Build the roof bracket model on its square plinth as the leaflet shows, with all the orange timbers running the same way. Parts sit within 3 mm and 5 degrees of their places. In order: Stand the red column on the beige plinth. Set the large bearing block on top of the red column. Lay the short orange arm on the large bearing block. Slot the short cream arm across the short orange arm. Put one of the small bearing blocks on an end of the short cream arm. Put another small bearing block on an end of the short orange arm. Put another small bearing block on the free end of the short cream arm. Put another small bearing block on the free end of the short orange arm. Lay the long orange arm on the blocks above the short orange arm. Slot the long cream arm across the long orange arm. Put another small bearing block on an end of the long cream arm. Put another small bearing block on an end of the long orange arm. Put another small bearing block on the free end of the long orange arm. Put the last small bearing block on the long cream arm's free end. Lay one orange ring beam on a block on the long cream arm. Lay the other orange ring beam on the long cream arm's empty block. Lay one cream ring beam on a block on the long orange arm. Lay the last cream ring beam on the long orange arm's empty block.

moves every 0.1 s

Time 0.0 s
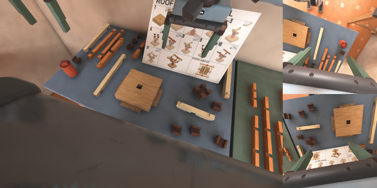C561 R530559318499600499405500532110e589514270 L431546331500600500405500532110e374499280 E519561

hold
R500499500 L500499500
Re500502500 Le501503500
R500499500e499505501 L500499500e501508500
Re499508501 Le502511500
Re499508501 Le502511499
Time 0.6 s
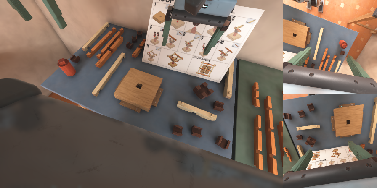C561 R530555317499600499405500532110e589512269 L431542330500600500405500532110e374498279 E519561

Re498510501 Le503512500
R500499500e498509501 Le503511500
R500500500e498508501 L500500500e502510500
R500500500e499506501 L500500501e502507500
R500501500 L500501501e501505501
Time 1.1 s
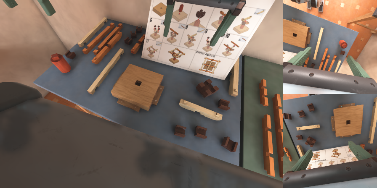C561 R529547315499600499405500532110e587509267 L430534328501600500405500532110e374495277 E519561

hold
hold
hold
hold
hold
L498501500
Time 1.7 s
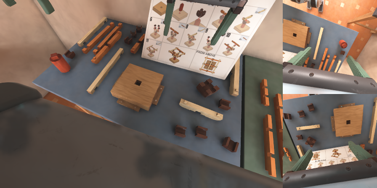C561 R529546315500600499405500532110e587508267 L430533328500600500405500532110e374495277 E519561

L495501500
L492500501501499500500e497500495
L489500501e496499492
L487501501501499500500e494502492
L484502502501499500500e492504492
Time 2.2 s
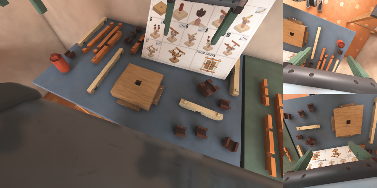C561 R529546315500600499405500532110e587508267 L424533328501600502405500531110e372495274 E519561

L481502502501499500500e491505490
L479503501501499500500e491506490
L478504501501499500500e490507488
L477505501501499499500e489508487
L476507500501500499500e488510487
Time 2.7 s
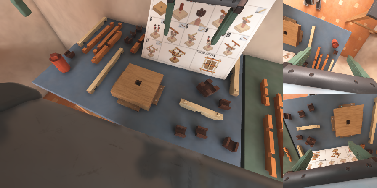C561 R529546315499600499405500532110e587508267 L414535329502600504404501529110e366499268 E519561

L475508500501500499500e488511487
L476510499501500499500e489513488
L476513499501501499500e489515489
L478515499500502498500e489516490
L479516499500502498500e490517491
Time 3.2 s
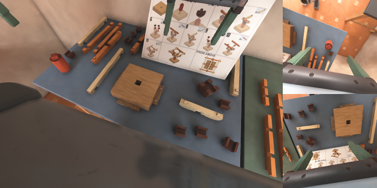C561 R529546315499600499405500532110e587508267 L400542329506600505405504531110e360507262 E519561

L481518499500503498500e491518492
L484519500499504498500e492519495
L487521500499505498500e493520497
L490522501499506498500e494520498
L493522502500507498500e495521500
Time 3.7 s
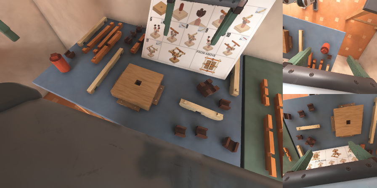C561 R529546315500600499405500532110e587508267 L393552329510599503408508538110e356517259 E519561

L496522502500508498500e496522502
L499522503499509499500e498521506
L502522504499510499500e499519507
L505521505500510499500e500518508
L507518506500511500500e501517510
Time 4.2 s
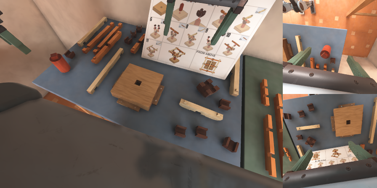C561 R529546315500600499405500532110e587508267 L393565331513599501417511555110e355528262 E519561

L508517506500511501500e502514512
L509515507500511501500e503511512
L511514507501511501500e503508512
L511512507501511501500e504507512
L510510507501511502500
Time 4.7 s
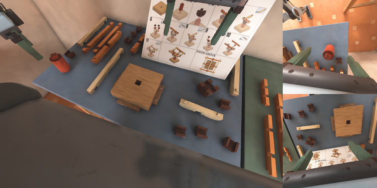C561 R529546315500600499405500532110e587508267 L398572335511599499431509572110e357534268 E519561

L510508507501511502500
L510507507501510502500e505504512
Re500499499 L508505507501509503500e505501511
Re500500499 L507504506501509503500e505499510
L507503506501508503500e505500510
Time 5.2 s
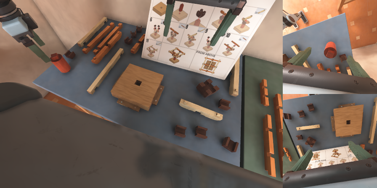C561 R529546315500600499405500532110e587508267 L403576339506600499445504583110e359536275 E519561

L506502505501507503500e504499508
Re500498499 L505502504501506503500e504498507
L504501504501505502500e502498506
L503500504500505502500e502499505
L502500503500504502500e501499504
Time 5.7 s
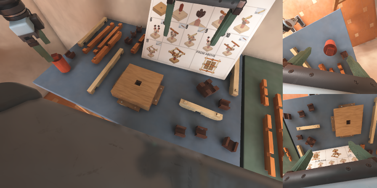C561 R529546315500600499405500532110e587508267 L405577341501600500453501588110e361536278 E519561

L502500502
L501500501500501500500
hold
hold
L500511500501500500460
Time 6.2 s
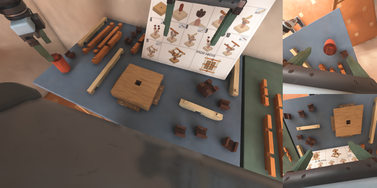C561 R529546315500600499405500532110e587508267 L406577341501600500455500589110e362535279 E519561

L501523500501499500460
L501531500500499500464
L500532500
L499528500
L500521499
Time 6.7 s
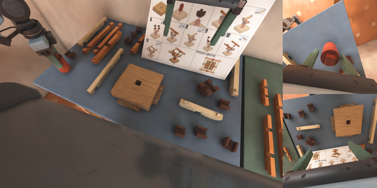C561 R529546315500600499405500532110e587508267 L406591342501600500454500589066e361538278 E519561

L500511499
L500503500
hold
L500500500500500500474
hold
hold
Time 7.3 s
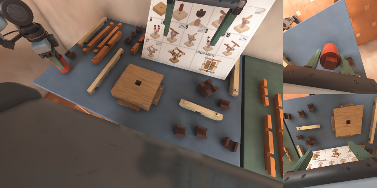C561 R529546315500600499405500532110e587508267 L406594342501600501454500589050e361538278 E519561

hold
hold
hold
R507508499500504500464 L504489499
R515517498500509500500 L510479497500498500500
R523526497500513500500 L526478493500494500500
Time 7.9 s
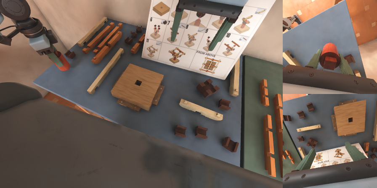C561 R533551314500600499409500540083e590509266 L409589340501600501452500588050e362538279 E519561

R528531496500516500500 L541482489500491500500e509495517
R531535496500517500500 L548487486500490500500e513493521
R531535496500517500500 L550489486500490500500
R531535496500518500500 L550492485500490500500
R531534497500518500500 L550492485500489500500
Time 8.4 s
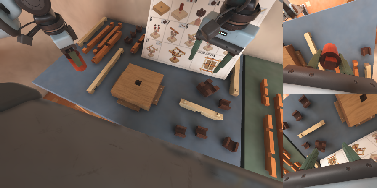C561 R548567312500600499424500565074e604518260 L432582334500600501438499579050e369535290 E519561

R531535496500518500500 L550492486500489500500
R531536496500518500500 L550492486499489500500
R530534496500517500500 L550492485499489499500e533492528
R528531496500515500500 L550491485500489499500
R521523497501512500500 L550491486500489500500
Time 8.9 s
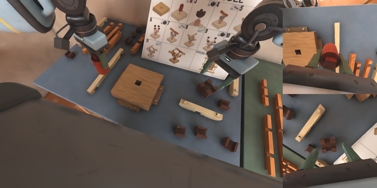C561 R565588311499600499451500587074e615528252 L462578325500600501422499563050e386533305 E519561

R514517498500508500500 L550492486500489500500
R507508500500504500500 L550492486500489499500
L549493485500489499500e546492519
Re500499500 L548498486500490500500e546492516
L544504487500491500500e541495512
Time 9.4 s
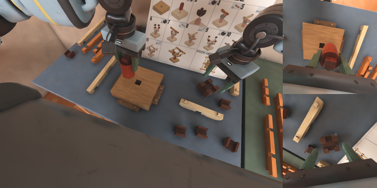C561 R568590310499600500456500590074e617530250 L489575317499600500411499546050e410529317 E519561

L530510492500494499500
L514516495500497499500
L504511498
L501504500500499500500
hold
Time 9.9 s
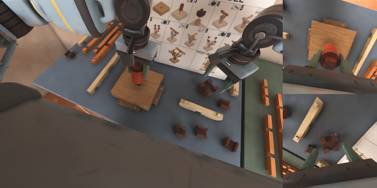C561 R568591310499600500456500590074e617530250 L495580316500600500409500541050e418530319 E519561

hold
hold
L500501500
L500504501
L500505502500500499500
L500505502
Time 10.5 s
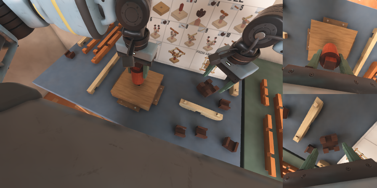C561 R568591310499600500456500590074e617530250 L495582316500600500409500541050e418531319 E519561

L500505500
L500505500
L500504500
L500504500
L500505500
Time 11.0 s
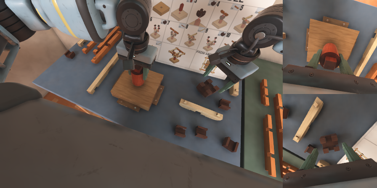C561 R568591310499600500456500590074e617530250 L495585316501600500409500541050e418533319 E519561

L500505500
L500505500
L500505500
L499504500
L500502500
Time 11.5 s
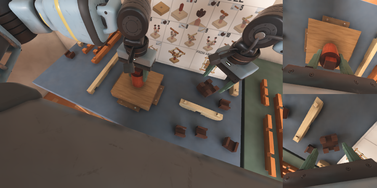C561 R568591310499600500456500590074e617530250 L495587316501600500409500541050e418535319 E519561

hold
L500500500
hold
R500501500 L500500500500500500513
R500507500
R500516500500501499500
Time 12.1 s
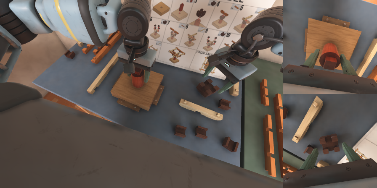C561 R568593310500600500456500590074e617530250 L495587316501600500409500541063e418535319 E519561

R500524500
R500527500
R500523500
R501517500
R500509500
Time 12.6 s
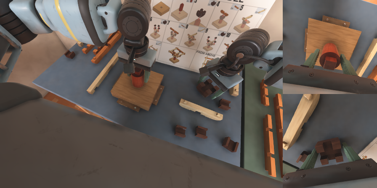C561 R568604310500600499456501590074e616536251 L495587316501600500409500541063e418535319 E519561

hold
hold
R500500500501500500474
hold
hold
hold
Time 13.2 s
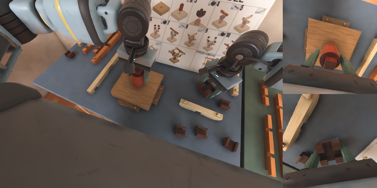C561 R568604310500600501456500590057e616537251 L495587316501600500409500541063e418535319 E519561

hold
hold
R499487500 L500488500
R497474500499499500500 L500475500
R486464501500496500500e494481506 L500462500
R473463502500492500500e487479512 L498456503e500476499
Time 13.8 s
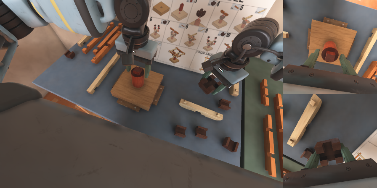C561 R567597310500600500455500590057e615532252 L495580316501600500409500541063e418530319 E519561

R461466503500490500500e479481519 L491459514e494476495
R454473504500488500500 L484468526500501500500e488484495
R451479504500487500500 L478489535
R451480504500487500500 L475505540500501500473
R451480504500487500500 L474515541
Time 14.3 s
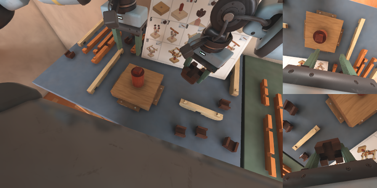C561 R541580312500600500436500577057e602524263 L486566330501600500410501543055e411525316 E519561

R450480504500487500500 L475520540
R450480504500487500500 L475522540
R451480504500487500500e460486516 L475522539500501501500
R451480504500487501500 L475521539
R451481503500487501500 L476521539501501500500
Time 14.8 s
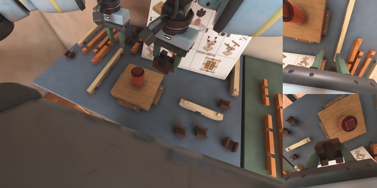C561 R515570314500600500419500558057e580518273 L473577352500600499410501544036e406532315 E519561

R452486503500487500500 L476521538501501500500e497506499
R454492504501487500500 L478519536
R468503503501491500500 L483514528
R484512501500496500500 L489511518
R495510500 L495505509
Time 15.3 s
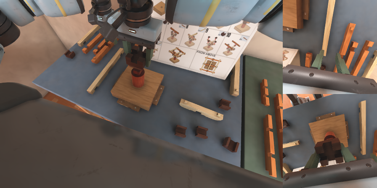C561 R495568315500600500409500542057e562518277 L463586368501600500410501544036e406535316 E519561

R499504500500499500500
R500500500
hold
R500500500 L500500500500501500500
R500502500
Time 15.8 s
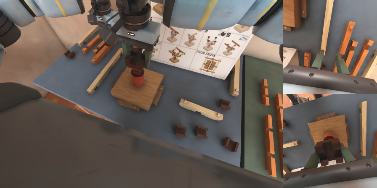C561 R495569315500600500409500542057e562518277 L462586369500600500411500545036e406535316 E519561

R500504500
R500505499501500501500
R500506499
R500505499
R500505500
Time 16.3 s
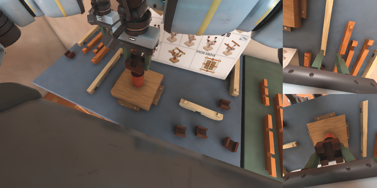C561 R495572315499600501409499542057e563520278 L462586369500600500411500545036e406535316 E519561

R500505500
R500505500
R500505500
R500505500
R500505500
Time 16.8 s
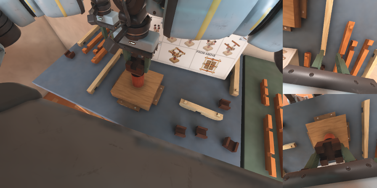C561 R494574315499600501409499542057e563521278 L462586369500600500411500545036e406535316 E519561

R500505500
R500504500
R500504500
hold
hold
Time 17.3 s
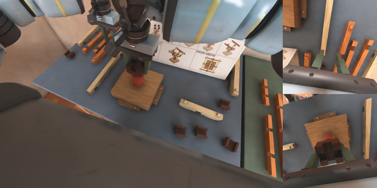C561 R494577315499600501409499542057e563523278 L462586369500600500411500545036e406535316 E519561

R500501500500500500512
hold
hold
hold
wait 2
R500487500 L511502503503500499500
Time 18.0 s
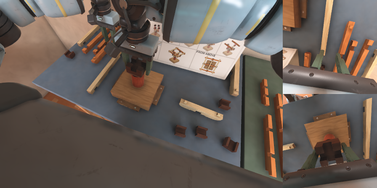C561 R494577315499600501409499542069e563523278 L462586369500600500411500545036e406535316 E519561

R500473500 L522504505505500498500
R503460499500502500500 L533506508508500496500
R506456497500504500500 L540508510510500495500
R515464493500509500500 L543509511511500495500e520504505
R523479489499515500500 L541508510510500495500e521503505
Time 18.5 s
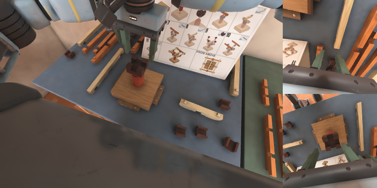C561 R496560314499600501411499546069e565513276 L478589373506599513411500545036e415538318 E519561

R528496488499518500500 L532506508508500496500e514503502
R528508488500518500466 L521504505506500497500
R528514487500518501500e532500491 L510502503503500498500
R528516487500518501500e532502490
R528517487499518500500
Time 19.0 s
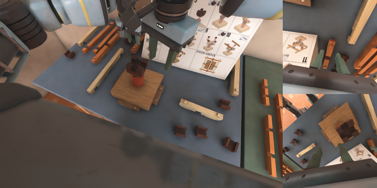C561 R513562307499600501433499575041e582512271 L490592376512596524411500545036e420539319 E519561

R528517487499518500500
R528517487500518500500
R528516487500518500500
R528517487499518500500
R528517487499518500500
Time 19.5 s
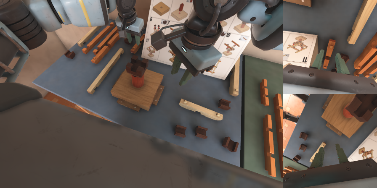C561 R528571300500600501462499593035e597517264 L490592376512596524411500545036e420539319 E519561

R528517487500518500500
R528516487500518500500e524503482
R528516487500518500500
R528516487500518500500
R528517487499518500500
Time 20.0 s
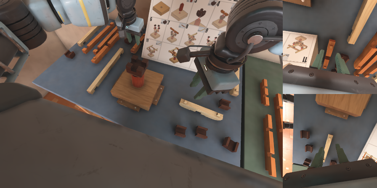C561 R543580293500600501496499600035e611520254 L490592376512596524411500545036e420539319 E519561

R529517487499518500500
R529517487500518500500
R528517487500518500500
R527516487500517500500
R525515488500516500500e515506478
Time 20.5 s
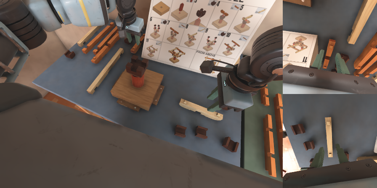C561 R559589286500600500530500596035e622525242 L490592376512596524411500545036e420539319 E519561

R520512491500513500500e510502483
R514508494500509500500e507502488
R506504497e504503494
R502501499
R500500500499500499500
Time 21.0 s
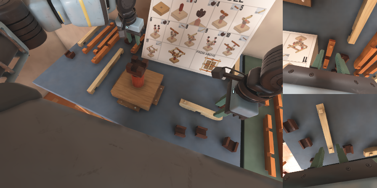C561 R565593283499600500543500590035e626527236 L490592376512596524411500545036e420539319 E519561

hold
R500500500500500500500
hold
R500500500 L500502500
L500513501
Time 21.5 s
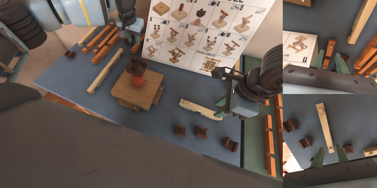C561 R565593283500600500543500590035e626527236 L490592376512596524411500545036e420539319 E519561

L500524501
L500528500
L500524500
L500514500
hold
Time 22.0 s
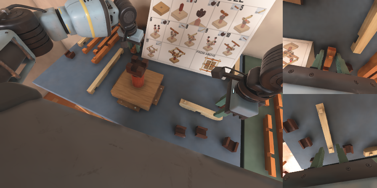C561 R565593283500600500543500590035e626527236 L490604376512596523411500545036e421545319 E519561

hold
L500500500500500500475
hold
hold
hold
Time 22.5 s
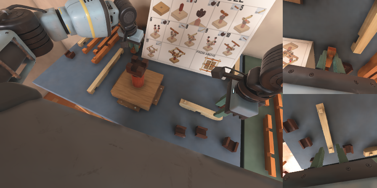C561 R565593283500600500543500590035e626527236 L490604377512596524411500545020e421545319 E519561

hold
hold
L498488498500502500500
L494476496500504500500
L483468491499508501500e479483497
L473468484498514502500e468482493
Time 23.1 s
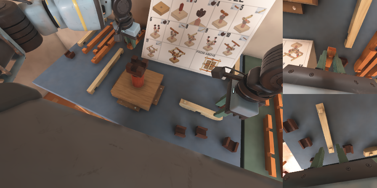C561 R565593283500600500543500590035e626527236 L485593373513597522415499553020e416541318 E519561

L468470481498517502500
L470472479498517502500
L474474478498518502500
L479474477498518502500
L485474476498518502500
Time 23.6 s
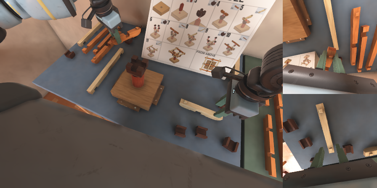C561 R565593283500600500543500590035e626527236 L471579362515598514437499578020e399535313 E519561

L491474474499518501500
L498475473499518501500
L503475472499518501500e494487496
L509475470498518500500
L513476469498518500500
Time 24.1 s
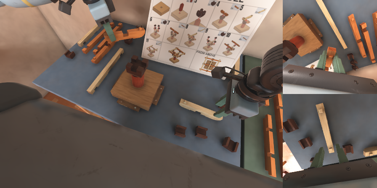C561 R565593283500600500543500590035e626527236 L472565346518598507467500594020e394529310 E519561

L515479471499518499500
L515481472499517499500
L513485474499517499500
L512488476499518499500
L511493479500518498500
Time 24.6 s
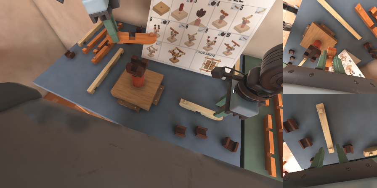C561 R565593283500600500543500590035e626527236 L479557332520598499500501600020e397526311 E519561

L510497481500518498500
L508501483499517498500
L506504485499517498500e501501500
L506507487500517497500
L505509488500516497500
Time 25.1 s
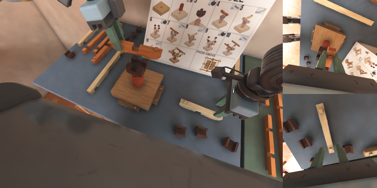C561 R565593283500600500543500590035e626527236 L483559323523597492532500595020e398527312 E519561

L504512490500512498500
L502513494500508498500
L501509497
hold
hold
hold
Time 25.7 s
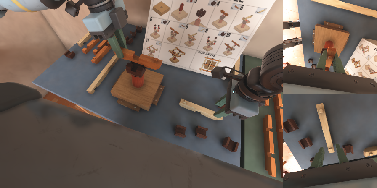C561 R565593283500600500543500590035e626527236 L484563321524597490542499591020e398530312 E519561

L500502500
L500504500
L500506500
L500506500
L500505500
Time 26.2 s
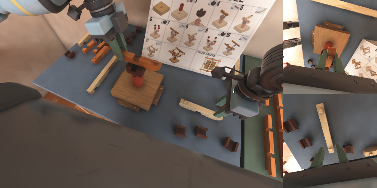C561 R565593283500600500543500590035e626527236 L484565321524597490541499591020e397532312 E519561

L500504500
L500504500
L500505500
L500505500
L500505500
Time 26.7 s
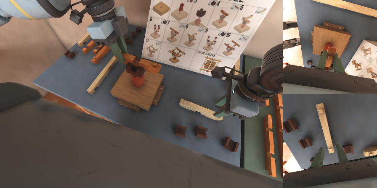C561 R565593283500600500543500590035e626527236 L484568321524597490541499591020e397533312 E519561

L500504500
hold
hold
R500501500 L500500500500500500512
R500507500
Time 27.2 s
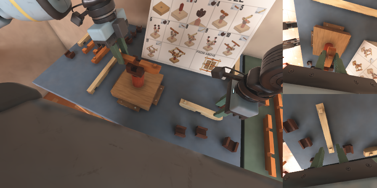C561 R565593283500600500543500590035e626527236 L484569321524597490541499591031e397533312 E519561

R500515499
R501522499
R501524499
R500520500
R500514500
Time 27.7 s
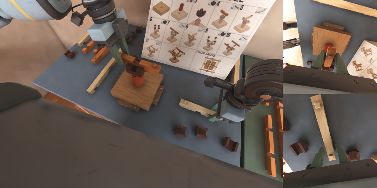C561 R565604283500600500543500590035e626532237 L484569321524597490541499591032e397533312 E519561

R500507500
hold
hold
R500500500500500500474
hold
hold
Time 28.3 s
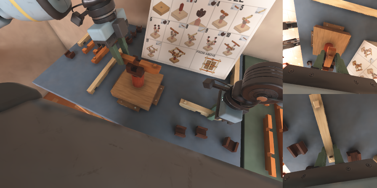C561 R565605283500600500543500590019e626533237 L484569321524597490541499591032e397533312 E519561

hold
hold
hold
R499489501 L500489500
R496478501500498500500e499486501 L500476501
R488471503500492500500 L500463504500499501500e506480502
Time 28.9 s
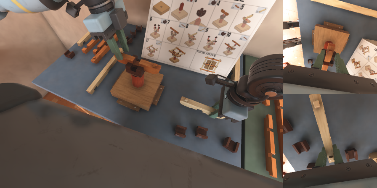C561 R564600283500600500542500591019e626530237 L484563321524597490541499591032e398531312 E519561

R480469504500487500500 L499457509499497501500
R477470507500484500500 L496460522500494503500
R476475507500483500500 L493473535499490505519
R477476507500484500500 L491486545500489505500
R479478506500486500500 L490499549500489505500
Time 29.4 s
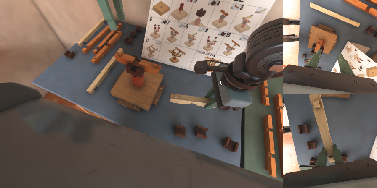C561 R553585286500600500515500599019e619522246 L481547335519598491529503596051e404522313 E519561

R483483504500489501500 L489511548500490505500e512498504
R489488503500492501500 L490519546501491504500
R495494502 L491525544501491504500
L493531542501490505500
L494535540501489505500
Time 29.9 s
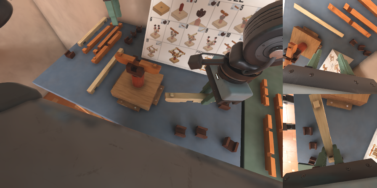C561 R548580287500600500502500600019e615520250 L476558362512599494509505600051e412524316 E519561

L496538537502488506500
L498540535502487506500
L499541533502486506500e525511505
L499541531503487505500
L499539527503488504500
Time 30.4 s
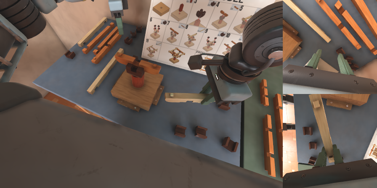C561 R548581287499600500503500600019e615520250 L475579380503600498484502599051e425531320 E519561

L499533519502492503500
L500523511502495502500
L500512505
hold
hold
hold
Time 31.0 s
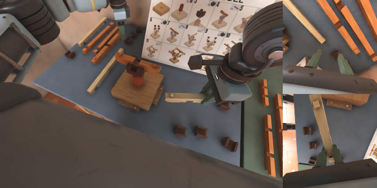C561 R548581287499600500503500600019e615520250 L475588384501600500477500597051e431536320 E519561

B503502498
B511508492
B522517484
B531524478
B535527475
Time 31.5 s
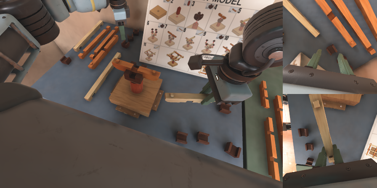C561 R548581288499600501503499600019e615520251 L474587384501600501477500597051e430536324 E519561

B535526475
B529522478
B520515485
hold
hold
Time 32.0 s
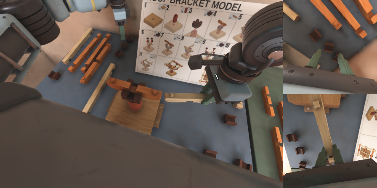C561 R548581287500600500503500600019e616520249 L475588384501600500477500597051e431536319 E519561

hold
hold
hold
hold
hold
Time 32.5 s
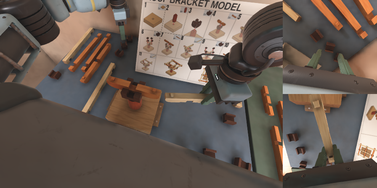C561 R548581287499600500503500600019e615520249 L475588384501600500477500597051e431536320 E519561

hold
E495493
E484478
E474464
E474464
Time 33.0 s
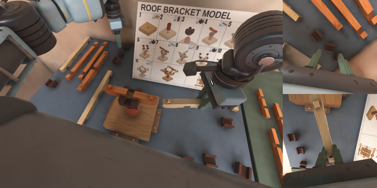C559 R546582288499600500499500600019e615521253 L469589382501600500474500597051e427537317 E517558

hold
hold
hold
hold
hold
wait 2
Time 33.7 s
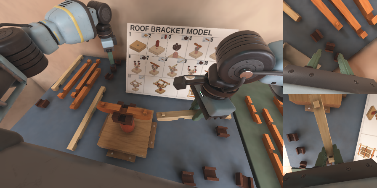C552 R541584290499600500492500600019e613523260 L458591378501600500467500594051e421539310 E512552

R501498500500495500500
R502495499500490500500
R500492499500486500500
R498488500500483500500
R494485500500482500500
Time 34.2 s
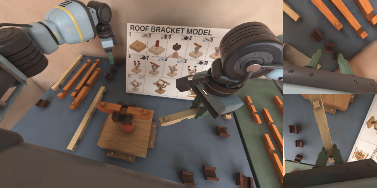C552 R541580290499600500472500596019e613523260 L458591378501600500467500594051e421539310 E512552

R490482501500481500500
R485479502500481500500
R480476503499481500500
R473472504500481500500e476483513
R468471504500481500500
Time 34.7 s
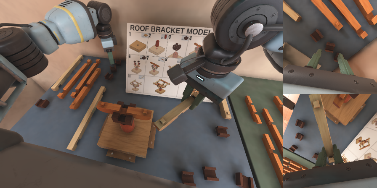C552 R530567291500600500437500578019e605517264 L458591378501600500467500594051e421539310 E512552

R465474505500481500500
R464478506500481500500
R461484506500481500500
R459490506500481500500
R457497507500481500500e459498515
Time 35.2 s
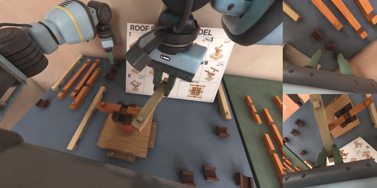C552 R512558294500600499415500553019e586512273 L458591378501600500467500594051e421539310 E512552

R456503508500481500500e459500513
R455508509501482500500e457504512
R457512508501483500500e459507510
R469516506500487500500
R482516503500492501500
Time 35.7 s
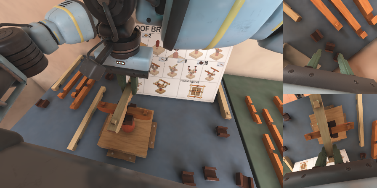C552 R489564298501600499403501523019e564515279 L458591378501600500467500594051e421539310 E512552

R493510502
R498503500
R500500500500500500500
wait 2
R501501500
R501502499
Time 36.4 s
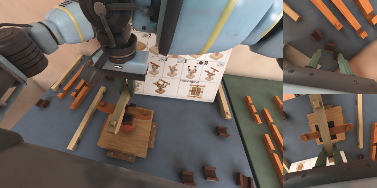C552 R488565298500600500402500521019e563516280 L458591378501600500467500594051e421539310 E512552

R501504499499500500500
R500505500
R500505500
R500505500
R500505500
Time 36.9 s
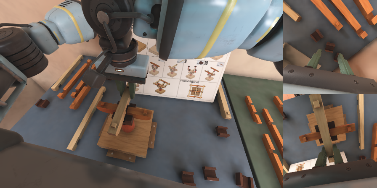C552 R488568298500600499402500521019e563518280 L458591378501600500467500594051e421539310 E512552

R500505500
R500506500
R500506500
R500505500
R500505500
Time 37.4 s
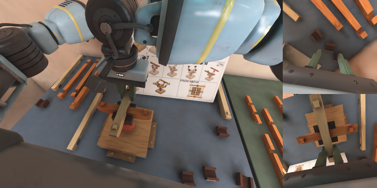C552 R488571298500600499402500521019e563519281 L458591378501600500467500594051e421539310 E512552

R500505500
R500505500
R500505500
R500505500
hold
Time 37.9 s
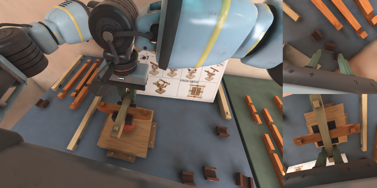C552 R488574298500600499402500521019e563521281 L458591378501600500467500594051e421539310 E512552

hold
hold
R500501500500499500513 L500510500
L500520500
R500500500500500500500 L500529500500501500500
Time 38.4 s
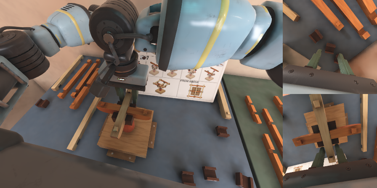C552 R488574298500600499402500520032e563521281 L458595378501600500467500594051e421541310 E512552

L500532500
L500528500
L500519500
L501509500
hold
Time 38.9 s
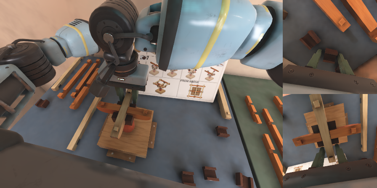C552 R488574298500600499402500521032e563521281 L458607378501600500468500595051e422548310 E512552

hold
L500500500500500499473
hold
L499500500500500500500
hold
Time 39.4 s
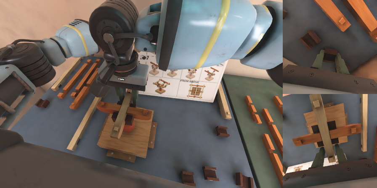C552 R488574298500600499402500521032e563521281 L458607378502600500468500595034e422548310 E512552

hold
hold
R500487500 L500487499
R501473500 L501472498
R504459499 L504459493500502500500e491478499
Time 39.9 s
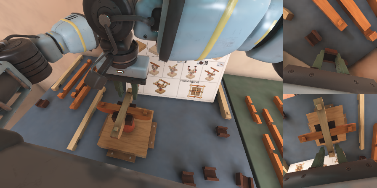C552 R488566298500600499402500520032e563518281 L458599377501600501468500595034e420545309 E512552

R511454498 L506454486500503500500e486475498
R526464495 L510453477500505500500
R541481493e540490490 L513458469499506500500
R550501492 L517464463499507500500
R551515492 L519469458499509500500
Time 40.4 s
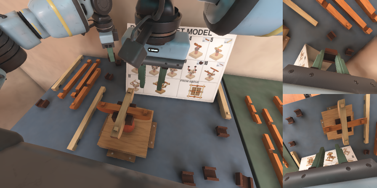C552 R507556295500600499402500520032e578512276 L465577362501600501479499598034e411534308 E512552

R549525492 L519475455499510500500
R547527493500499499518 L519478454499510500500
R546529493e543518483 L520481452499510500500e493490498
R545529493e542516479 L521482451499510500500e497489499
R545529492 L522482451499510500500e501490499
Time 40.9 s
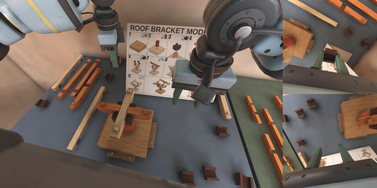C552 R532571291500600500402500520050e603522267 L475565336500600501497499600034e406528305 E512552

R546530492 L522483452499510500500e504491500
R546530493 L522483452499510500500e508490501
R546529493 L522484451499510500500e511487501
R546529493500499500500 L521488452499510500500e512479499
R546529493 L520495455499510500500e514483500
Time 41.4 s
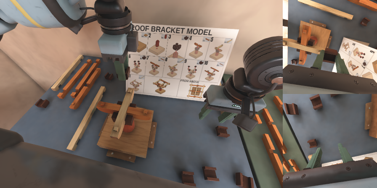C552 R555585288500600500402500519050e623532251 L485558313500600501514499599034e410521305 E512552

R545528493 L514505468499507500500e510493501
R542527493 L508513483499504500500e505502502
R533521495 L503511493e502505502
R522514497
R511507498
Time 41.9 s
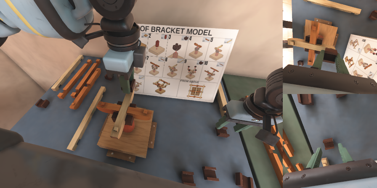C552 R575598284500600500402500519050e633539234 L489561304500600500521500598034e413520306 E512552

hold
hold
hold
R500500500
hold
L501501500500500499500
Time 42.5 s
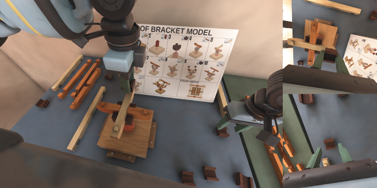C552 R575598284500600500402500519050e633539234 L489561304500600500521500598034e413520306 E512552

L501502501
L501504501
L500505500
L500506499
L500506500
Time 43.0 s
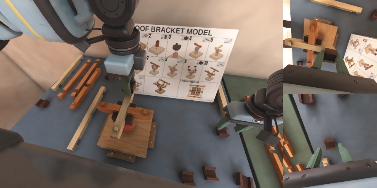C552 R575598284500600500402500519050e633539234 L489564304501600500521500598034e413522306 E512552

L500506500
L500505499
L500503500
hold
L500500500
hold
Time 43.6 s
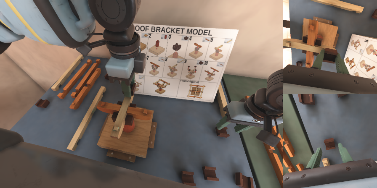C552 R575598284500600500402500519050e633539234 L490566304501600500521500598034e413523306 E512552

R500502500 L500500500500500500513
R500511500
R500521500
R500524500
R500521500500499500500
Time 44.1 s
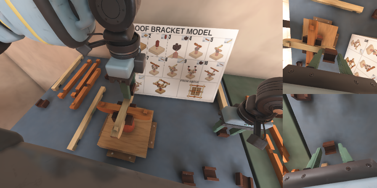C552 R575605285500600500402500519050e633542234 L490566304501600500521500598047e413523306 E512552

R500512500
hold
R500500500
R500500500500500500474
hold
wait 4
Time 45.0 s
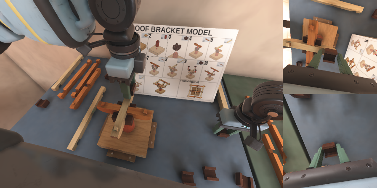C552 R575609285500600500402500518033e633544234 L490566304501600500521500598047e413523306 E512552

hold
hold
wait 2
L500487500
L500473501500499500500
L500461503500495500500
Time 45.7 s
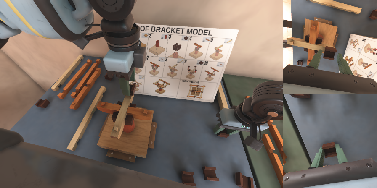C552 R575609285500600500402500518033e633544234 L490560304501600500520500598047e413520306 E512552

L499457506500491500500e503477494
L499469509500487500500e502480494
L499486511500483500500
L498500513500481501500
R500498500 L498506513500481501504
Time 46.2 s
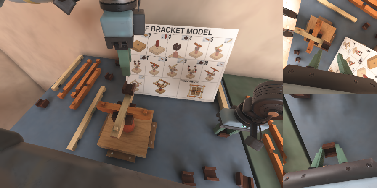C552 R575608285500600500402500518033e633544234 L489547308501600500494500600047e414512304 E512552

R498489500 L498509513500482500500
R493478500 L498510512500482500500
R481470500 L498511512500481500500
R469467500500501500500e487484524 L498510513501481500500
R461468500e482482531 L498510513501482500500
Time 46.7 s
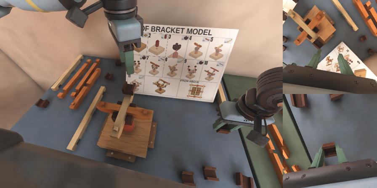C552 R567597284500600500402500519033e630539240 L488553315500600500460500592051e413515304 E512552

R458469500e479484533 L498510512500482500500
R457470500e475484534 L498511512500481500500
R457470501e472480533 L498510512500481500500
R458471500500501500500 L498510512500482500500
R458470500 L498510513500482500500
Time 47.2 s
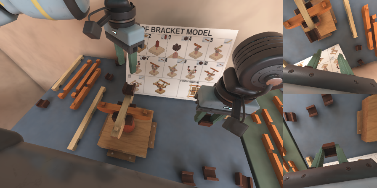C552 R545580285501600500402501520033e617529257 L487558322500600500431500572051e413516305 E512552

R458470500 L499510513500481500500
R457470500 L499510512501481500500
R457470500e463477521 L498510512501481500500e501500500
R458471500e462476517 L498510512500482500500
R457471500500501501500e461479515 L498509512500482499500
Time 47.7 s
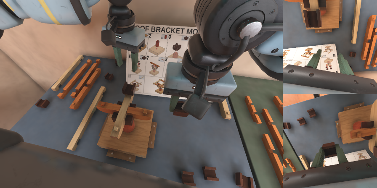C552 R522564284501600500402501520033e597517270 L486563329500600500410500544051e413517305 E512552

R457475500e459481513 L498510512500482500500
R457487500e460487512 L498510513500481500500
R461501500e463494511 L499510512500481500500
R475512500e478502508 L499510512501482500500
R490517500e493508505 L498511512501482500500
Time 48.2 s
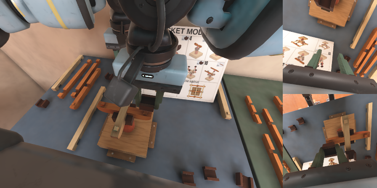C552 R502558284501600499402501521033e578512276 L485568335500600500401500513051e414519306 E512552

R499513500 L499512512500482500500
L499512512500483500500
L498515508500487500500
L498516505500492500500
L500510503
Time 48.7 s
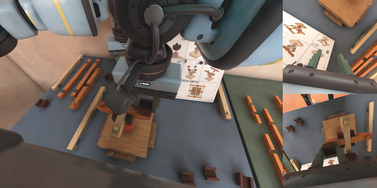C552 R501563284500600499402500521033e578514277 L484576341500600500401500483051e415523307 E512552

L501503501501499500500
hold
hold
R500501501
R501502501500501499500
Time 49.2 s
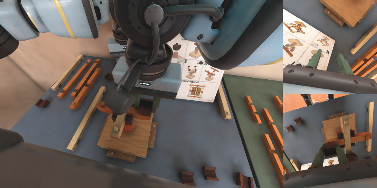C552 R501563284500600500402500521033e578514277 L485577341500600501402500482051e415523307 E512552

R501504500
R500505500
R500506500
R500506500
R500505500
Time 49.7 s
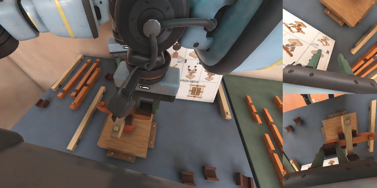C552 R501565284501600500402501521033e578515277 L485577341500600501402500482051e415523307 E512552

R499505500
hold
R500502500
hold
hold
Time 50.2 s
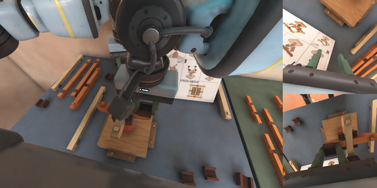C552 R501567284501600499402501521033e578516277 L485577341500600501402500482051e415523307 E512552

R500500500500500500513
hold
hold
hold
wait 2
R500487500 L497488502
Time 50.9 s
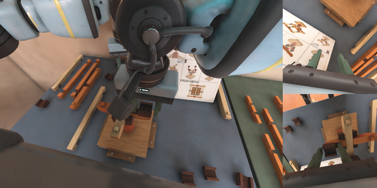C552 R501566284501600499402501521046e578516277 L484577341500600501402500483051e415523307 E512552

R502475500 L492477505501500500500
R511468497 L480475514503500500500e489486494
R524471495500500500504 L467482523505500501500
R536490494 L459494529507500501500
R544511493500499500500 L458507531507500501500
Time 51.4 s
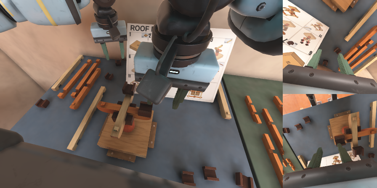C552 R510555283500600500402500521046e586511273 L472568350499600508402501483051e408520304 E512552

R547523493e546518484 L461515535507500502500
R546527492500498500500e545517480 L467519538508500502500
R545528492500498500500 L478524541508500501500
R545528492499498500500 L489528543507500501500
R545529493499498500500 L500530544506500501500e525513512
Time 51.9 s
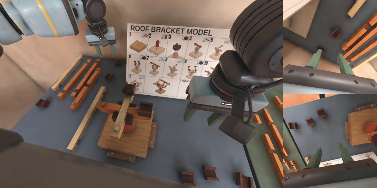C552 R538570278500600500402500518050e611522262 L457581373497598522402501482051e405527304 E512552

R544530493500498499500 L508531543505500501500
R544530493500497499500 L512531541
R543529494500497500500 L514530537502500501500
R542529494500497500500e528516460 L513524529
R540528494 L510516519
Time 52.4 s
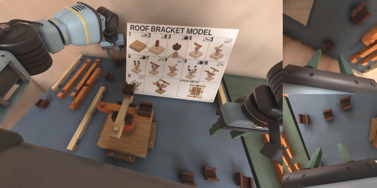C552 R559585275500600500401500513050e629534242 L461595391495597525402500482051e426537310 E512552

R531521495500498500500 L506507509
R521514497 L503502503
R510507499
hold
R500500500
hold
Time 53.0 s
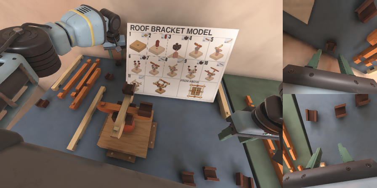C552 R569592274500600500401500511050e634538232 L463597394496597525402500482051e431539311 E512552

L500502500
L500511500
L500521499500501499500
L501524499
L500520500
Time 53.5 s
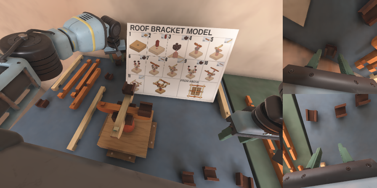C552 R569592274500600500401500511050e634538232 L463604394497597525401501483051e431543311 E512552

L501511500
L500504500
hold
L500500500500500500474
hold
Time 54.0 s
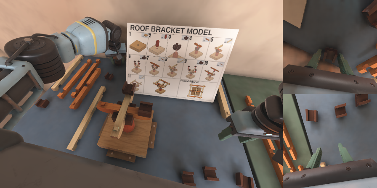C552 R569592274500600500401500512050e634538232 L463607394497597526401501483051e432544311 E512552

hold
hold
hold
hold
L500490499
L499480496
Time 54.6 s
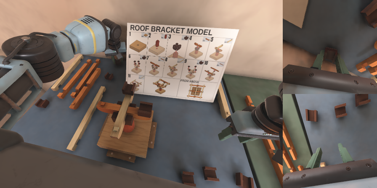C552 R569592274500600500401500512050e634538232 L463605393497597526401501483034e431544311 E512552

L496473487e474479498
L495473476e464474496
L493475469
L492481467
L494491474
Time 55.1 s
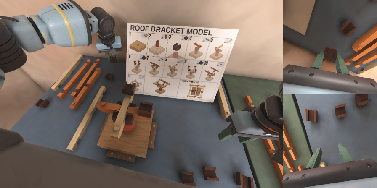C552 R569592274500600500401500512050e634538232 L460592380496596526401501483034e413533308 E512552

L497501483
L499504492
hold
L500500499
hold
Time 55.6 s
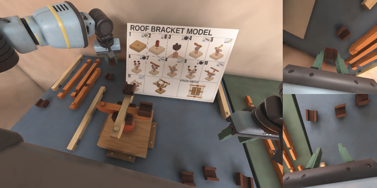C552 R569592274500600500401500512050e634538232 L459592377496597526401501483034e409532307 E512552

B499500500
B492503500
B479509500
B466516500
B457521500
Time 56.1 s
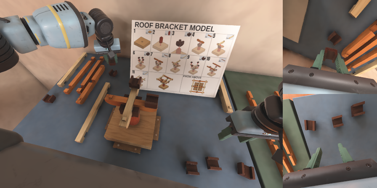C552 R569592274500600500401500511050e635538234 L459592376496597525401501483034e410532308 E512552

B455522500
B460519499
B472513499
B488505500
hold
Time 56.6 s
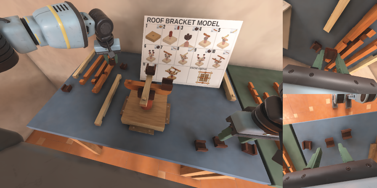C552 R569592274500600500401500512050e634538233 L460592377497596526401501483034e409532307 E512552

hold
hold
hold
hold
hold
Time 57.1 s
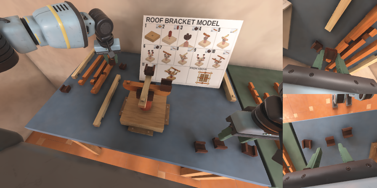C552 R569592274500600500401500512050e634538232 L459592377496597526401501483034e409532307 E512552

hold
hold
L504494490
L510487479
L515479469
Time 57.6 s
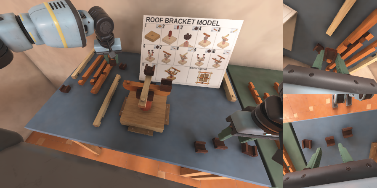C552 R569592274500600500401500511050e634538232 L462589371496596526401501483034e407531306 E512552

L518475462
L519474459e493481494
L519474458
L520473458
L520473458
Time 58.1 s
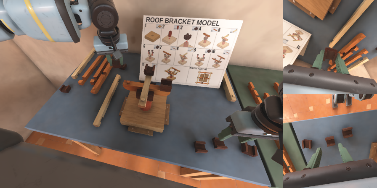C552 R569592274500600500401500512050e634538232 L472574348496596526401501483034e404522303 E512552

L520473458499501500500
L520474458499502500500e507481497
L521474459499503500500
L521474459499504500500
L522474459499506500500
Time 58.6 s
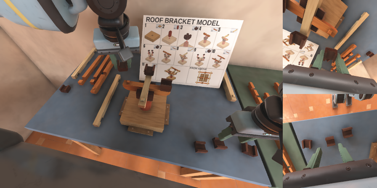C552 R569592274500600500401500512050e634538232 L483560326498597526401501489034e408512302 E512552

L523476459500508500500
L525482457500512500500e518483498
L525490456499514500500e519486499
L524502456499515500500e520491501
L521512460500515500500
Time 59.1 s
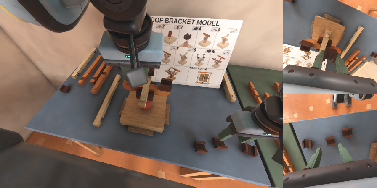C552 R569592274500600500401500512050e634538232 L496555302503597526401500513034e417505301 E512552

L514517472500511500500
L508517484499506500500
L503511493
hold
hold
hold
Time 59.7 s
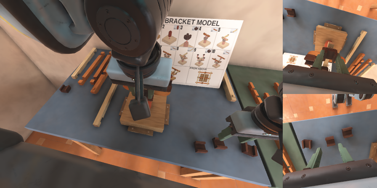C552 R569592274500600500401500511050e634538232 L499561296505597525402500521034e422506303 E512552

hold
L501501501501501500500
L501503500
L501505500501500499500
L500505500
L499505500
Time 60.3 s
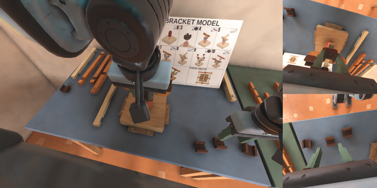C552 R569592274500600500401500512050e634538232 L500563296506596526402500521034e422507303 E512552

L500506500
L500506500
L500505500
L500503500
hold
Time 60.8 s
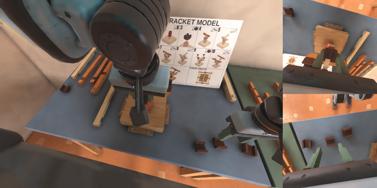C552 R569592274500600500401500512050e634538232 L500565296506596526402501521034e422508304 E512552

hold
R499510500 L500500500500500500513
R499520500
R499529500500499500500
R499533500
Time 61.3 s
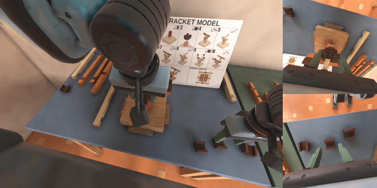C552 R568599274500600500401500511050e634542232 L500565296506596526402501521047e423508304 E512552

R499528500
R500519500
R500510500
hold
hold
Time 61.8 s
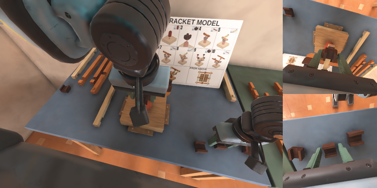C552 R568609274500600500401500511050e633546233 L500565296506596526402501521047e422508304 E512552

R500500500500500500474
hold
hold
hold
hold
hold
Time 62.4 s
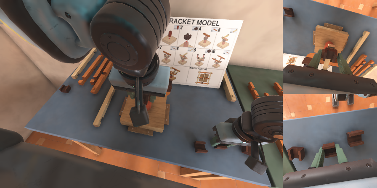C552 R568609274500600500401500511033e633546233 L500565296506596526402501521047e422508304 E512552

R499487500 L500488500
R495473501 L499476502
R485463503e492481517 L493471512
R473459505e487478528 L486475525
R464459507500501500500e480478536 L479490535
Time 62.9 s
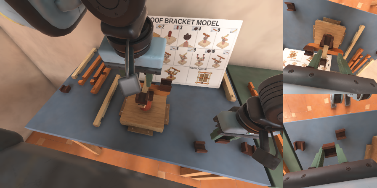C552 R560592275500600500401500511033e631539239 L496554303506596526402501521047e417505302 E512552

R460463509 L475507540500500501484
R459465511 L475517542
R459466513500501500500 L475520542499500500500e476519499
R459467515 L475521541498500500500e478517498
R458467516500501500500 L475522540497500501500
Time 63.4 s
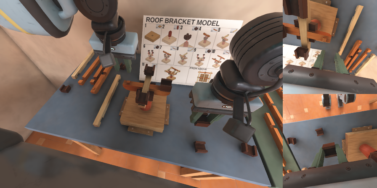C552 R540575281500600500401500512033e614528260 L483562324506597524402500521031e404515301 E512552

R459468518 L476524538496500501500
R459469519500501501500e459477523 L476525538495500501500
R459470521500501501500e459477519 L475525537495500501500
R458472522500501500500 L474526536495500501500
R457476524500502500500 L475526537495500501500
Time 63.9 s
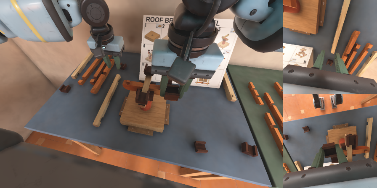C552 R515556293500600499401500515033e591516273 L468577346504599513402501521031e399525302 E512552

R456482526501502500500 L475525537495500502500e504513504
R457491529501502500500 L475526536496500502500e507510506
R457499531501503500500 L476526536496500501500
R460511532501503500500 L476525535495500501500
R465520529501503501500 L477524533495500501500
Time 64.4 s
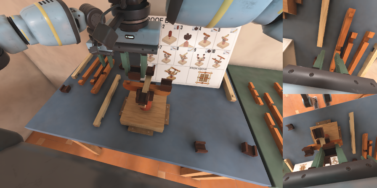C552 R494555307501600499402501519033e564514279 L456589364502600504402501521031e403532305 E512552

R476522521501502501500 L483518526497500501500
R488520511 L489512517498500501500
R496513504 L495505508
hold
hold
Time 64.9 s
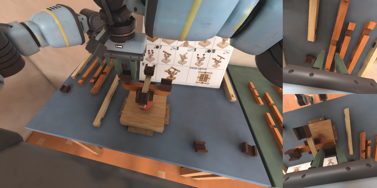C552 R487562313500600500402500521033e556518281 L451595372501600500402501521031e409536307 E512552

hold
R501504500500501500500
R500507500
R500508500
R500506500
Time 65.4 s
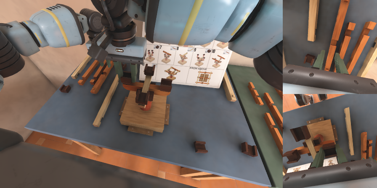C552 R487565313500600500402500522033e557519281 L451595372501600500402501521031e409536307 E512552

R500506500
R501505500
R501503500
hold
hold
R500500500499500500513 L496505501
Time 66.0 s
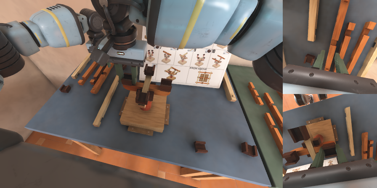C552 R487567313500600500402500522033e557520281 L451595372501600501402501521031e409536307 E512552

L493512501
L494520500
L498525500
L500524500
L500519500e502506501
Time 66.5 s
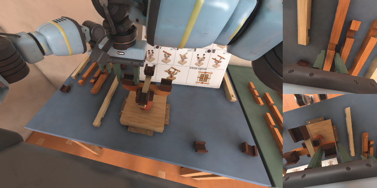C552 R487567313500600499402500522046e557520281 L449606372501600500402501521031e408542307 E512552

L500510500
R500500500 L500503500
hold
L500500500500500500480
hold
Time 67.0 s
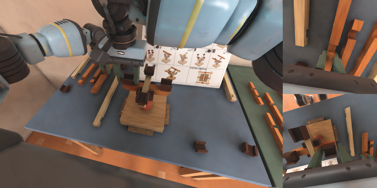C552 R487567313500600499402500522046e557520281 L449608372501600500402501521020e408542307 E512552

hold
hold
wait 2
R500487500 L501488498500501500500
R503474501 L504475496500503500500
R517469502 L511466490500509500500
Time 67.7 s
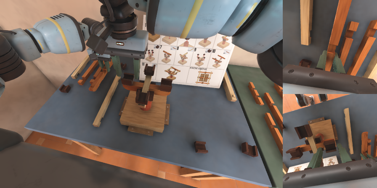C552 R488560313500600499402500521046e557518281 L450601371501600501403501525020e408539306 E512552

R535474505500500499484e526484494 L519466483500515500500
R548485508 L524467480500518501500
R553498510500500500500 L524469480500518501500
R555506510 L524471479499518500500e502483499
R555509510 L524471478499518499500
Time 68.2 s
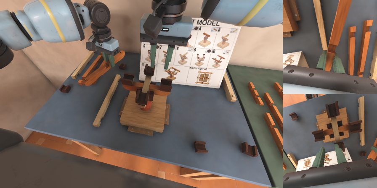C552 R512555317500600499402500521030e576515277 L461586361500600501415500552020e406531306 E512552

R554511509 L525470477500518500500
R553513509 L525470477500518500500
R553517509 L526471476499518500500
R552520509 L526471475499518500500
R550523509 L527470473500518500500
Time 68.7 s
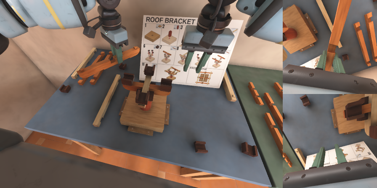C552 R541564322500600499402500521030e597523271 L475570348501600501437500578020e410523306 E512552

R548525508e528512485 L528470472500518500500e515481500
R548527508 L529471470500518500500
R548527508 L530472469500518500500
R548528509 L529476469499518500500
R548528509 L528479470499518500500
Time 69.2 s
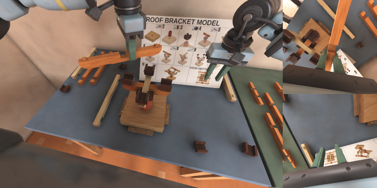C552 R569580328500600499402500521030e610530264 L492554330501600501471500596020e419515306 E512552

R547527508 L526485472500518500500
R544525508 L525490472500518500500e519492500
R535520506 L523497473500518500500e517494500
R524514504501500499500 L522503474500518500500e517498501
R512507502 L520509476500518500500e517502502
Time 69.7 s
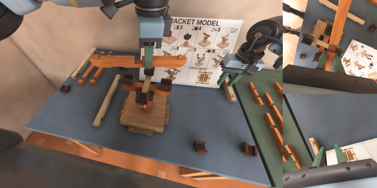C552 R588591331500600500402500522030e616537259 L505552315501600501505499600020e428512306 E512552

L518513478499516500500
L513515483499512500500
L508514489500508500500
L504509495
L501503499500501500500
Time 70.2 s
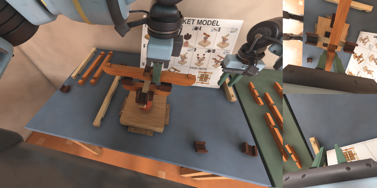C552 R588591331500600500402500522030e616537259 L510558309501600500521499598020e433515307 E512552

hold
hold
L500502500
L500505500
L500506500
L500506500
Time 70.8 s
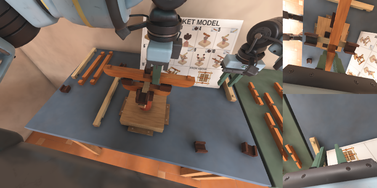C552 R588591331500600500402500522030e616537259 L510560309501600500521499598020e433516307 E512552

L500505500
L500504500
L500504500
L500504500
L500503500
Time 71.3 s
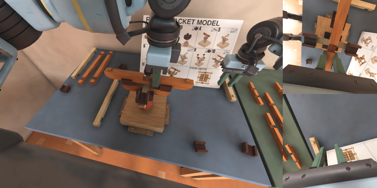C552 R588591331500600500402500522030e616537259 L510562309501600500521500598020e433518308 E512552

hold
hold
L500500500500500500513
hold
hold
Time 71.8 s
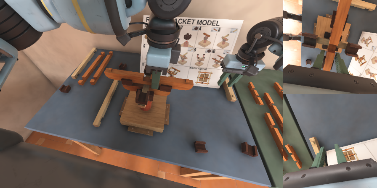C552 R588591331500600500402500522030e616537259 L510563309501600500521500598033e433518308 E512552

hold
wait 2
R506494505502500500500 L500487500
R514489511505500499500 L499474502500499500500
R526493519509500498500 L495468509501495499500e496481494
R534503525512500497500 L489470518501490499500
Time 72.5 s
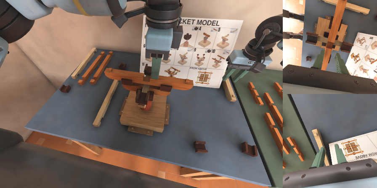C552 R596588337502600510402500522030e617536258 L508552312501600501516498599033e432513307 E512552

R537511527512500497500 L485479527502485499500
R533514526511499497500 L483489532503482498518
R523516519509499498500 L482497534503481498500
R513514510 L483500534503482498500
R506509504502500499500 L484504535503482498500
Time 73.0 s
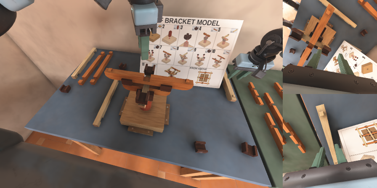C552 R609595347505597524402500521030e618540257 L499548329504600507483494598051e425511305 E512552

L484508536503482498500e490503500
R499500500501500500500 L484513537503482497500
L485518537503482497500
L485525537502482497500
L485529536502482496500
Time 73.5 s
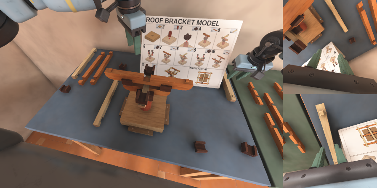C552 R609596347505597525402500521030e618541257 L491558349506599512450492586051e421517307 E512552

L484532535503482496500
L484534534503482496500e494516503
L484536534502482496500e495516502
L483536534502482496500
L483538533502482496500
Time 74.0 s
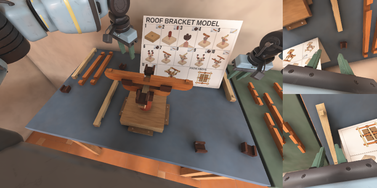C552 R609596347505597525402500521030e618541257 L482577368508598518424494564051e418527308 E512552

L483539533503482495500
L483538532503482495500
L484536530502484495500
L488528524501487496500
L492519516501491497500
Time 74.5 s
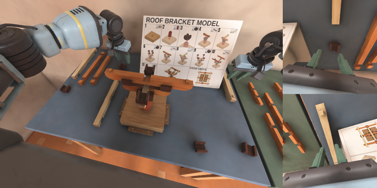C552 R609596347505597525402500521030e618541257 L474595382510597523409500541051e420539310 E512552

L496508508
hold
hold
L500500500
R500502500
R499508501500500501500
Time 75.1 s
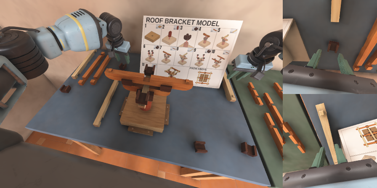C552 R609596347505597525402500521030e618541257 L473597384510596524407500538051e421540310 E512552

R498516501
R499524501500500501500
R499526501
R500523500
R500515500
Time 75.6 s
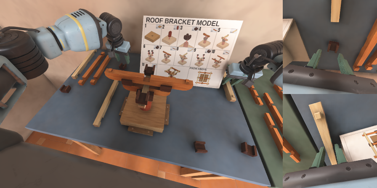C552 R608608347504597525402499521030e617546257 L473597384510596524407500538051e421540310 E512552

R500508500
hold
hold
R500500500500500500480
hold
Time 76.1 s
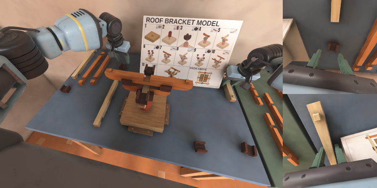C552 R608610347504597525402499521025e617547257 L473597384510596524407500538051e421540310 E512552

hold
hold
hold
hold
R500488500
R500474498
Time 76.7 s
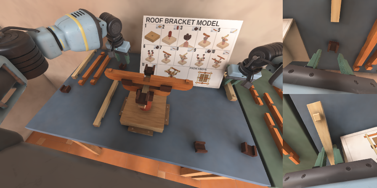C552 R608606347504597525402499521019e617547257 L473597384510596524407500538051e421540310 E512552

R499460493
R498454486
R498453479e515476483
R497456472 Le500496500
R495460466
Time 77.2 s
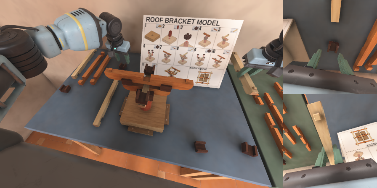C552 R608585338505597525402499521019e624535249 L473597384510596524407501538051e421539310 E512552

R492462464500500501500
R485465466
R477465470
R468467475 L500500500
R462469479
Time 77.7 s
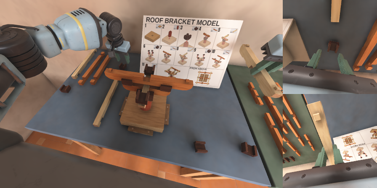C552 R598565321504597526402499521019e630528240 L473597384510596524407501538051e421539310 E512552

R457472484
R455474488
R452478490e484481518
R451481491
R450484491
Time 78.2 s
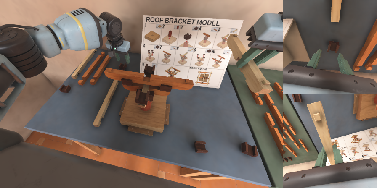C552 R571551314504597525402499521019e623520247 L473596384510596524407500538051e421539310 E512552

R449487492500500500500
R448491492
R447494492
R448497493e470486522
R448499493e468486521
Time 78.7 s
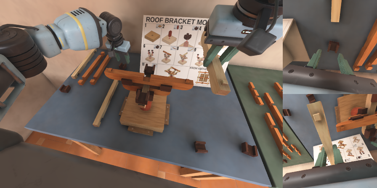C552 R545548310505597525402500521019e609512259 L473596384510596524407500538051e421539310 E512552

R448501493
R447502493
R447503493
R448504493500500500500
R450506494e458493515
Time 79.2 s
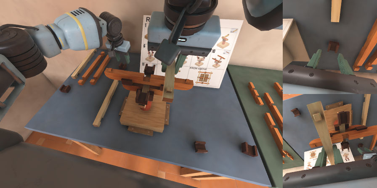C552 R517549306505597525402500521019e588508271 L473596384510596524407500538051e421539310 E512552

R454507494
R466509495
R479511497
R491507500
R498502500
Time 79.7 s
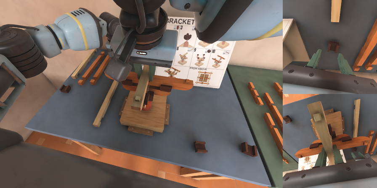C552 R501554304505597525402500521019e574508275 L473597384510596524407500538051e421539310 E512552

R500500500
hold
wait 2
R500501500
R500503500
R500505500
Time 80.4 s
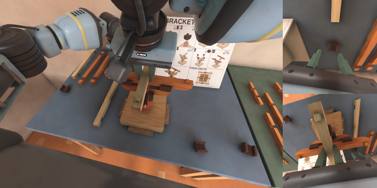C552 R501555304505597525402500521019e574508276 L473597384510596524407500538051e421539310 E512552

R500505500
R500505500
R500505500
R500505500
R500505500
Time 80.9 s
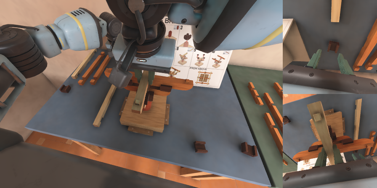C552 R501558304505597525402500521019e574510276 L473597384510596524407500538051e421539310 E512552

R500504500
R501504500
R501505500
R500505500
R500505500
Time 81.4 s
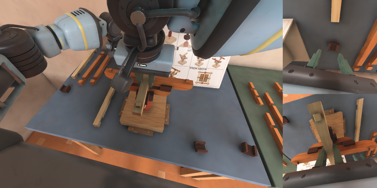C552 R501561304505597525402500521019e575511277 L473597384510596524407500538051e421539310 E512552

R500505500
R500504500
R500504500
R500505500
R500504500
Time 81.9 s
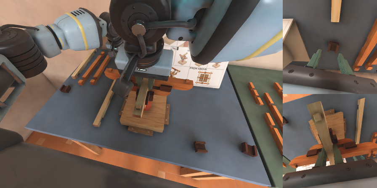C552 R501564304505597525402500521019e575513277 L473597384510596524407500538051e421539310 E512552

R500502500
hold
hold
R500500500500500500512 L496503501500499500500
L493508501500498500500
L494516501
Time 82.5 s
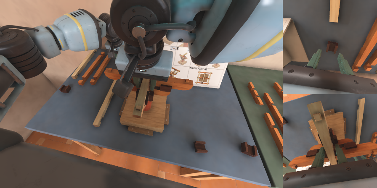C552 R501564304505597525402500521031e575513277 L472598385510596524407500536051e420540310 E512552

L498521500
L500520500
L500515500
L500508500
hold
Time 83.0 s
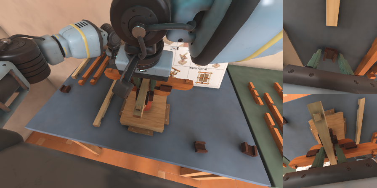C552 R501564304505597525402500521031e575513277 L471607385510596524407500536051e420544310 E512552

hold
L500500499500500500474
hold
L500500500
hold
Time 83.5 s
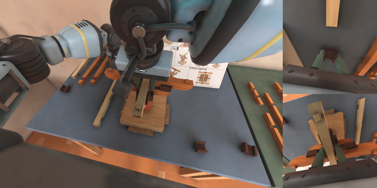C552 R501564304505597525402500521031e575513277 L471607384510596525407500536034e420544310 E512552

hold
hold
R500488499 L501488499500501500500
R501475499 L504475497499503500500
R506465496498501501500 L511464491499509501500
R514465491496503502518 L518461484498514502500e503478501
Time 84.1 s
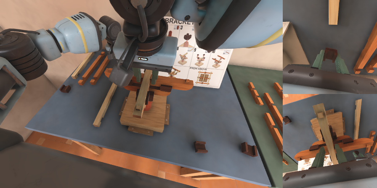C552 R502557303505597524402500521031e575509275 L473600384511597523408501539034e420540310 E512552

R527485484495505502500e526493489 L521462482498517502500e503477499
R537510479493507502500e538507490 L522465481498518502500
R542523479493507503500e543516489 L522467481498518501500
R542525481493505502500e544519487 L522466481498518501500
R542525482494504501500e543519484 L521467480499518501500
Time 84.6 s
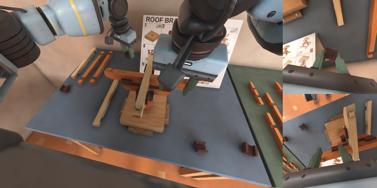C552 R521557293502599512405498532049e595512269 L485578372515598516428500569034e422530309 E512552

R543525483495504501500e540519481 L521467480499518501500
R543525484495504501500e541520477 L520469480498518500500
R543525484496504501500e539521474 L520470480499518500500
R543525484496503501500e536520471 L520470479499517500500
R543525485497502500500e535520468 L520470478499517499500
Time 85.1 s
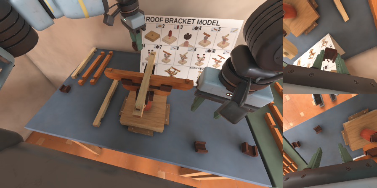C552 R544571284500600504408499539049e617523256 L496561361518598509455500589034e427522308 E512552

R543525486497502500500e533520465 L519472477499518499500
R543525485497502500500e531517461 L518475477500518499500
R544524485498502500500 L517478478500518499500
R544524486 L516482479500518498500
R543525486499501500500 L513487480500518498500
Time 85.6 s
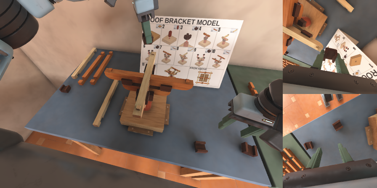C552 R568585277500600501409500542049e633533234 L506548349522597502488501599034e431517308 E512552

R543525486 L510492481500518498500
R542524486 L508499482500517498500
R540522487 L507504484500516498500
R531517490 L504509488500512498500
R521511493 L502512492499508498500
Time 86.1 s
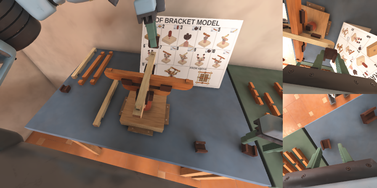C552 R588596270500600500409500542049e640540211 L510547340525597496516500599034e431519308 E512552

R510506497 L501509497
L500503500500501500500
hold
R500499500 L500500500
R500499500499500500500
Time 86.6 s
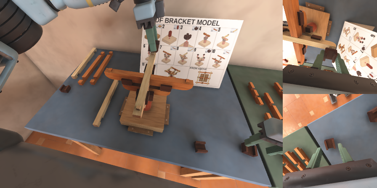C552 R592598269500600500409500542049e640540208 L510550339526596494521500598034e430520308 E512552

hold
hold
L499501500500500499500
L499503500
L499505501
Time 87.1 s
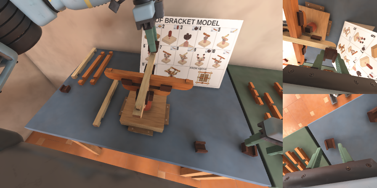C552 R592598269500600499409500542049e640540209 L510551339527596494521500598034e430521309 E512552

L500505500
L500505500
L500505500e499499500
L500505499
L500504499
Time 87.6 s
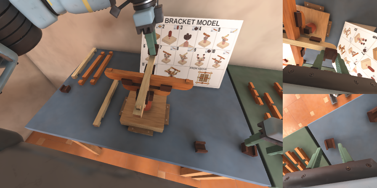C552 R592598269500600499409500542049e640540209 L510553339527596494521500598034e429522309 E512552

hold
hold
hold
R500512500 L500500500501500500513
R500523501
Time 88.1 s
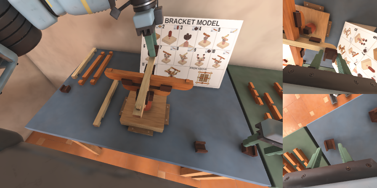C552 R592602269500600499409500542049e640541209 L510554339527596495521499598047e429522309 E512552

R500525501 L500500500500500500500
R500520500
R500511500
L500500500
R500500500
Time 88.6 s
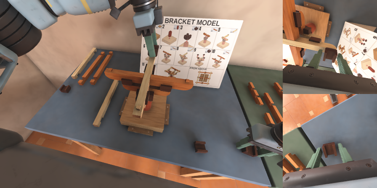C552 R592608269500600499409500542049e640543210 L510554339527596495521500598047e429522309 E512552

R500500500501500500474
hold
hold
hold
hold
hold
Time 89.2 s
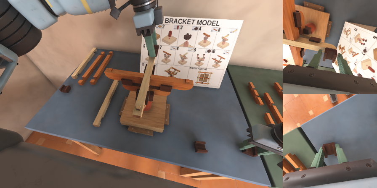C552 R592608269500600500409500542033e640543209 L510554339527596495521500598047e429522309 E512552

R498488501e500494502 L500488500
R494475503e499489507 L498475500500499500500
R484467509500499500500e497490519 L488470500499495501500
R475463515499497500500e494490533 L476476500497490503500
R469463519499496500500e492487539 L467493501497485503500
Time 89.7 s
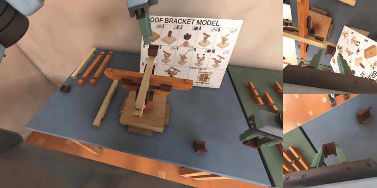C552 R584593274500600499408500540033e638539217 L503543339525597495511503599047e427516307 E512552

R466464520500497500500e488484542 L461512501497483503504
R465464519500497500500 L459521501496483504500
R465464519500496500500 L459523500496483504500
R466465520500496500500 L460523500497482504500
R466465520500497500500 L459523500497482504500e466507490
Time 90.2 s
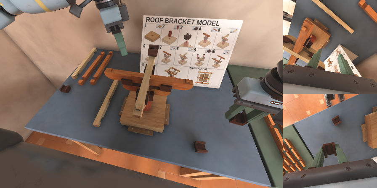C552 R565574284500600499406500533033e630530239 L481554339520598497477508597051e408521304 E512552

R466465520500497500500 L459522500497483504500
R466465519500496500500e473476531 L459522500497483503500
R466465520500496501500 L460523500497482503500
R466465520500496500500 L459522500498482504500
R465465520501496500500 L459522500498482504500
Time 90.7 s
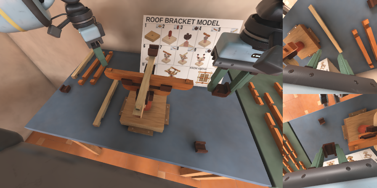C552 R547554295500600499404501527033e614518257 L459566339514599498446510583051e391526298 E512552

R465468520501496500500 L459522500498482503500
R465480520500497500500e465484521 L460522500498483503500e475507483
R466493519500497500500 L460523500498483504500
R478507513 L460522500499482504500
R491516506 L459523500499482504500
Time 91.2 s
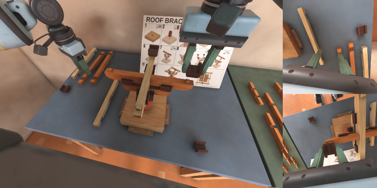C552 R531550304500600499402501522033e597512267 L437579339509600499421508560051e378532288 E512552

R499513502 L460522500500482503500
L460522500500482503500
R500500500500499500500 L459522500499482503500
L459522500499482503500
L461522500500483503500e487504484
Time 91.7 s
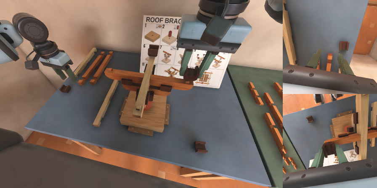C552 R531552304500600499402500521033e597513268 L417590340504600499406504533051e368537279 E512552

L463521500501484503500e489503485
L471515500501487503500
L480511500500491502500
L490505501
hold
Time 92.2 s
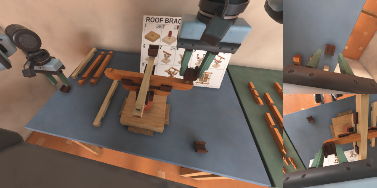C552 R531552304500600499402500521033e597514268 L403597340501600500401500513051e364538273 E512552

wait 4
L501500500
hold
hold
hold
R501501499
R501503499
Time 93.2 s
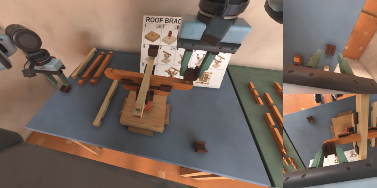C552 R531552304500600499402500521033e598514268 L403597340500600500401500514051e364538273 E512552

R501504499
R501505500
R500506500
R500506500
R499505500
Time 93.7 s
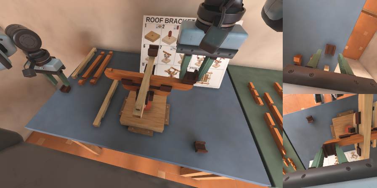C552 R531555304500600499402500521033e598515268 L403597340500600500401500514051e364538273 E512552

R499505500
hold
R500501500
hold
hold
R500500500500500500513 L500511500500499500500
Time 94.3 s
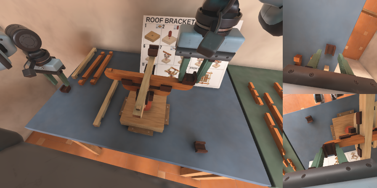C552 R531556304500600499402500521033e598516269 L403597340500600500401500514051e364538273 E512552

L500522500
L500525500
L500520500
L500512500501500500500
hold
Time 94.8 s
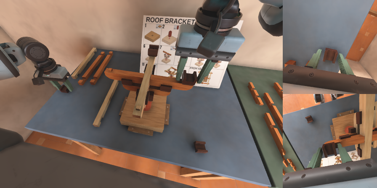C552 R531556304500600499402500521046e598516268 L403608340500600501401500513051e364541274 E512552

hold
L500499500500500500474
hold
hold
hold
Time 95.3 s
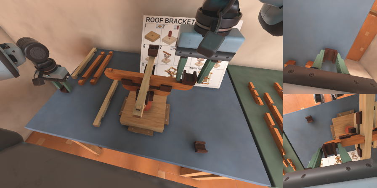C552 R531556304500600499402500521046e598516269 L403607340500600501401500513034e364541274 E512552

hold
hold
R500488500 L503488499
R501476497 L508475498
R504473482 L519466494
R508481466500500500504e516486484 L530463490500501501500e504488508
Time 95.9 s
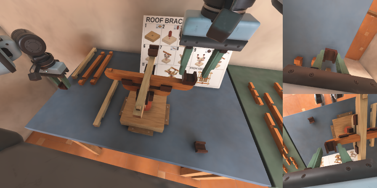C552 R532548301500600499402500521046e599512267 L408599338501600501401500513034e365539274 E512552

R512501459500499500500 L537462489500502501500e508486511
R515522461500498500500 L539463488e511487514
R515538469500497500500 L540465488499501500500e513488516
R515545476500496500500 L540465488499501499500e515487517
R515548480499496500500 L540465488499501499500e517484517
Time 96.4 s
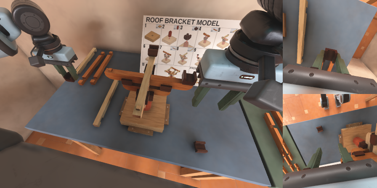C552 R539561282500600501401500517050e612517259 L428579332500600501401500515034e370532281 E512552

R516548482499497500500 L540465488500502500500
R517548483499497500500 L540465488
R516548484500497500500 L540464488500501500500
R515548485500497500500e515525486 L539465487499501500500
R513545487500497500500e514523486 L539465488
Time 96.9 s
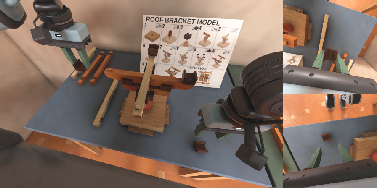C552 R548587273500600500401500511050e622532252 L450559325499600501402499518034e383522291 E512552

R509536491e509519490 L540465488500501499500
R504526495500499500500e504514496 L541468488500502499500
R502512498 L542479487
L539493487499501500500
R500499501 L526506492500501500500
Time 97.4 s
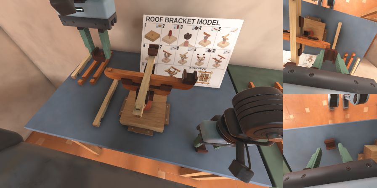C552 R550598270500600500400500509050e624538249 L472545318500600500402500520034e400512298 E512552

L511517497e505503504
L502514499
R499500500
hold
hold
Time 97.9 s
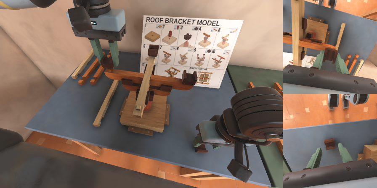C552 R550598271500600500400500509050e624539249 L475551317500600501402500520034e402513300 E512552

L499501500
L498502499
L499504499
L500505500
L500505500
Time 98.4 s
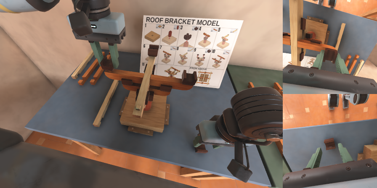C552 R550598271500600500400500509050e624539249 L474552317500600501402500520034e401514300 E512552

L500505500
L500505500
L500505500
hold
hold
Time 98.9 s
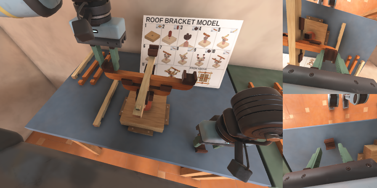C552 R550598271500600500400500509050e624539249 L474555317500600501402500520034e401515300 E512552

hold
R500511500 L500501500500500500513
R500522500
R501524500500500499500 L501500500
R501520500
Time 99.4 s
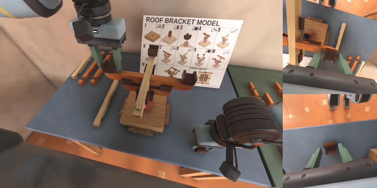C552 R550605271501600500400501509050e624543250 L474555317500600501402500520047e401515300 E512552

R500512499
hold
hold
R500500500500500500474
hold
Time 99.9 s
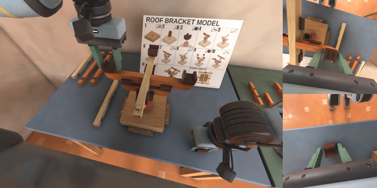C552 R550608270501600500400501509039e624545250 L475555317500600501402500520047e401515300 E512552

hold
hold
hold
hold
R498488501 L500488500
R495475501 L499477503
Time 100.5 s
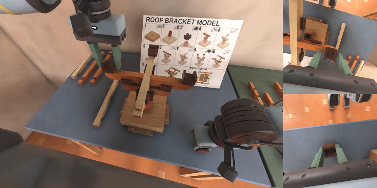C552 R550607271501600500400501509033e624544250 L475553317500600500402500520047e401515300 E512552

R486465503 L497475517
R477460506e481476522 L494482532500500500490
R470458508500501500500e476473526 L488499542
R468459507e473473525 L483515544e499510503
R467460506500501501500e472474523 L480526540e495513502
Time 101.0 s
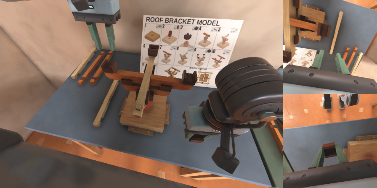C552 R536583274501600500401501510033e614531261 L469549335500600500402500520037e403515301 E512552

R467459506500502501500e470474520 L479529537
R468460506e468475518 L477533534
R468460507500501500500e469474515 L476534532
R467460506500502500500e468472512 L476535531
R467460506500502500500 L477536531501499500500
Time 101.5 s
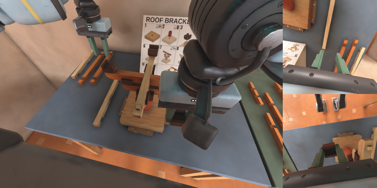C552 R518561277501600500401501513033e596516270 L456568353500600500402500520037e400523302 E512552

R465461506500502501500 L478536530
R464465507500503501500 L478537529
R462476508500504501500 L478537529
R463488508500504501500e463488506 L479538529
R473502506500504500500e475496505 L480537527500499500500
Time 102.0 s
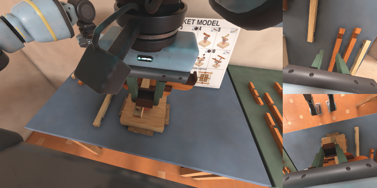C552 R499548281500600499402500519033e577506274 L445588369501600500402500519037e402533304 E512552

R486512503500503500500e488502504 L482535525
R495511501 L486527520
L491518514
L495508507
hold
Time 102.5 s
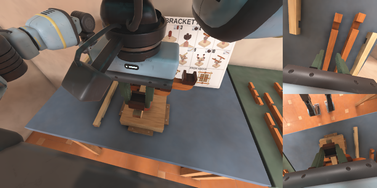C552 R496552281500600499402500521033e573507275 L439599377501600500402501519037e408540307 E512552

hold
L501500500
hold
R500501500
R500502499
R500504499
R500506500
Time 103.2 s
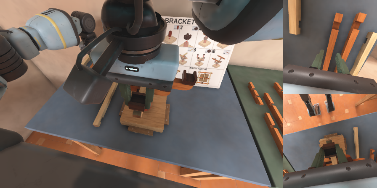C552 R496553281500600499402500521033e573507275 L439599377501600500402501519037e408540307 E512552

R500506500
R500505500
R500505500
R500506501
hold
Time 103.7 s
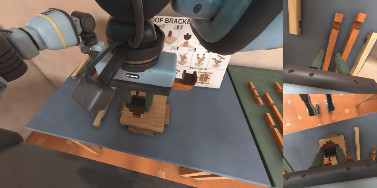C552 R497556281500600499402500521033e573509276 L439599377501600500402501519037e408540307 E512552

R500501500
hold
hold
R500500500500500500513 L500511500
L500522500
L500525500
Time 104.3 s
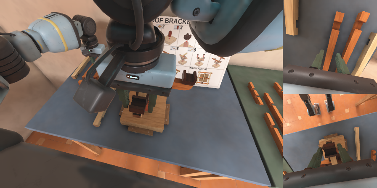C552 R497556281500600499402500521046e573509276 L439603377501600500402500519037e408543307 E512552

L500520500
L500511500
hold
hold
L500500500500500500474
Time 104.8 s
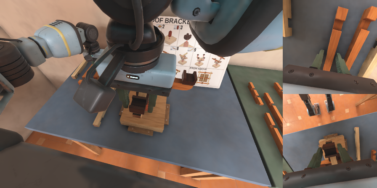C552 R497556281500600499402500521046e573509276 L439609377501600500402501519037e409545307 E512552

hold
hold
hold
hold
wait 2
Re499510504
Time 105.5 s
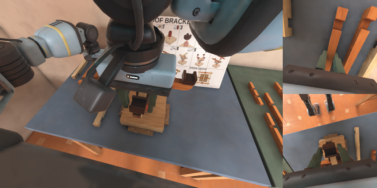C552 R497556281500600499402500521046e573509276 L439609377501600500402501519020e409545307 E512552

Re497518507 Le500496500
R500498500e498516506 L501498500
R500488500e498499500 L501487499500501500500
R502476499e501486495 L502474496500503500500
R514469496e510477489 L506462489500509500500
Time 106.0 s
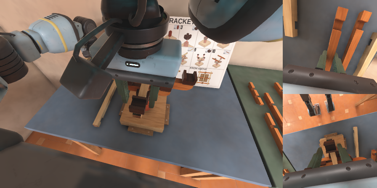C552 R497549281500600499402500521046e573512277 L440601376501600500402501522020e408541306 E512552

R528472493e525481486 L511456482500515500500
R541487491e539489483 L514453479500517500500
R548503489e547501483 L515455479500518500500
R551513488e551511482 L515456480499519500500
R551515488e549516480 L516457481499519500500
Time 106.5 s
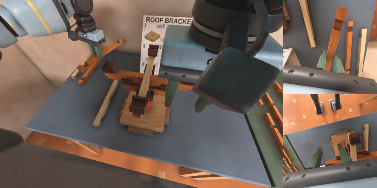C552 R518546276499600500402499521046e594508268 L446579366500600501414500550020e401530304 E512552

R551516489e547518477 L518457482499518500500
R550515489e544519474 L520457483500518500500
R550515488e543519469 L522458485500519500500
R551515488e541519464 L524461487500519500500
R551515489 L526466488500518500500
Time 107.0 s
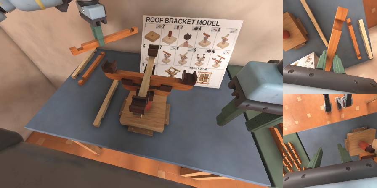C552 R549556269500600500402500521046e619519252 L459555357501600500439500579020e405520303 E512552

R550515489 L528473488500518500500
R549515489 L529480489499518500500
R546514489 L530483489500518500500
R536511491 L531488488500519500500
R524507494 L531491488500519500500
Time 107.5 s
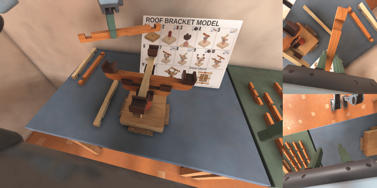C552 R570563264499600500402499521046e635531228 L473546351500600500467500594020e416515305 E512552

R512503498e504500486 L531494489500518500500
R504501500 L532495489500518500500
L533496489500518499500e523494501
L532497488500519499500e523492500
L531499488500518500500e522491498
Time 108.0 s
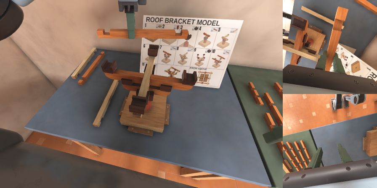C552 R574563264500600500402500521046e636531224 L492543344500600500505500600020e428512306 E512552

L530503489500517500500e521493498
L522509492500512500500
L513513496500507499500
L505510498
hold
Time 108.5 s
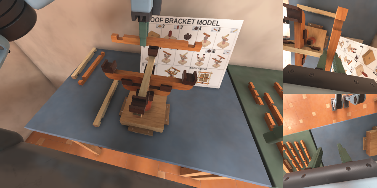C552 R574563264500600500402500521046e636531224 L501547341500600500521500598020e435512306 E512552

L500500500500500500500
hold
hold
L500502500
L499505500500501500500
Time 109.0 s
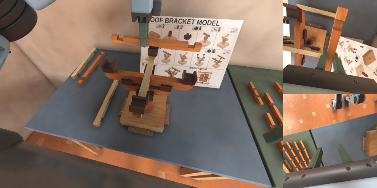C552 R574563264500600500402500521046e636531224 L501548341500600500521500598020e435512306 E512552

L499506500
L500506501
L500505500
L500505500
L500505500
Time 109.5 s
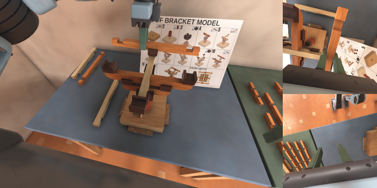C552 R574563264500600500402500521046e636531224 L501551341500600500522500598020e434514307 E512552

L500504499
L500502499
hold
hold
L500500500500500500513
hold
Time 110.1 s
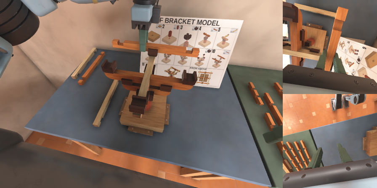C552 R574563264500600500402500521046e636531224 L501552341500600500522500598022e434515307 E512552

hold
hold
hold
hold
hold
L500487500
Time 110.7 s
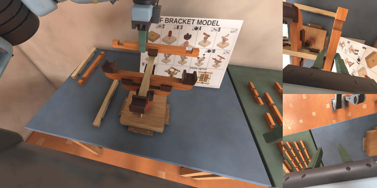C552 R574563264500600500402500521046e636531224 L501552341500600500522500598033e434515307 E512552

L497475502500499500500
L484474511500493500500
L469480521500486500504e487490496
L460488527500482500500e482493497
L458494527500482500500e481498498
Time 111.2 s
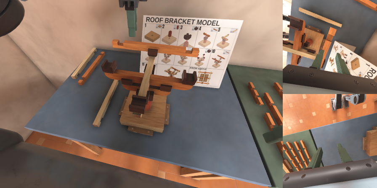C552 R574563264500600500402500521046e636531224 L489541348500600500504500600037e430510305 E512552

L461500525501482500500e482502500
L464504524501481501500e485503499
L466509521500481500500e485505500
L468512519500482500500e485507500
L471515517500482500500e487508501
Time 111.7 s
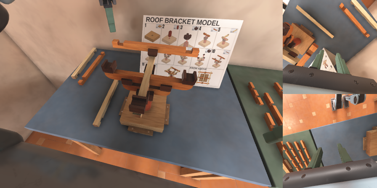C552 R574563264500600500402500521046e636531224 L470544360501600500470500595037e421512305 E512552

L473518516500482500500e488509501
L474522514500482500500
L475524512500481501500
L474527511501481500500
L474530510501482500500
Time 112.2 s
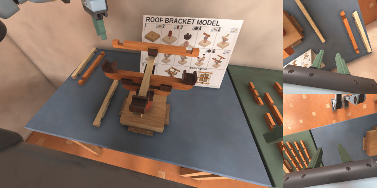C552 R574563264500600500402500521046e636531224 L456556368500600500439500579037e413518305 E512552

L473532510500482500500
L473534509500482500500
L472537508500482500500e484515498
L471538507500482500500e485515498
L470539507500481500500e486516497
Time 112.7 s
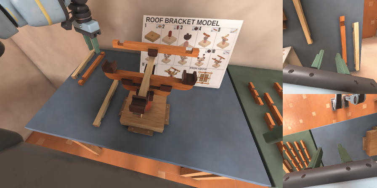C552 R574563264500600500402500521046e636531224 L441575373500600500416500554037e405527305 E512552

L470540507500481500500
L472540506501482500500
L473539505501484500500
L478531504500487500500
L485521503500491500500
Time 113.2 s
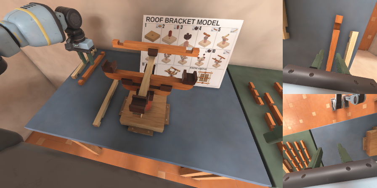C552 R574563264500600500402500521046e636531224 L427594376501600500404500527037e400537303 E512552

L494510502
hold
L500500500500500500500
L500500500
hold
L501501500
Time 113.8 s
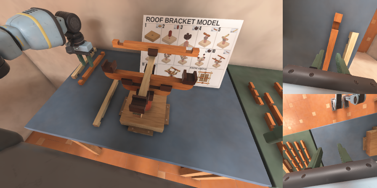C552 R574563264500600500402500521046e636531224 L424598376501600500402501521037e399538303 E512552

L501511500
L500521500
L500524500
L500519500e501506499
L500511500e501501499
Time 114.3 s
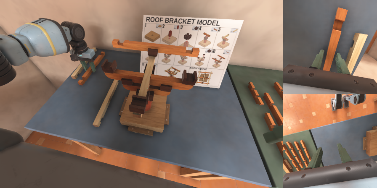C552 R574563264500600500402500521046e636531224 L424608376501600500402501521037e400542304 E512552

L500503500
hold
L500500500500500500474
hold
hold
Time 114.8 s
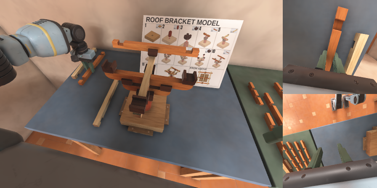C552 R574563264500600500402500521046e636531224 L424609377501600500402500521020e401542304 E512552

hold
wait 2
L500487498
L499475494500501500500
L498465484501505500500
L496462471500509500500
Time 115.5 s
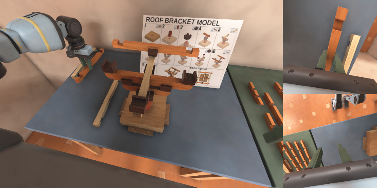C552 R574563264500600500402500521046e636531224 L424600373500600501403500524020e395538301 E512552

L495461463500511500500
L495464460499512500500e466484476
L496466459499513499500e470485475
L497466458499513499500
L498465458499513500500
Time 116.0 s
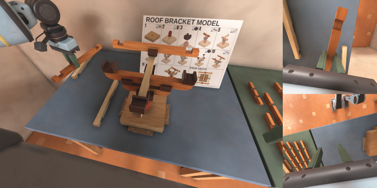C552 R574563264500600500402500521046e636531224 L422582354501600501410500543020e377530288 E512552

L500465458499514500500
L503465459499514500500
L505465459499515500500
L508466459499515500500
L512466459499515500500e494488489
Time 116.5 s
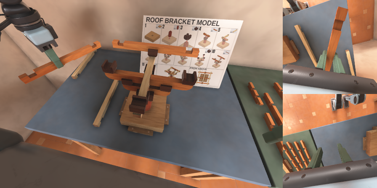C552 R574563264500600500402500521046e636531224 L423562330500600501426500567020e369527278 E512552

L517466461499516500500
L522467463500517500500
L527470464499517500500
L531472465499517500500
L535475467499518500500
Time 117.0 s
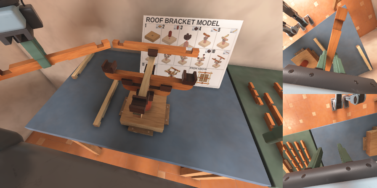C552 R574563264500600500402500521046e636531224 L435545310500600501450499587020e371519278 E512552

L539479469499519500500e520477513
L542485472499519499500
L544490474499518499500
L547496477499518499500
L549501479499519500500e538482521
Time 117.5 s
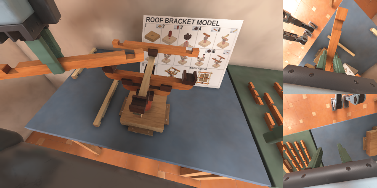C552 R574563264500600500402500521046e636531224 L457538295500600500482500598020e385508287 E512552

L550504481500519500500e542483520
L550507482500518499500e544487519
L549511484499517499500e545493519
L545514486499516499500e544497517
L532516490500511499500e531501512
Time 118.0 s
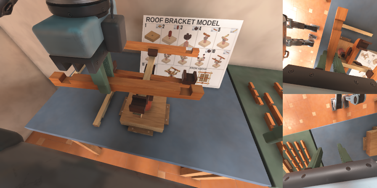C552 R574563264500600500402500521046e636531224 L481542286499600500513501599020e409502298 E512552

L517515494500506499500e516504507
L506510498
hold
L500500500500500500500
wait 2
L499500499
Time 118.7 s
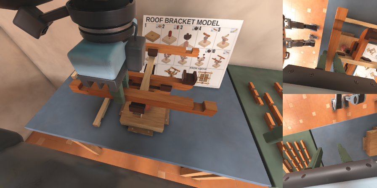C552 R574563264500600500402500521046e636531224 L488547284500600500521501598020e414503300 E512552

L499502499
L500503499
L500504500
L500505500
L500505500
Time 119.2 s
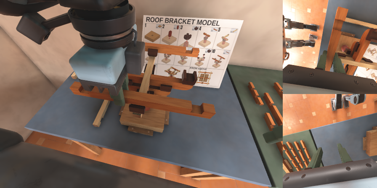C552 R574563264500600500402500521046e636531224 L488549284499600500521501598020e413504300 E512552

L500505500
L500505500
L500505500
L500504500
L500503500
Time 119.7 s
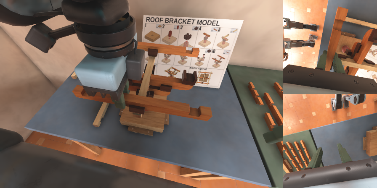C552 R574563264500600500402500521046e636531224 L488552284500600500521501598020e413506301 E512552

hold
L500501500501500500500
hold
hold
hold
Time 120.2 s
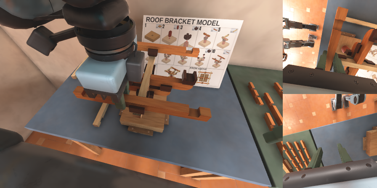C552 R574563264500600500402500521046e636531224 L488553284500600500521500598020e413506301 E512552

L500500500500500500513
hold
hold
hold
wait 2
L500487500
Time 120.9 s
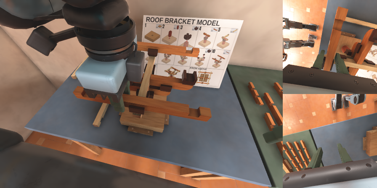C552 R574563264500600500402500521046e636531224 L488552284500600500521500598033e413506301 E512552

L497475500500499500500
L483475501500493500500e482489489
L468482503500486500504e466494485
L459491504500483500500e458501483
L456499505500482500500
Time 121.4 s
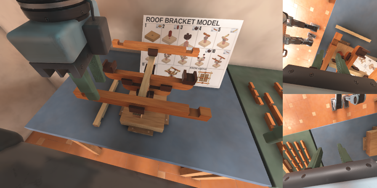C552 R574563264500600500402500521046e636531224 L476542285500600501504499600037e401502295 E512552

L457504505500481500500
L457505505500481500500
L458507505500482501500
L460509506500482501500e464516477
L462512508500481500500e467518476
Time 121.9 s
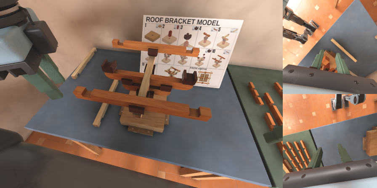C552 R574563264500600500402500521046e636531224 L453546288500600501469499595037e379511283 E512552

L463515510500481500500e469521476
L466520512500482501500
L470525514500482501500
L478532516500481500500
L487538517500481500500
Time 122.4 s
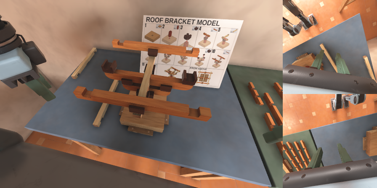C552 R574563264500600500402500521046e636531224 L436560296500600500435500576037e365524272 E512552

L497539516500482500500
L506538514501482500500
L514537512501481500500e509503513
L519537511500481500500
L523536511500482500500
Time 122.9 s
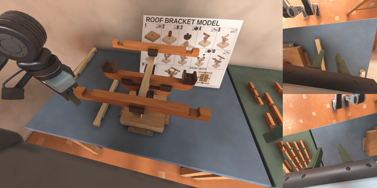C552 R574563264500600500402500521046e636531224 L442581303500600500413500549037e368528277 E512552

L525535510500482500500
L527534508501482499500
L527532507501483499500
L522525505500487500500
L516517504500491500500
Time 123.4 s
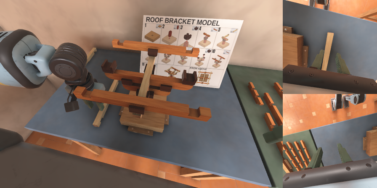C552 R574563264500600500402500521046e636531224 L454596307499600500403499523037e379532290 E512552

L508508502501495499500
hold
L500500500500500500500
hold
hold
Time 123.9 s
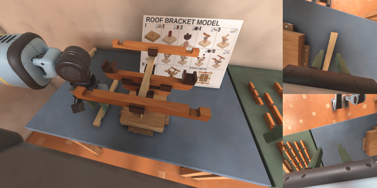C552 R574563264500600500402500521046e636531224 L456599307500600501402500519037e381533292 E512552

L499511500e502501501
L499521500
L500524501
L500520500
L500511500
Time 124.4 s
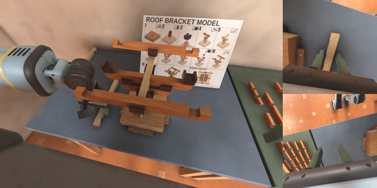C552 R574563264500600500402500521046e636531224 L456609307500600500402500519037e382537293 E512552

hold
L500500500
L500500500500500500474
hold
hold
hold
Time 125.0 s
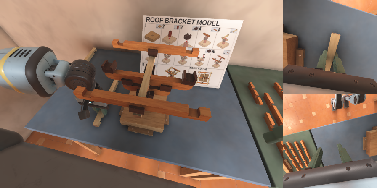C552 R574563264500600500402500521046e636531224 L456609307500600501402500519020e382537293 E512552

hold
hold
L498488500
L493475499
L481466496
L470463494
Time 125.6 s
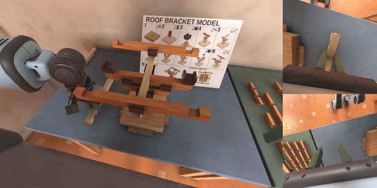C552 R574563264500600500402500521046e636531224 L450598306500600500402500519020e378534289 E512552

L464461493e469489466
L463462493e470492464
L466460492e475494466
L472456491
L483451491
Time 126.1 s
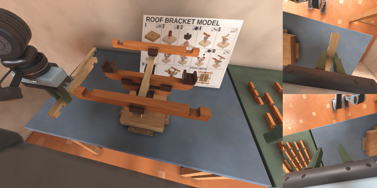C552 R574563264500600500402500521046e636531224 L433575302500600501402500519020e363530271 E512552

L495449491500501501500
L509450491
L522453492e517472517
L533459493e523468522
L539463493e530466524
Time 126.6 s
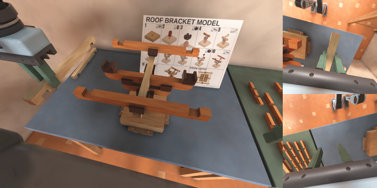C552 R574563264500600500402500521046e636531224 L440552297500600501402499520020e369518276 E512552

L543468493500501499500
L545471493500501499500
L547476493
L550480493e545479524
L551485493
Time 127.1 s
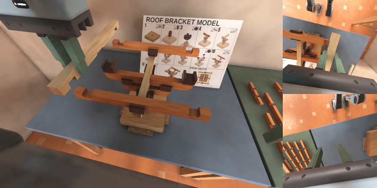C552 R574563264500600500402500521046e636531224 L465538293500600500402500521020e391503289 E512552

L552490492
L553494492
L553498492
L553504492e549488507
L553507492e549491504
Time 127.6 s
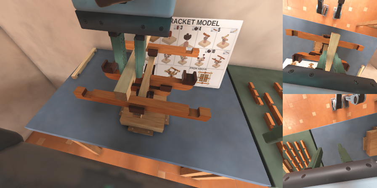C552 R574563264500600500402500521046e636531224 L497536288500600500402500521020e419495296 E512552

L552508492e550494502
L552509492e550497500
L550511493e549499498
L546513494e545502497
L534513496
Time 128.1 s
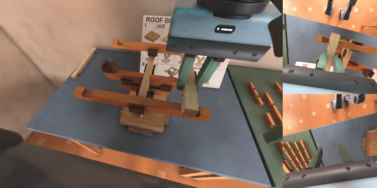C552 R574563264500600500402500521046e636531224 L521541284499600500402500521020e446494296 E512552

L521513497
L509508499
hold
hold
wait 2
L500501500
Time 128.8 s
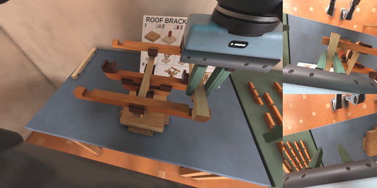C552 R574563264500600500402500521046e636531224 L527544283500600500402500521020e451495296 E512552

L500504500
L500505500
L500505500
L500505500
L500506500
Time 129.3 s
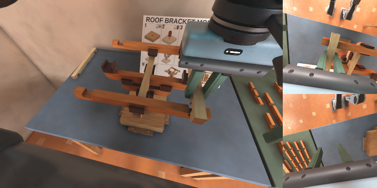C552 R574563264500600500402500521046e636531224 L527547283500600500402500521020e451496296 E512552

L500506500
L500506500
L500505500
L500505500
L500505500
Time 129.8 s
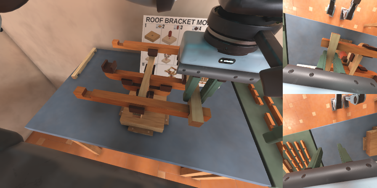C552 R574563264500600500402500521046e636531224 L527550283500600500402500521020e451498297 E512552

L500506500
L500506500
L499504500
hold
hold
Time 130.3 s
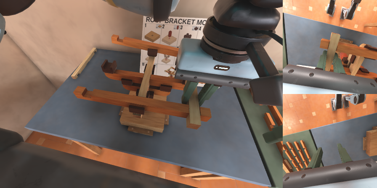C552 R574563264500600500402500521046e636531224 L527552283500600500402500521020e451499298 E512552

L500500500500500500500
hold
L500499500
L500494500
L500490500
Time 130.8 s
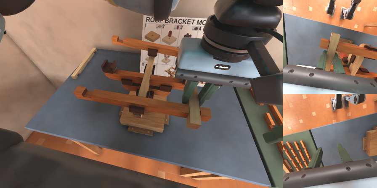C552 R574563264500600500402500521046e636531224 L527552283500600500402500522020e451498298 E512552

L500489500
L500489500e499493496
L500489500e499492495
L500491500
L500495500
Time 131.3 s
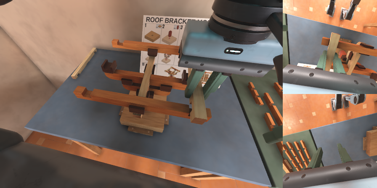C552 R574563264500600500402500521046e636531224 L527546283500600500402500521020e451495296 E512552

hold
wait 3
L501500500
L502501500
L501503500
L500505500
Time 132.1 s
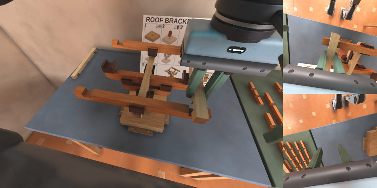C552 R574563264500600500402500521046e636531224 L527546283500600500402500521020e451496296 E512552

L500505501
L500505501
L500505500
L500505500
L499505500
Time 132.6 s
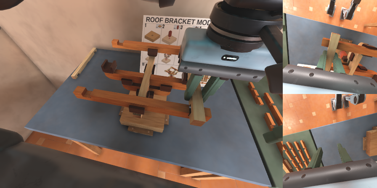C552 R574563264500600500402500521046e636531224 L527549283500600500402500521020e451497297 E512552

L499505500
L500505500
L500505500
L500505500
L500503500
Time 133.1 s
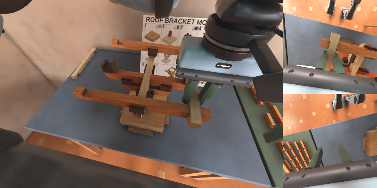C552 R574563264500600500402500521046e636531224 L527552283500600500402500521020e451498298 E512552

hold
hold
L500500500500500500513
hold
hold
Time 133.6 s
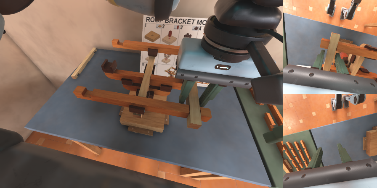C552 R574563264500600500402500521046e636531224 L527552283500600500402500521033e451498298 E512552

hold
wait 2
L500487500
L498474502
L486470512
L473475524500500500504e472493501
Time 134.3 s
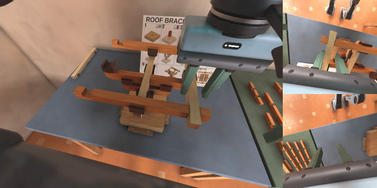C552 R573563264500600500402500521046e636531225 L525544285500600500402500521033e448496297 E512552

L464484533e464496503
L460492536e461504506
L459498536e461510507
L458502536e462511505
L458504536
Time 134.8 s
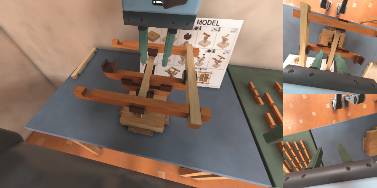C552 R574563264500600500402500521046e636531224 L506539302501600500402501521037e428498299 E512552

L458506536
L459508535
L459510535e469512499
L459512534
L459513534501499501500
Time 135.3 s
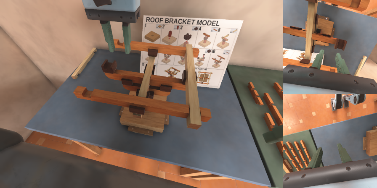C552 R574563264500600500402500521046e636531224 L481544323501600500402501521037e409506300 E512552

L459516534
L459517533
L460519532e478514495
L460521532500499500500e481512495
L461523531
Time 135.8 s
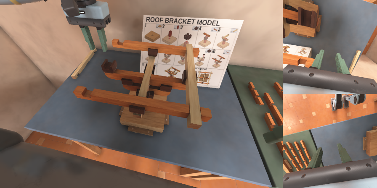C552 R574563264500600500402500521046e636531224 L459554341500600500402500520037e397514298 E512552

L462524530
L462526529
L462528529501499500500
L463530528
L464530528500499500500e496512500
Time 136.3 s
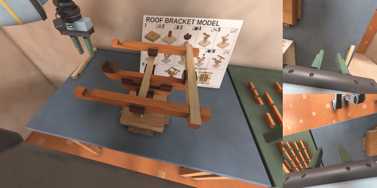C552 R574563264500600500402500521046e636531224 L438568357501600500402501519037e391524297 E512552

L464532527
L465533526501499501500
L465534525
L466534525501499500500
L468535524500499500500
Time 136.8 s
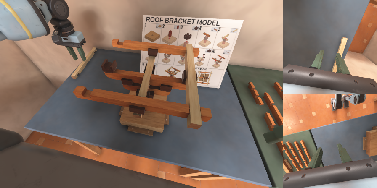C552 R574563264500600500402500521046e636531224 L419586372501600500401501517037e392532299 E512552

L470533523500499500500
L476525519
L484517513501499500500
L493508506
L498503502
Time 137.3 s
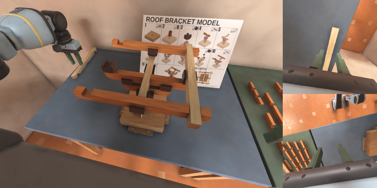C552 R574563264500600500402500521046e636531224 L408598380501600500401501516037e399539303 E512552

hold
hold
L501510501500500501500
L501521501e505506502
L501525501
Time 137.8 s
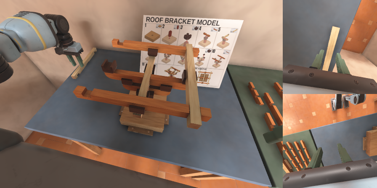C552 R574563264500600500402500521046e636531224 L408603380500600501401500515037e400541304 E512552

L501520500
L500512500
hold
hold
L500499500501500500474
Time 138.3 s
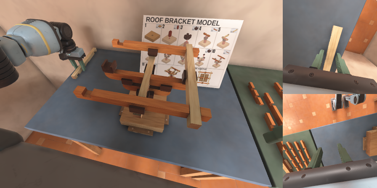C552 R574563264500600500402500521046e636531224 L408609380500600501401500515037e401543304 E512552

hold
L500500499500500500500
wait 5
L500501500
hold
hold
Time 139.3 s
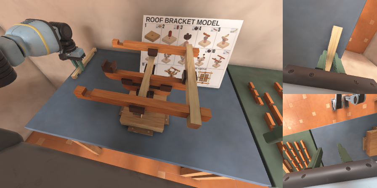C552 R574563264500600500402500521046e636531224 L408608380500600501401500515020e400543304 E512552

L501488499
L503474496
L510462489
L518458479
L525460472e476476486
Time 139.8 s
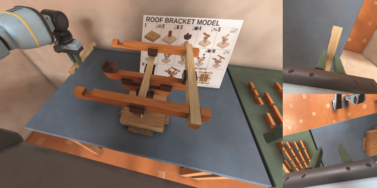C552 R574563264500600500402500521046e636531224 L412594375500600501401500515020e393536300 E512552

L528464468
L529467467
L529468466
L529467465
L529467465
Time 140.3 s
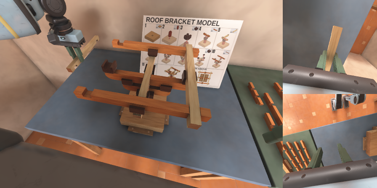C552 R574563264500600499402500521046e636531224 L428576357499600502401499516020e384527293 E512552

L529467465e496483493
L529468464
L529468464
L529468464
L529468463499501499500
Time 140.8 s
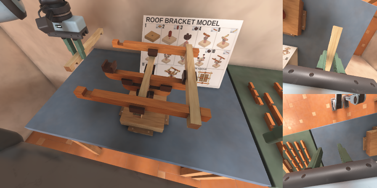C552 R574563264500600500402500521046e636531224 L443559338499600502401499516020e383519291 E512552

L528469462
L528470462e508481499
L529471462500501500500e510479499
L530474461e513479500
L530478460499501500500
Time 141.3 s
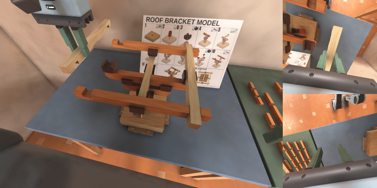C552 R574563264500600499402500521046e636531224 L458543317499600501402499517020e388509290 E512552

L530487459499502500500
L529498461500503500500
L522508471500503499500
L513513483
L506510493
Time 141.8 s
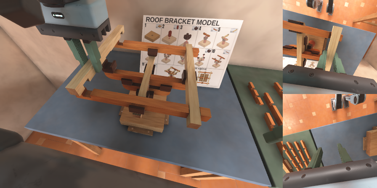C552 R574563264500600500402500521046e636531224 L470543300499600501402499521020e395504293 E512552

hold
hold
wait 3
L500499501
hold
hold
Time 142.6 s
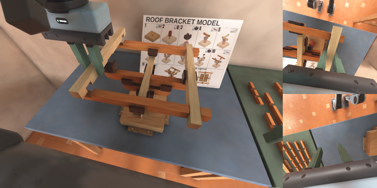C552 R574563264500600500402500521046e636531224 L471544300500600501402500521020e396505293 E512552

hold
L499501500
L499502500501501501500
L499503500
L500505500
L500506500
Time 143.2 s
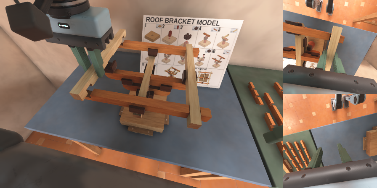C552 R574563264500600500402500521046e636531224 L470546300499600501402499522020e396505293 E512552

L500506500e498499499
L500505500
L500505500
L500506500
L500505500
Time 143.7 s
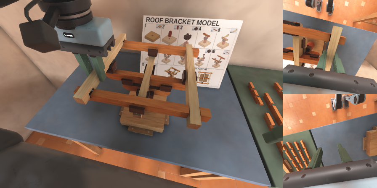C552 R574563264500600500402500521046e636531224 L470549300499600502402499522020e395506293 E512552

L500505500
L500505500
L500506500
L500506500
L500504500
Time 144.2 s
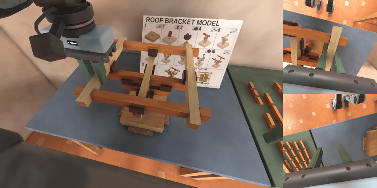C552 R574563264500600500402500521046e636531224 L470552300499600501402499522020e395507294 E512552

hold
hold
L500500500500500500513
hold
hold
hold
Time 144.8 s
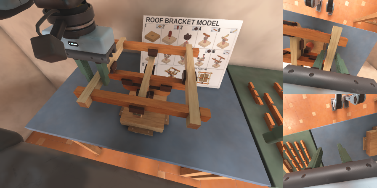C552 R574563264500600500402500521046e636531224 L470553300499600501402499522033e395508294 E512552

hold
hold
L500487500
L497475501
L482471504
L465473507500500499528
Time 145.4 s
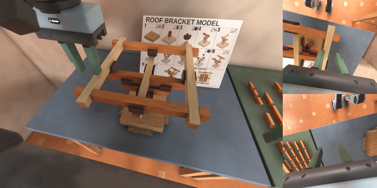C552 R573563264500600500402500521046e636531224 L465543301499600502402499522033e393506292 E512552

L454477510e466506478
L450482511e467508477
L451485511e470510478
L454486511499500500500
L463490508
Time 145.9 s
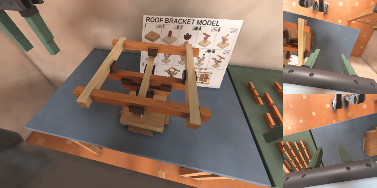C552 R574563264500600500402500521046e636531224 L442534306501600501402500522061e376511280 E512552

L475493506
L488497503
L497499501
L500500500
hold
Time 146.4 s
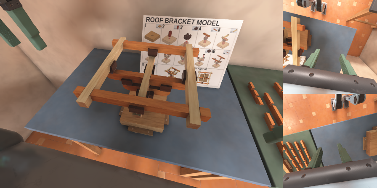C552 R574563264500600500402500521046e636531224 L435532307500600501402500522061e373513278 E512552

hold
hold
hold
hold
hold
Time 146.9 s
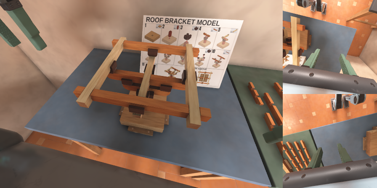C552 R574563264500600500402500521046e636531224 L435532307500600501402500522061e373513278 E512552

done
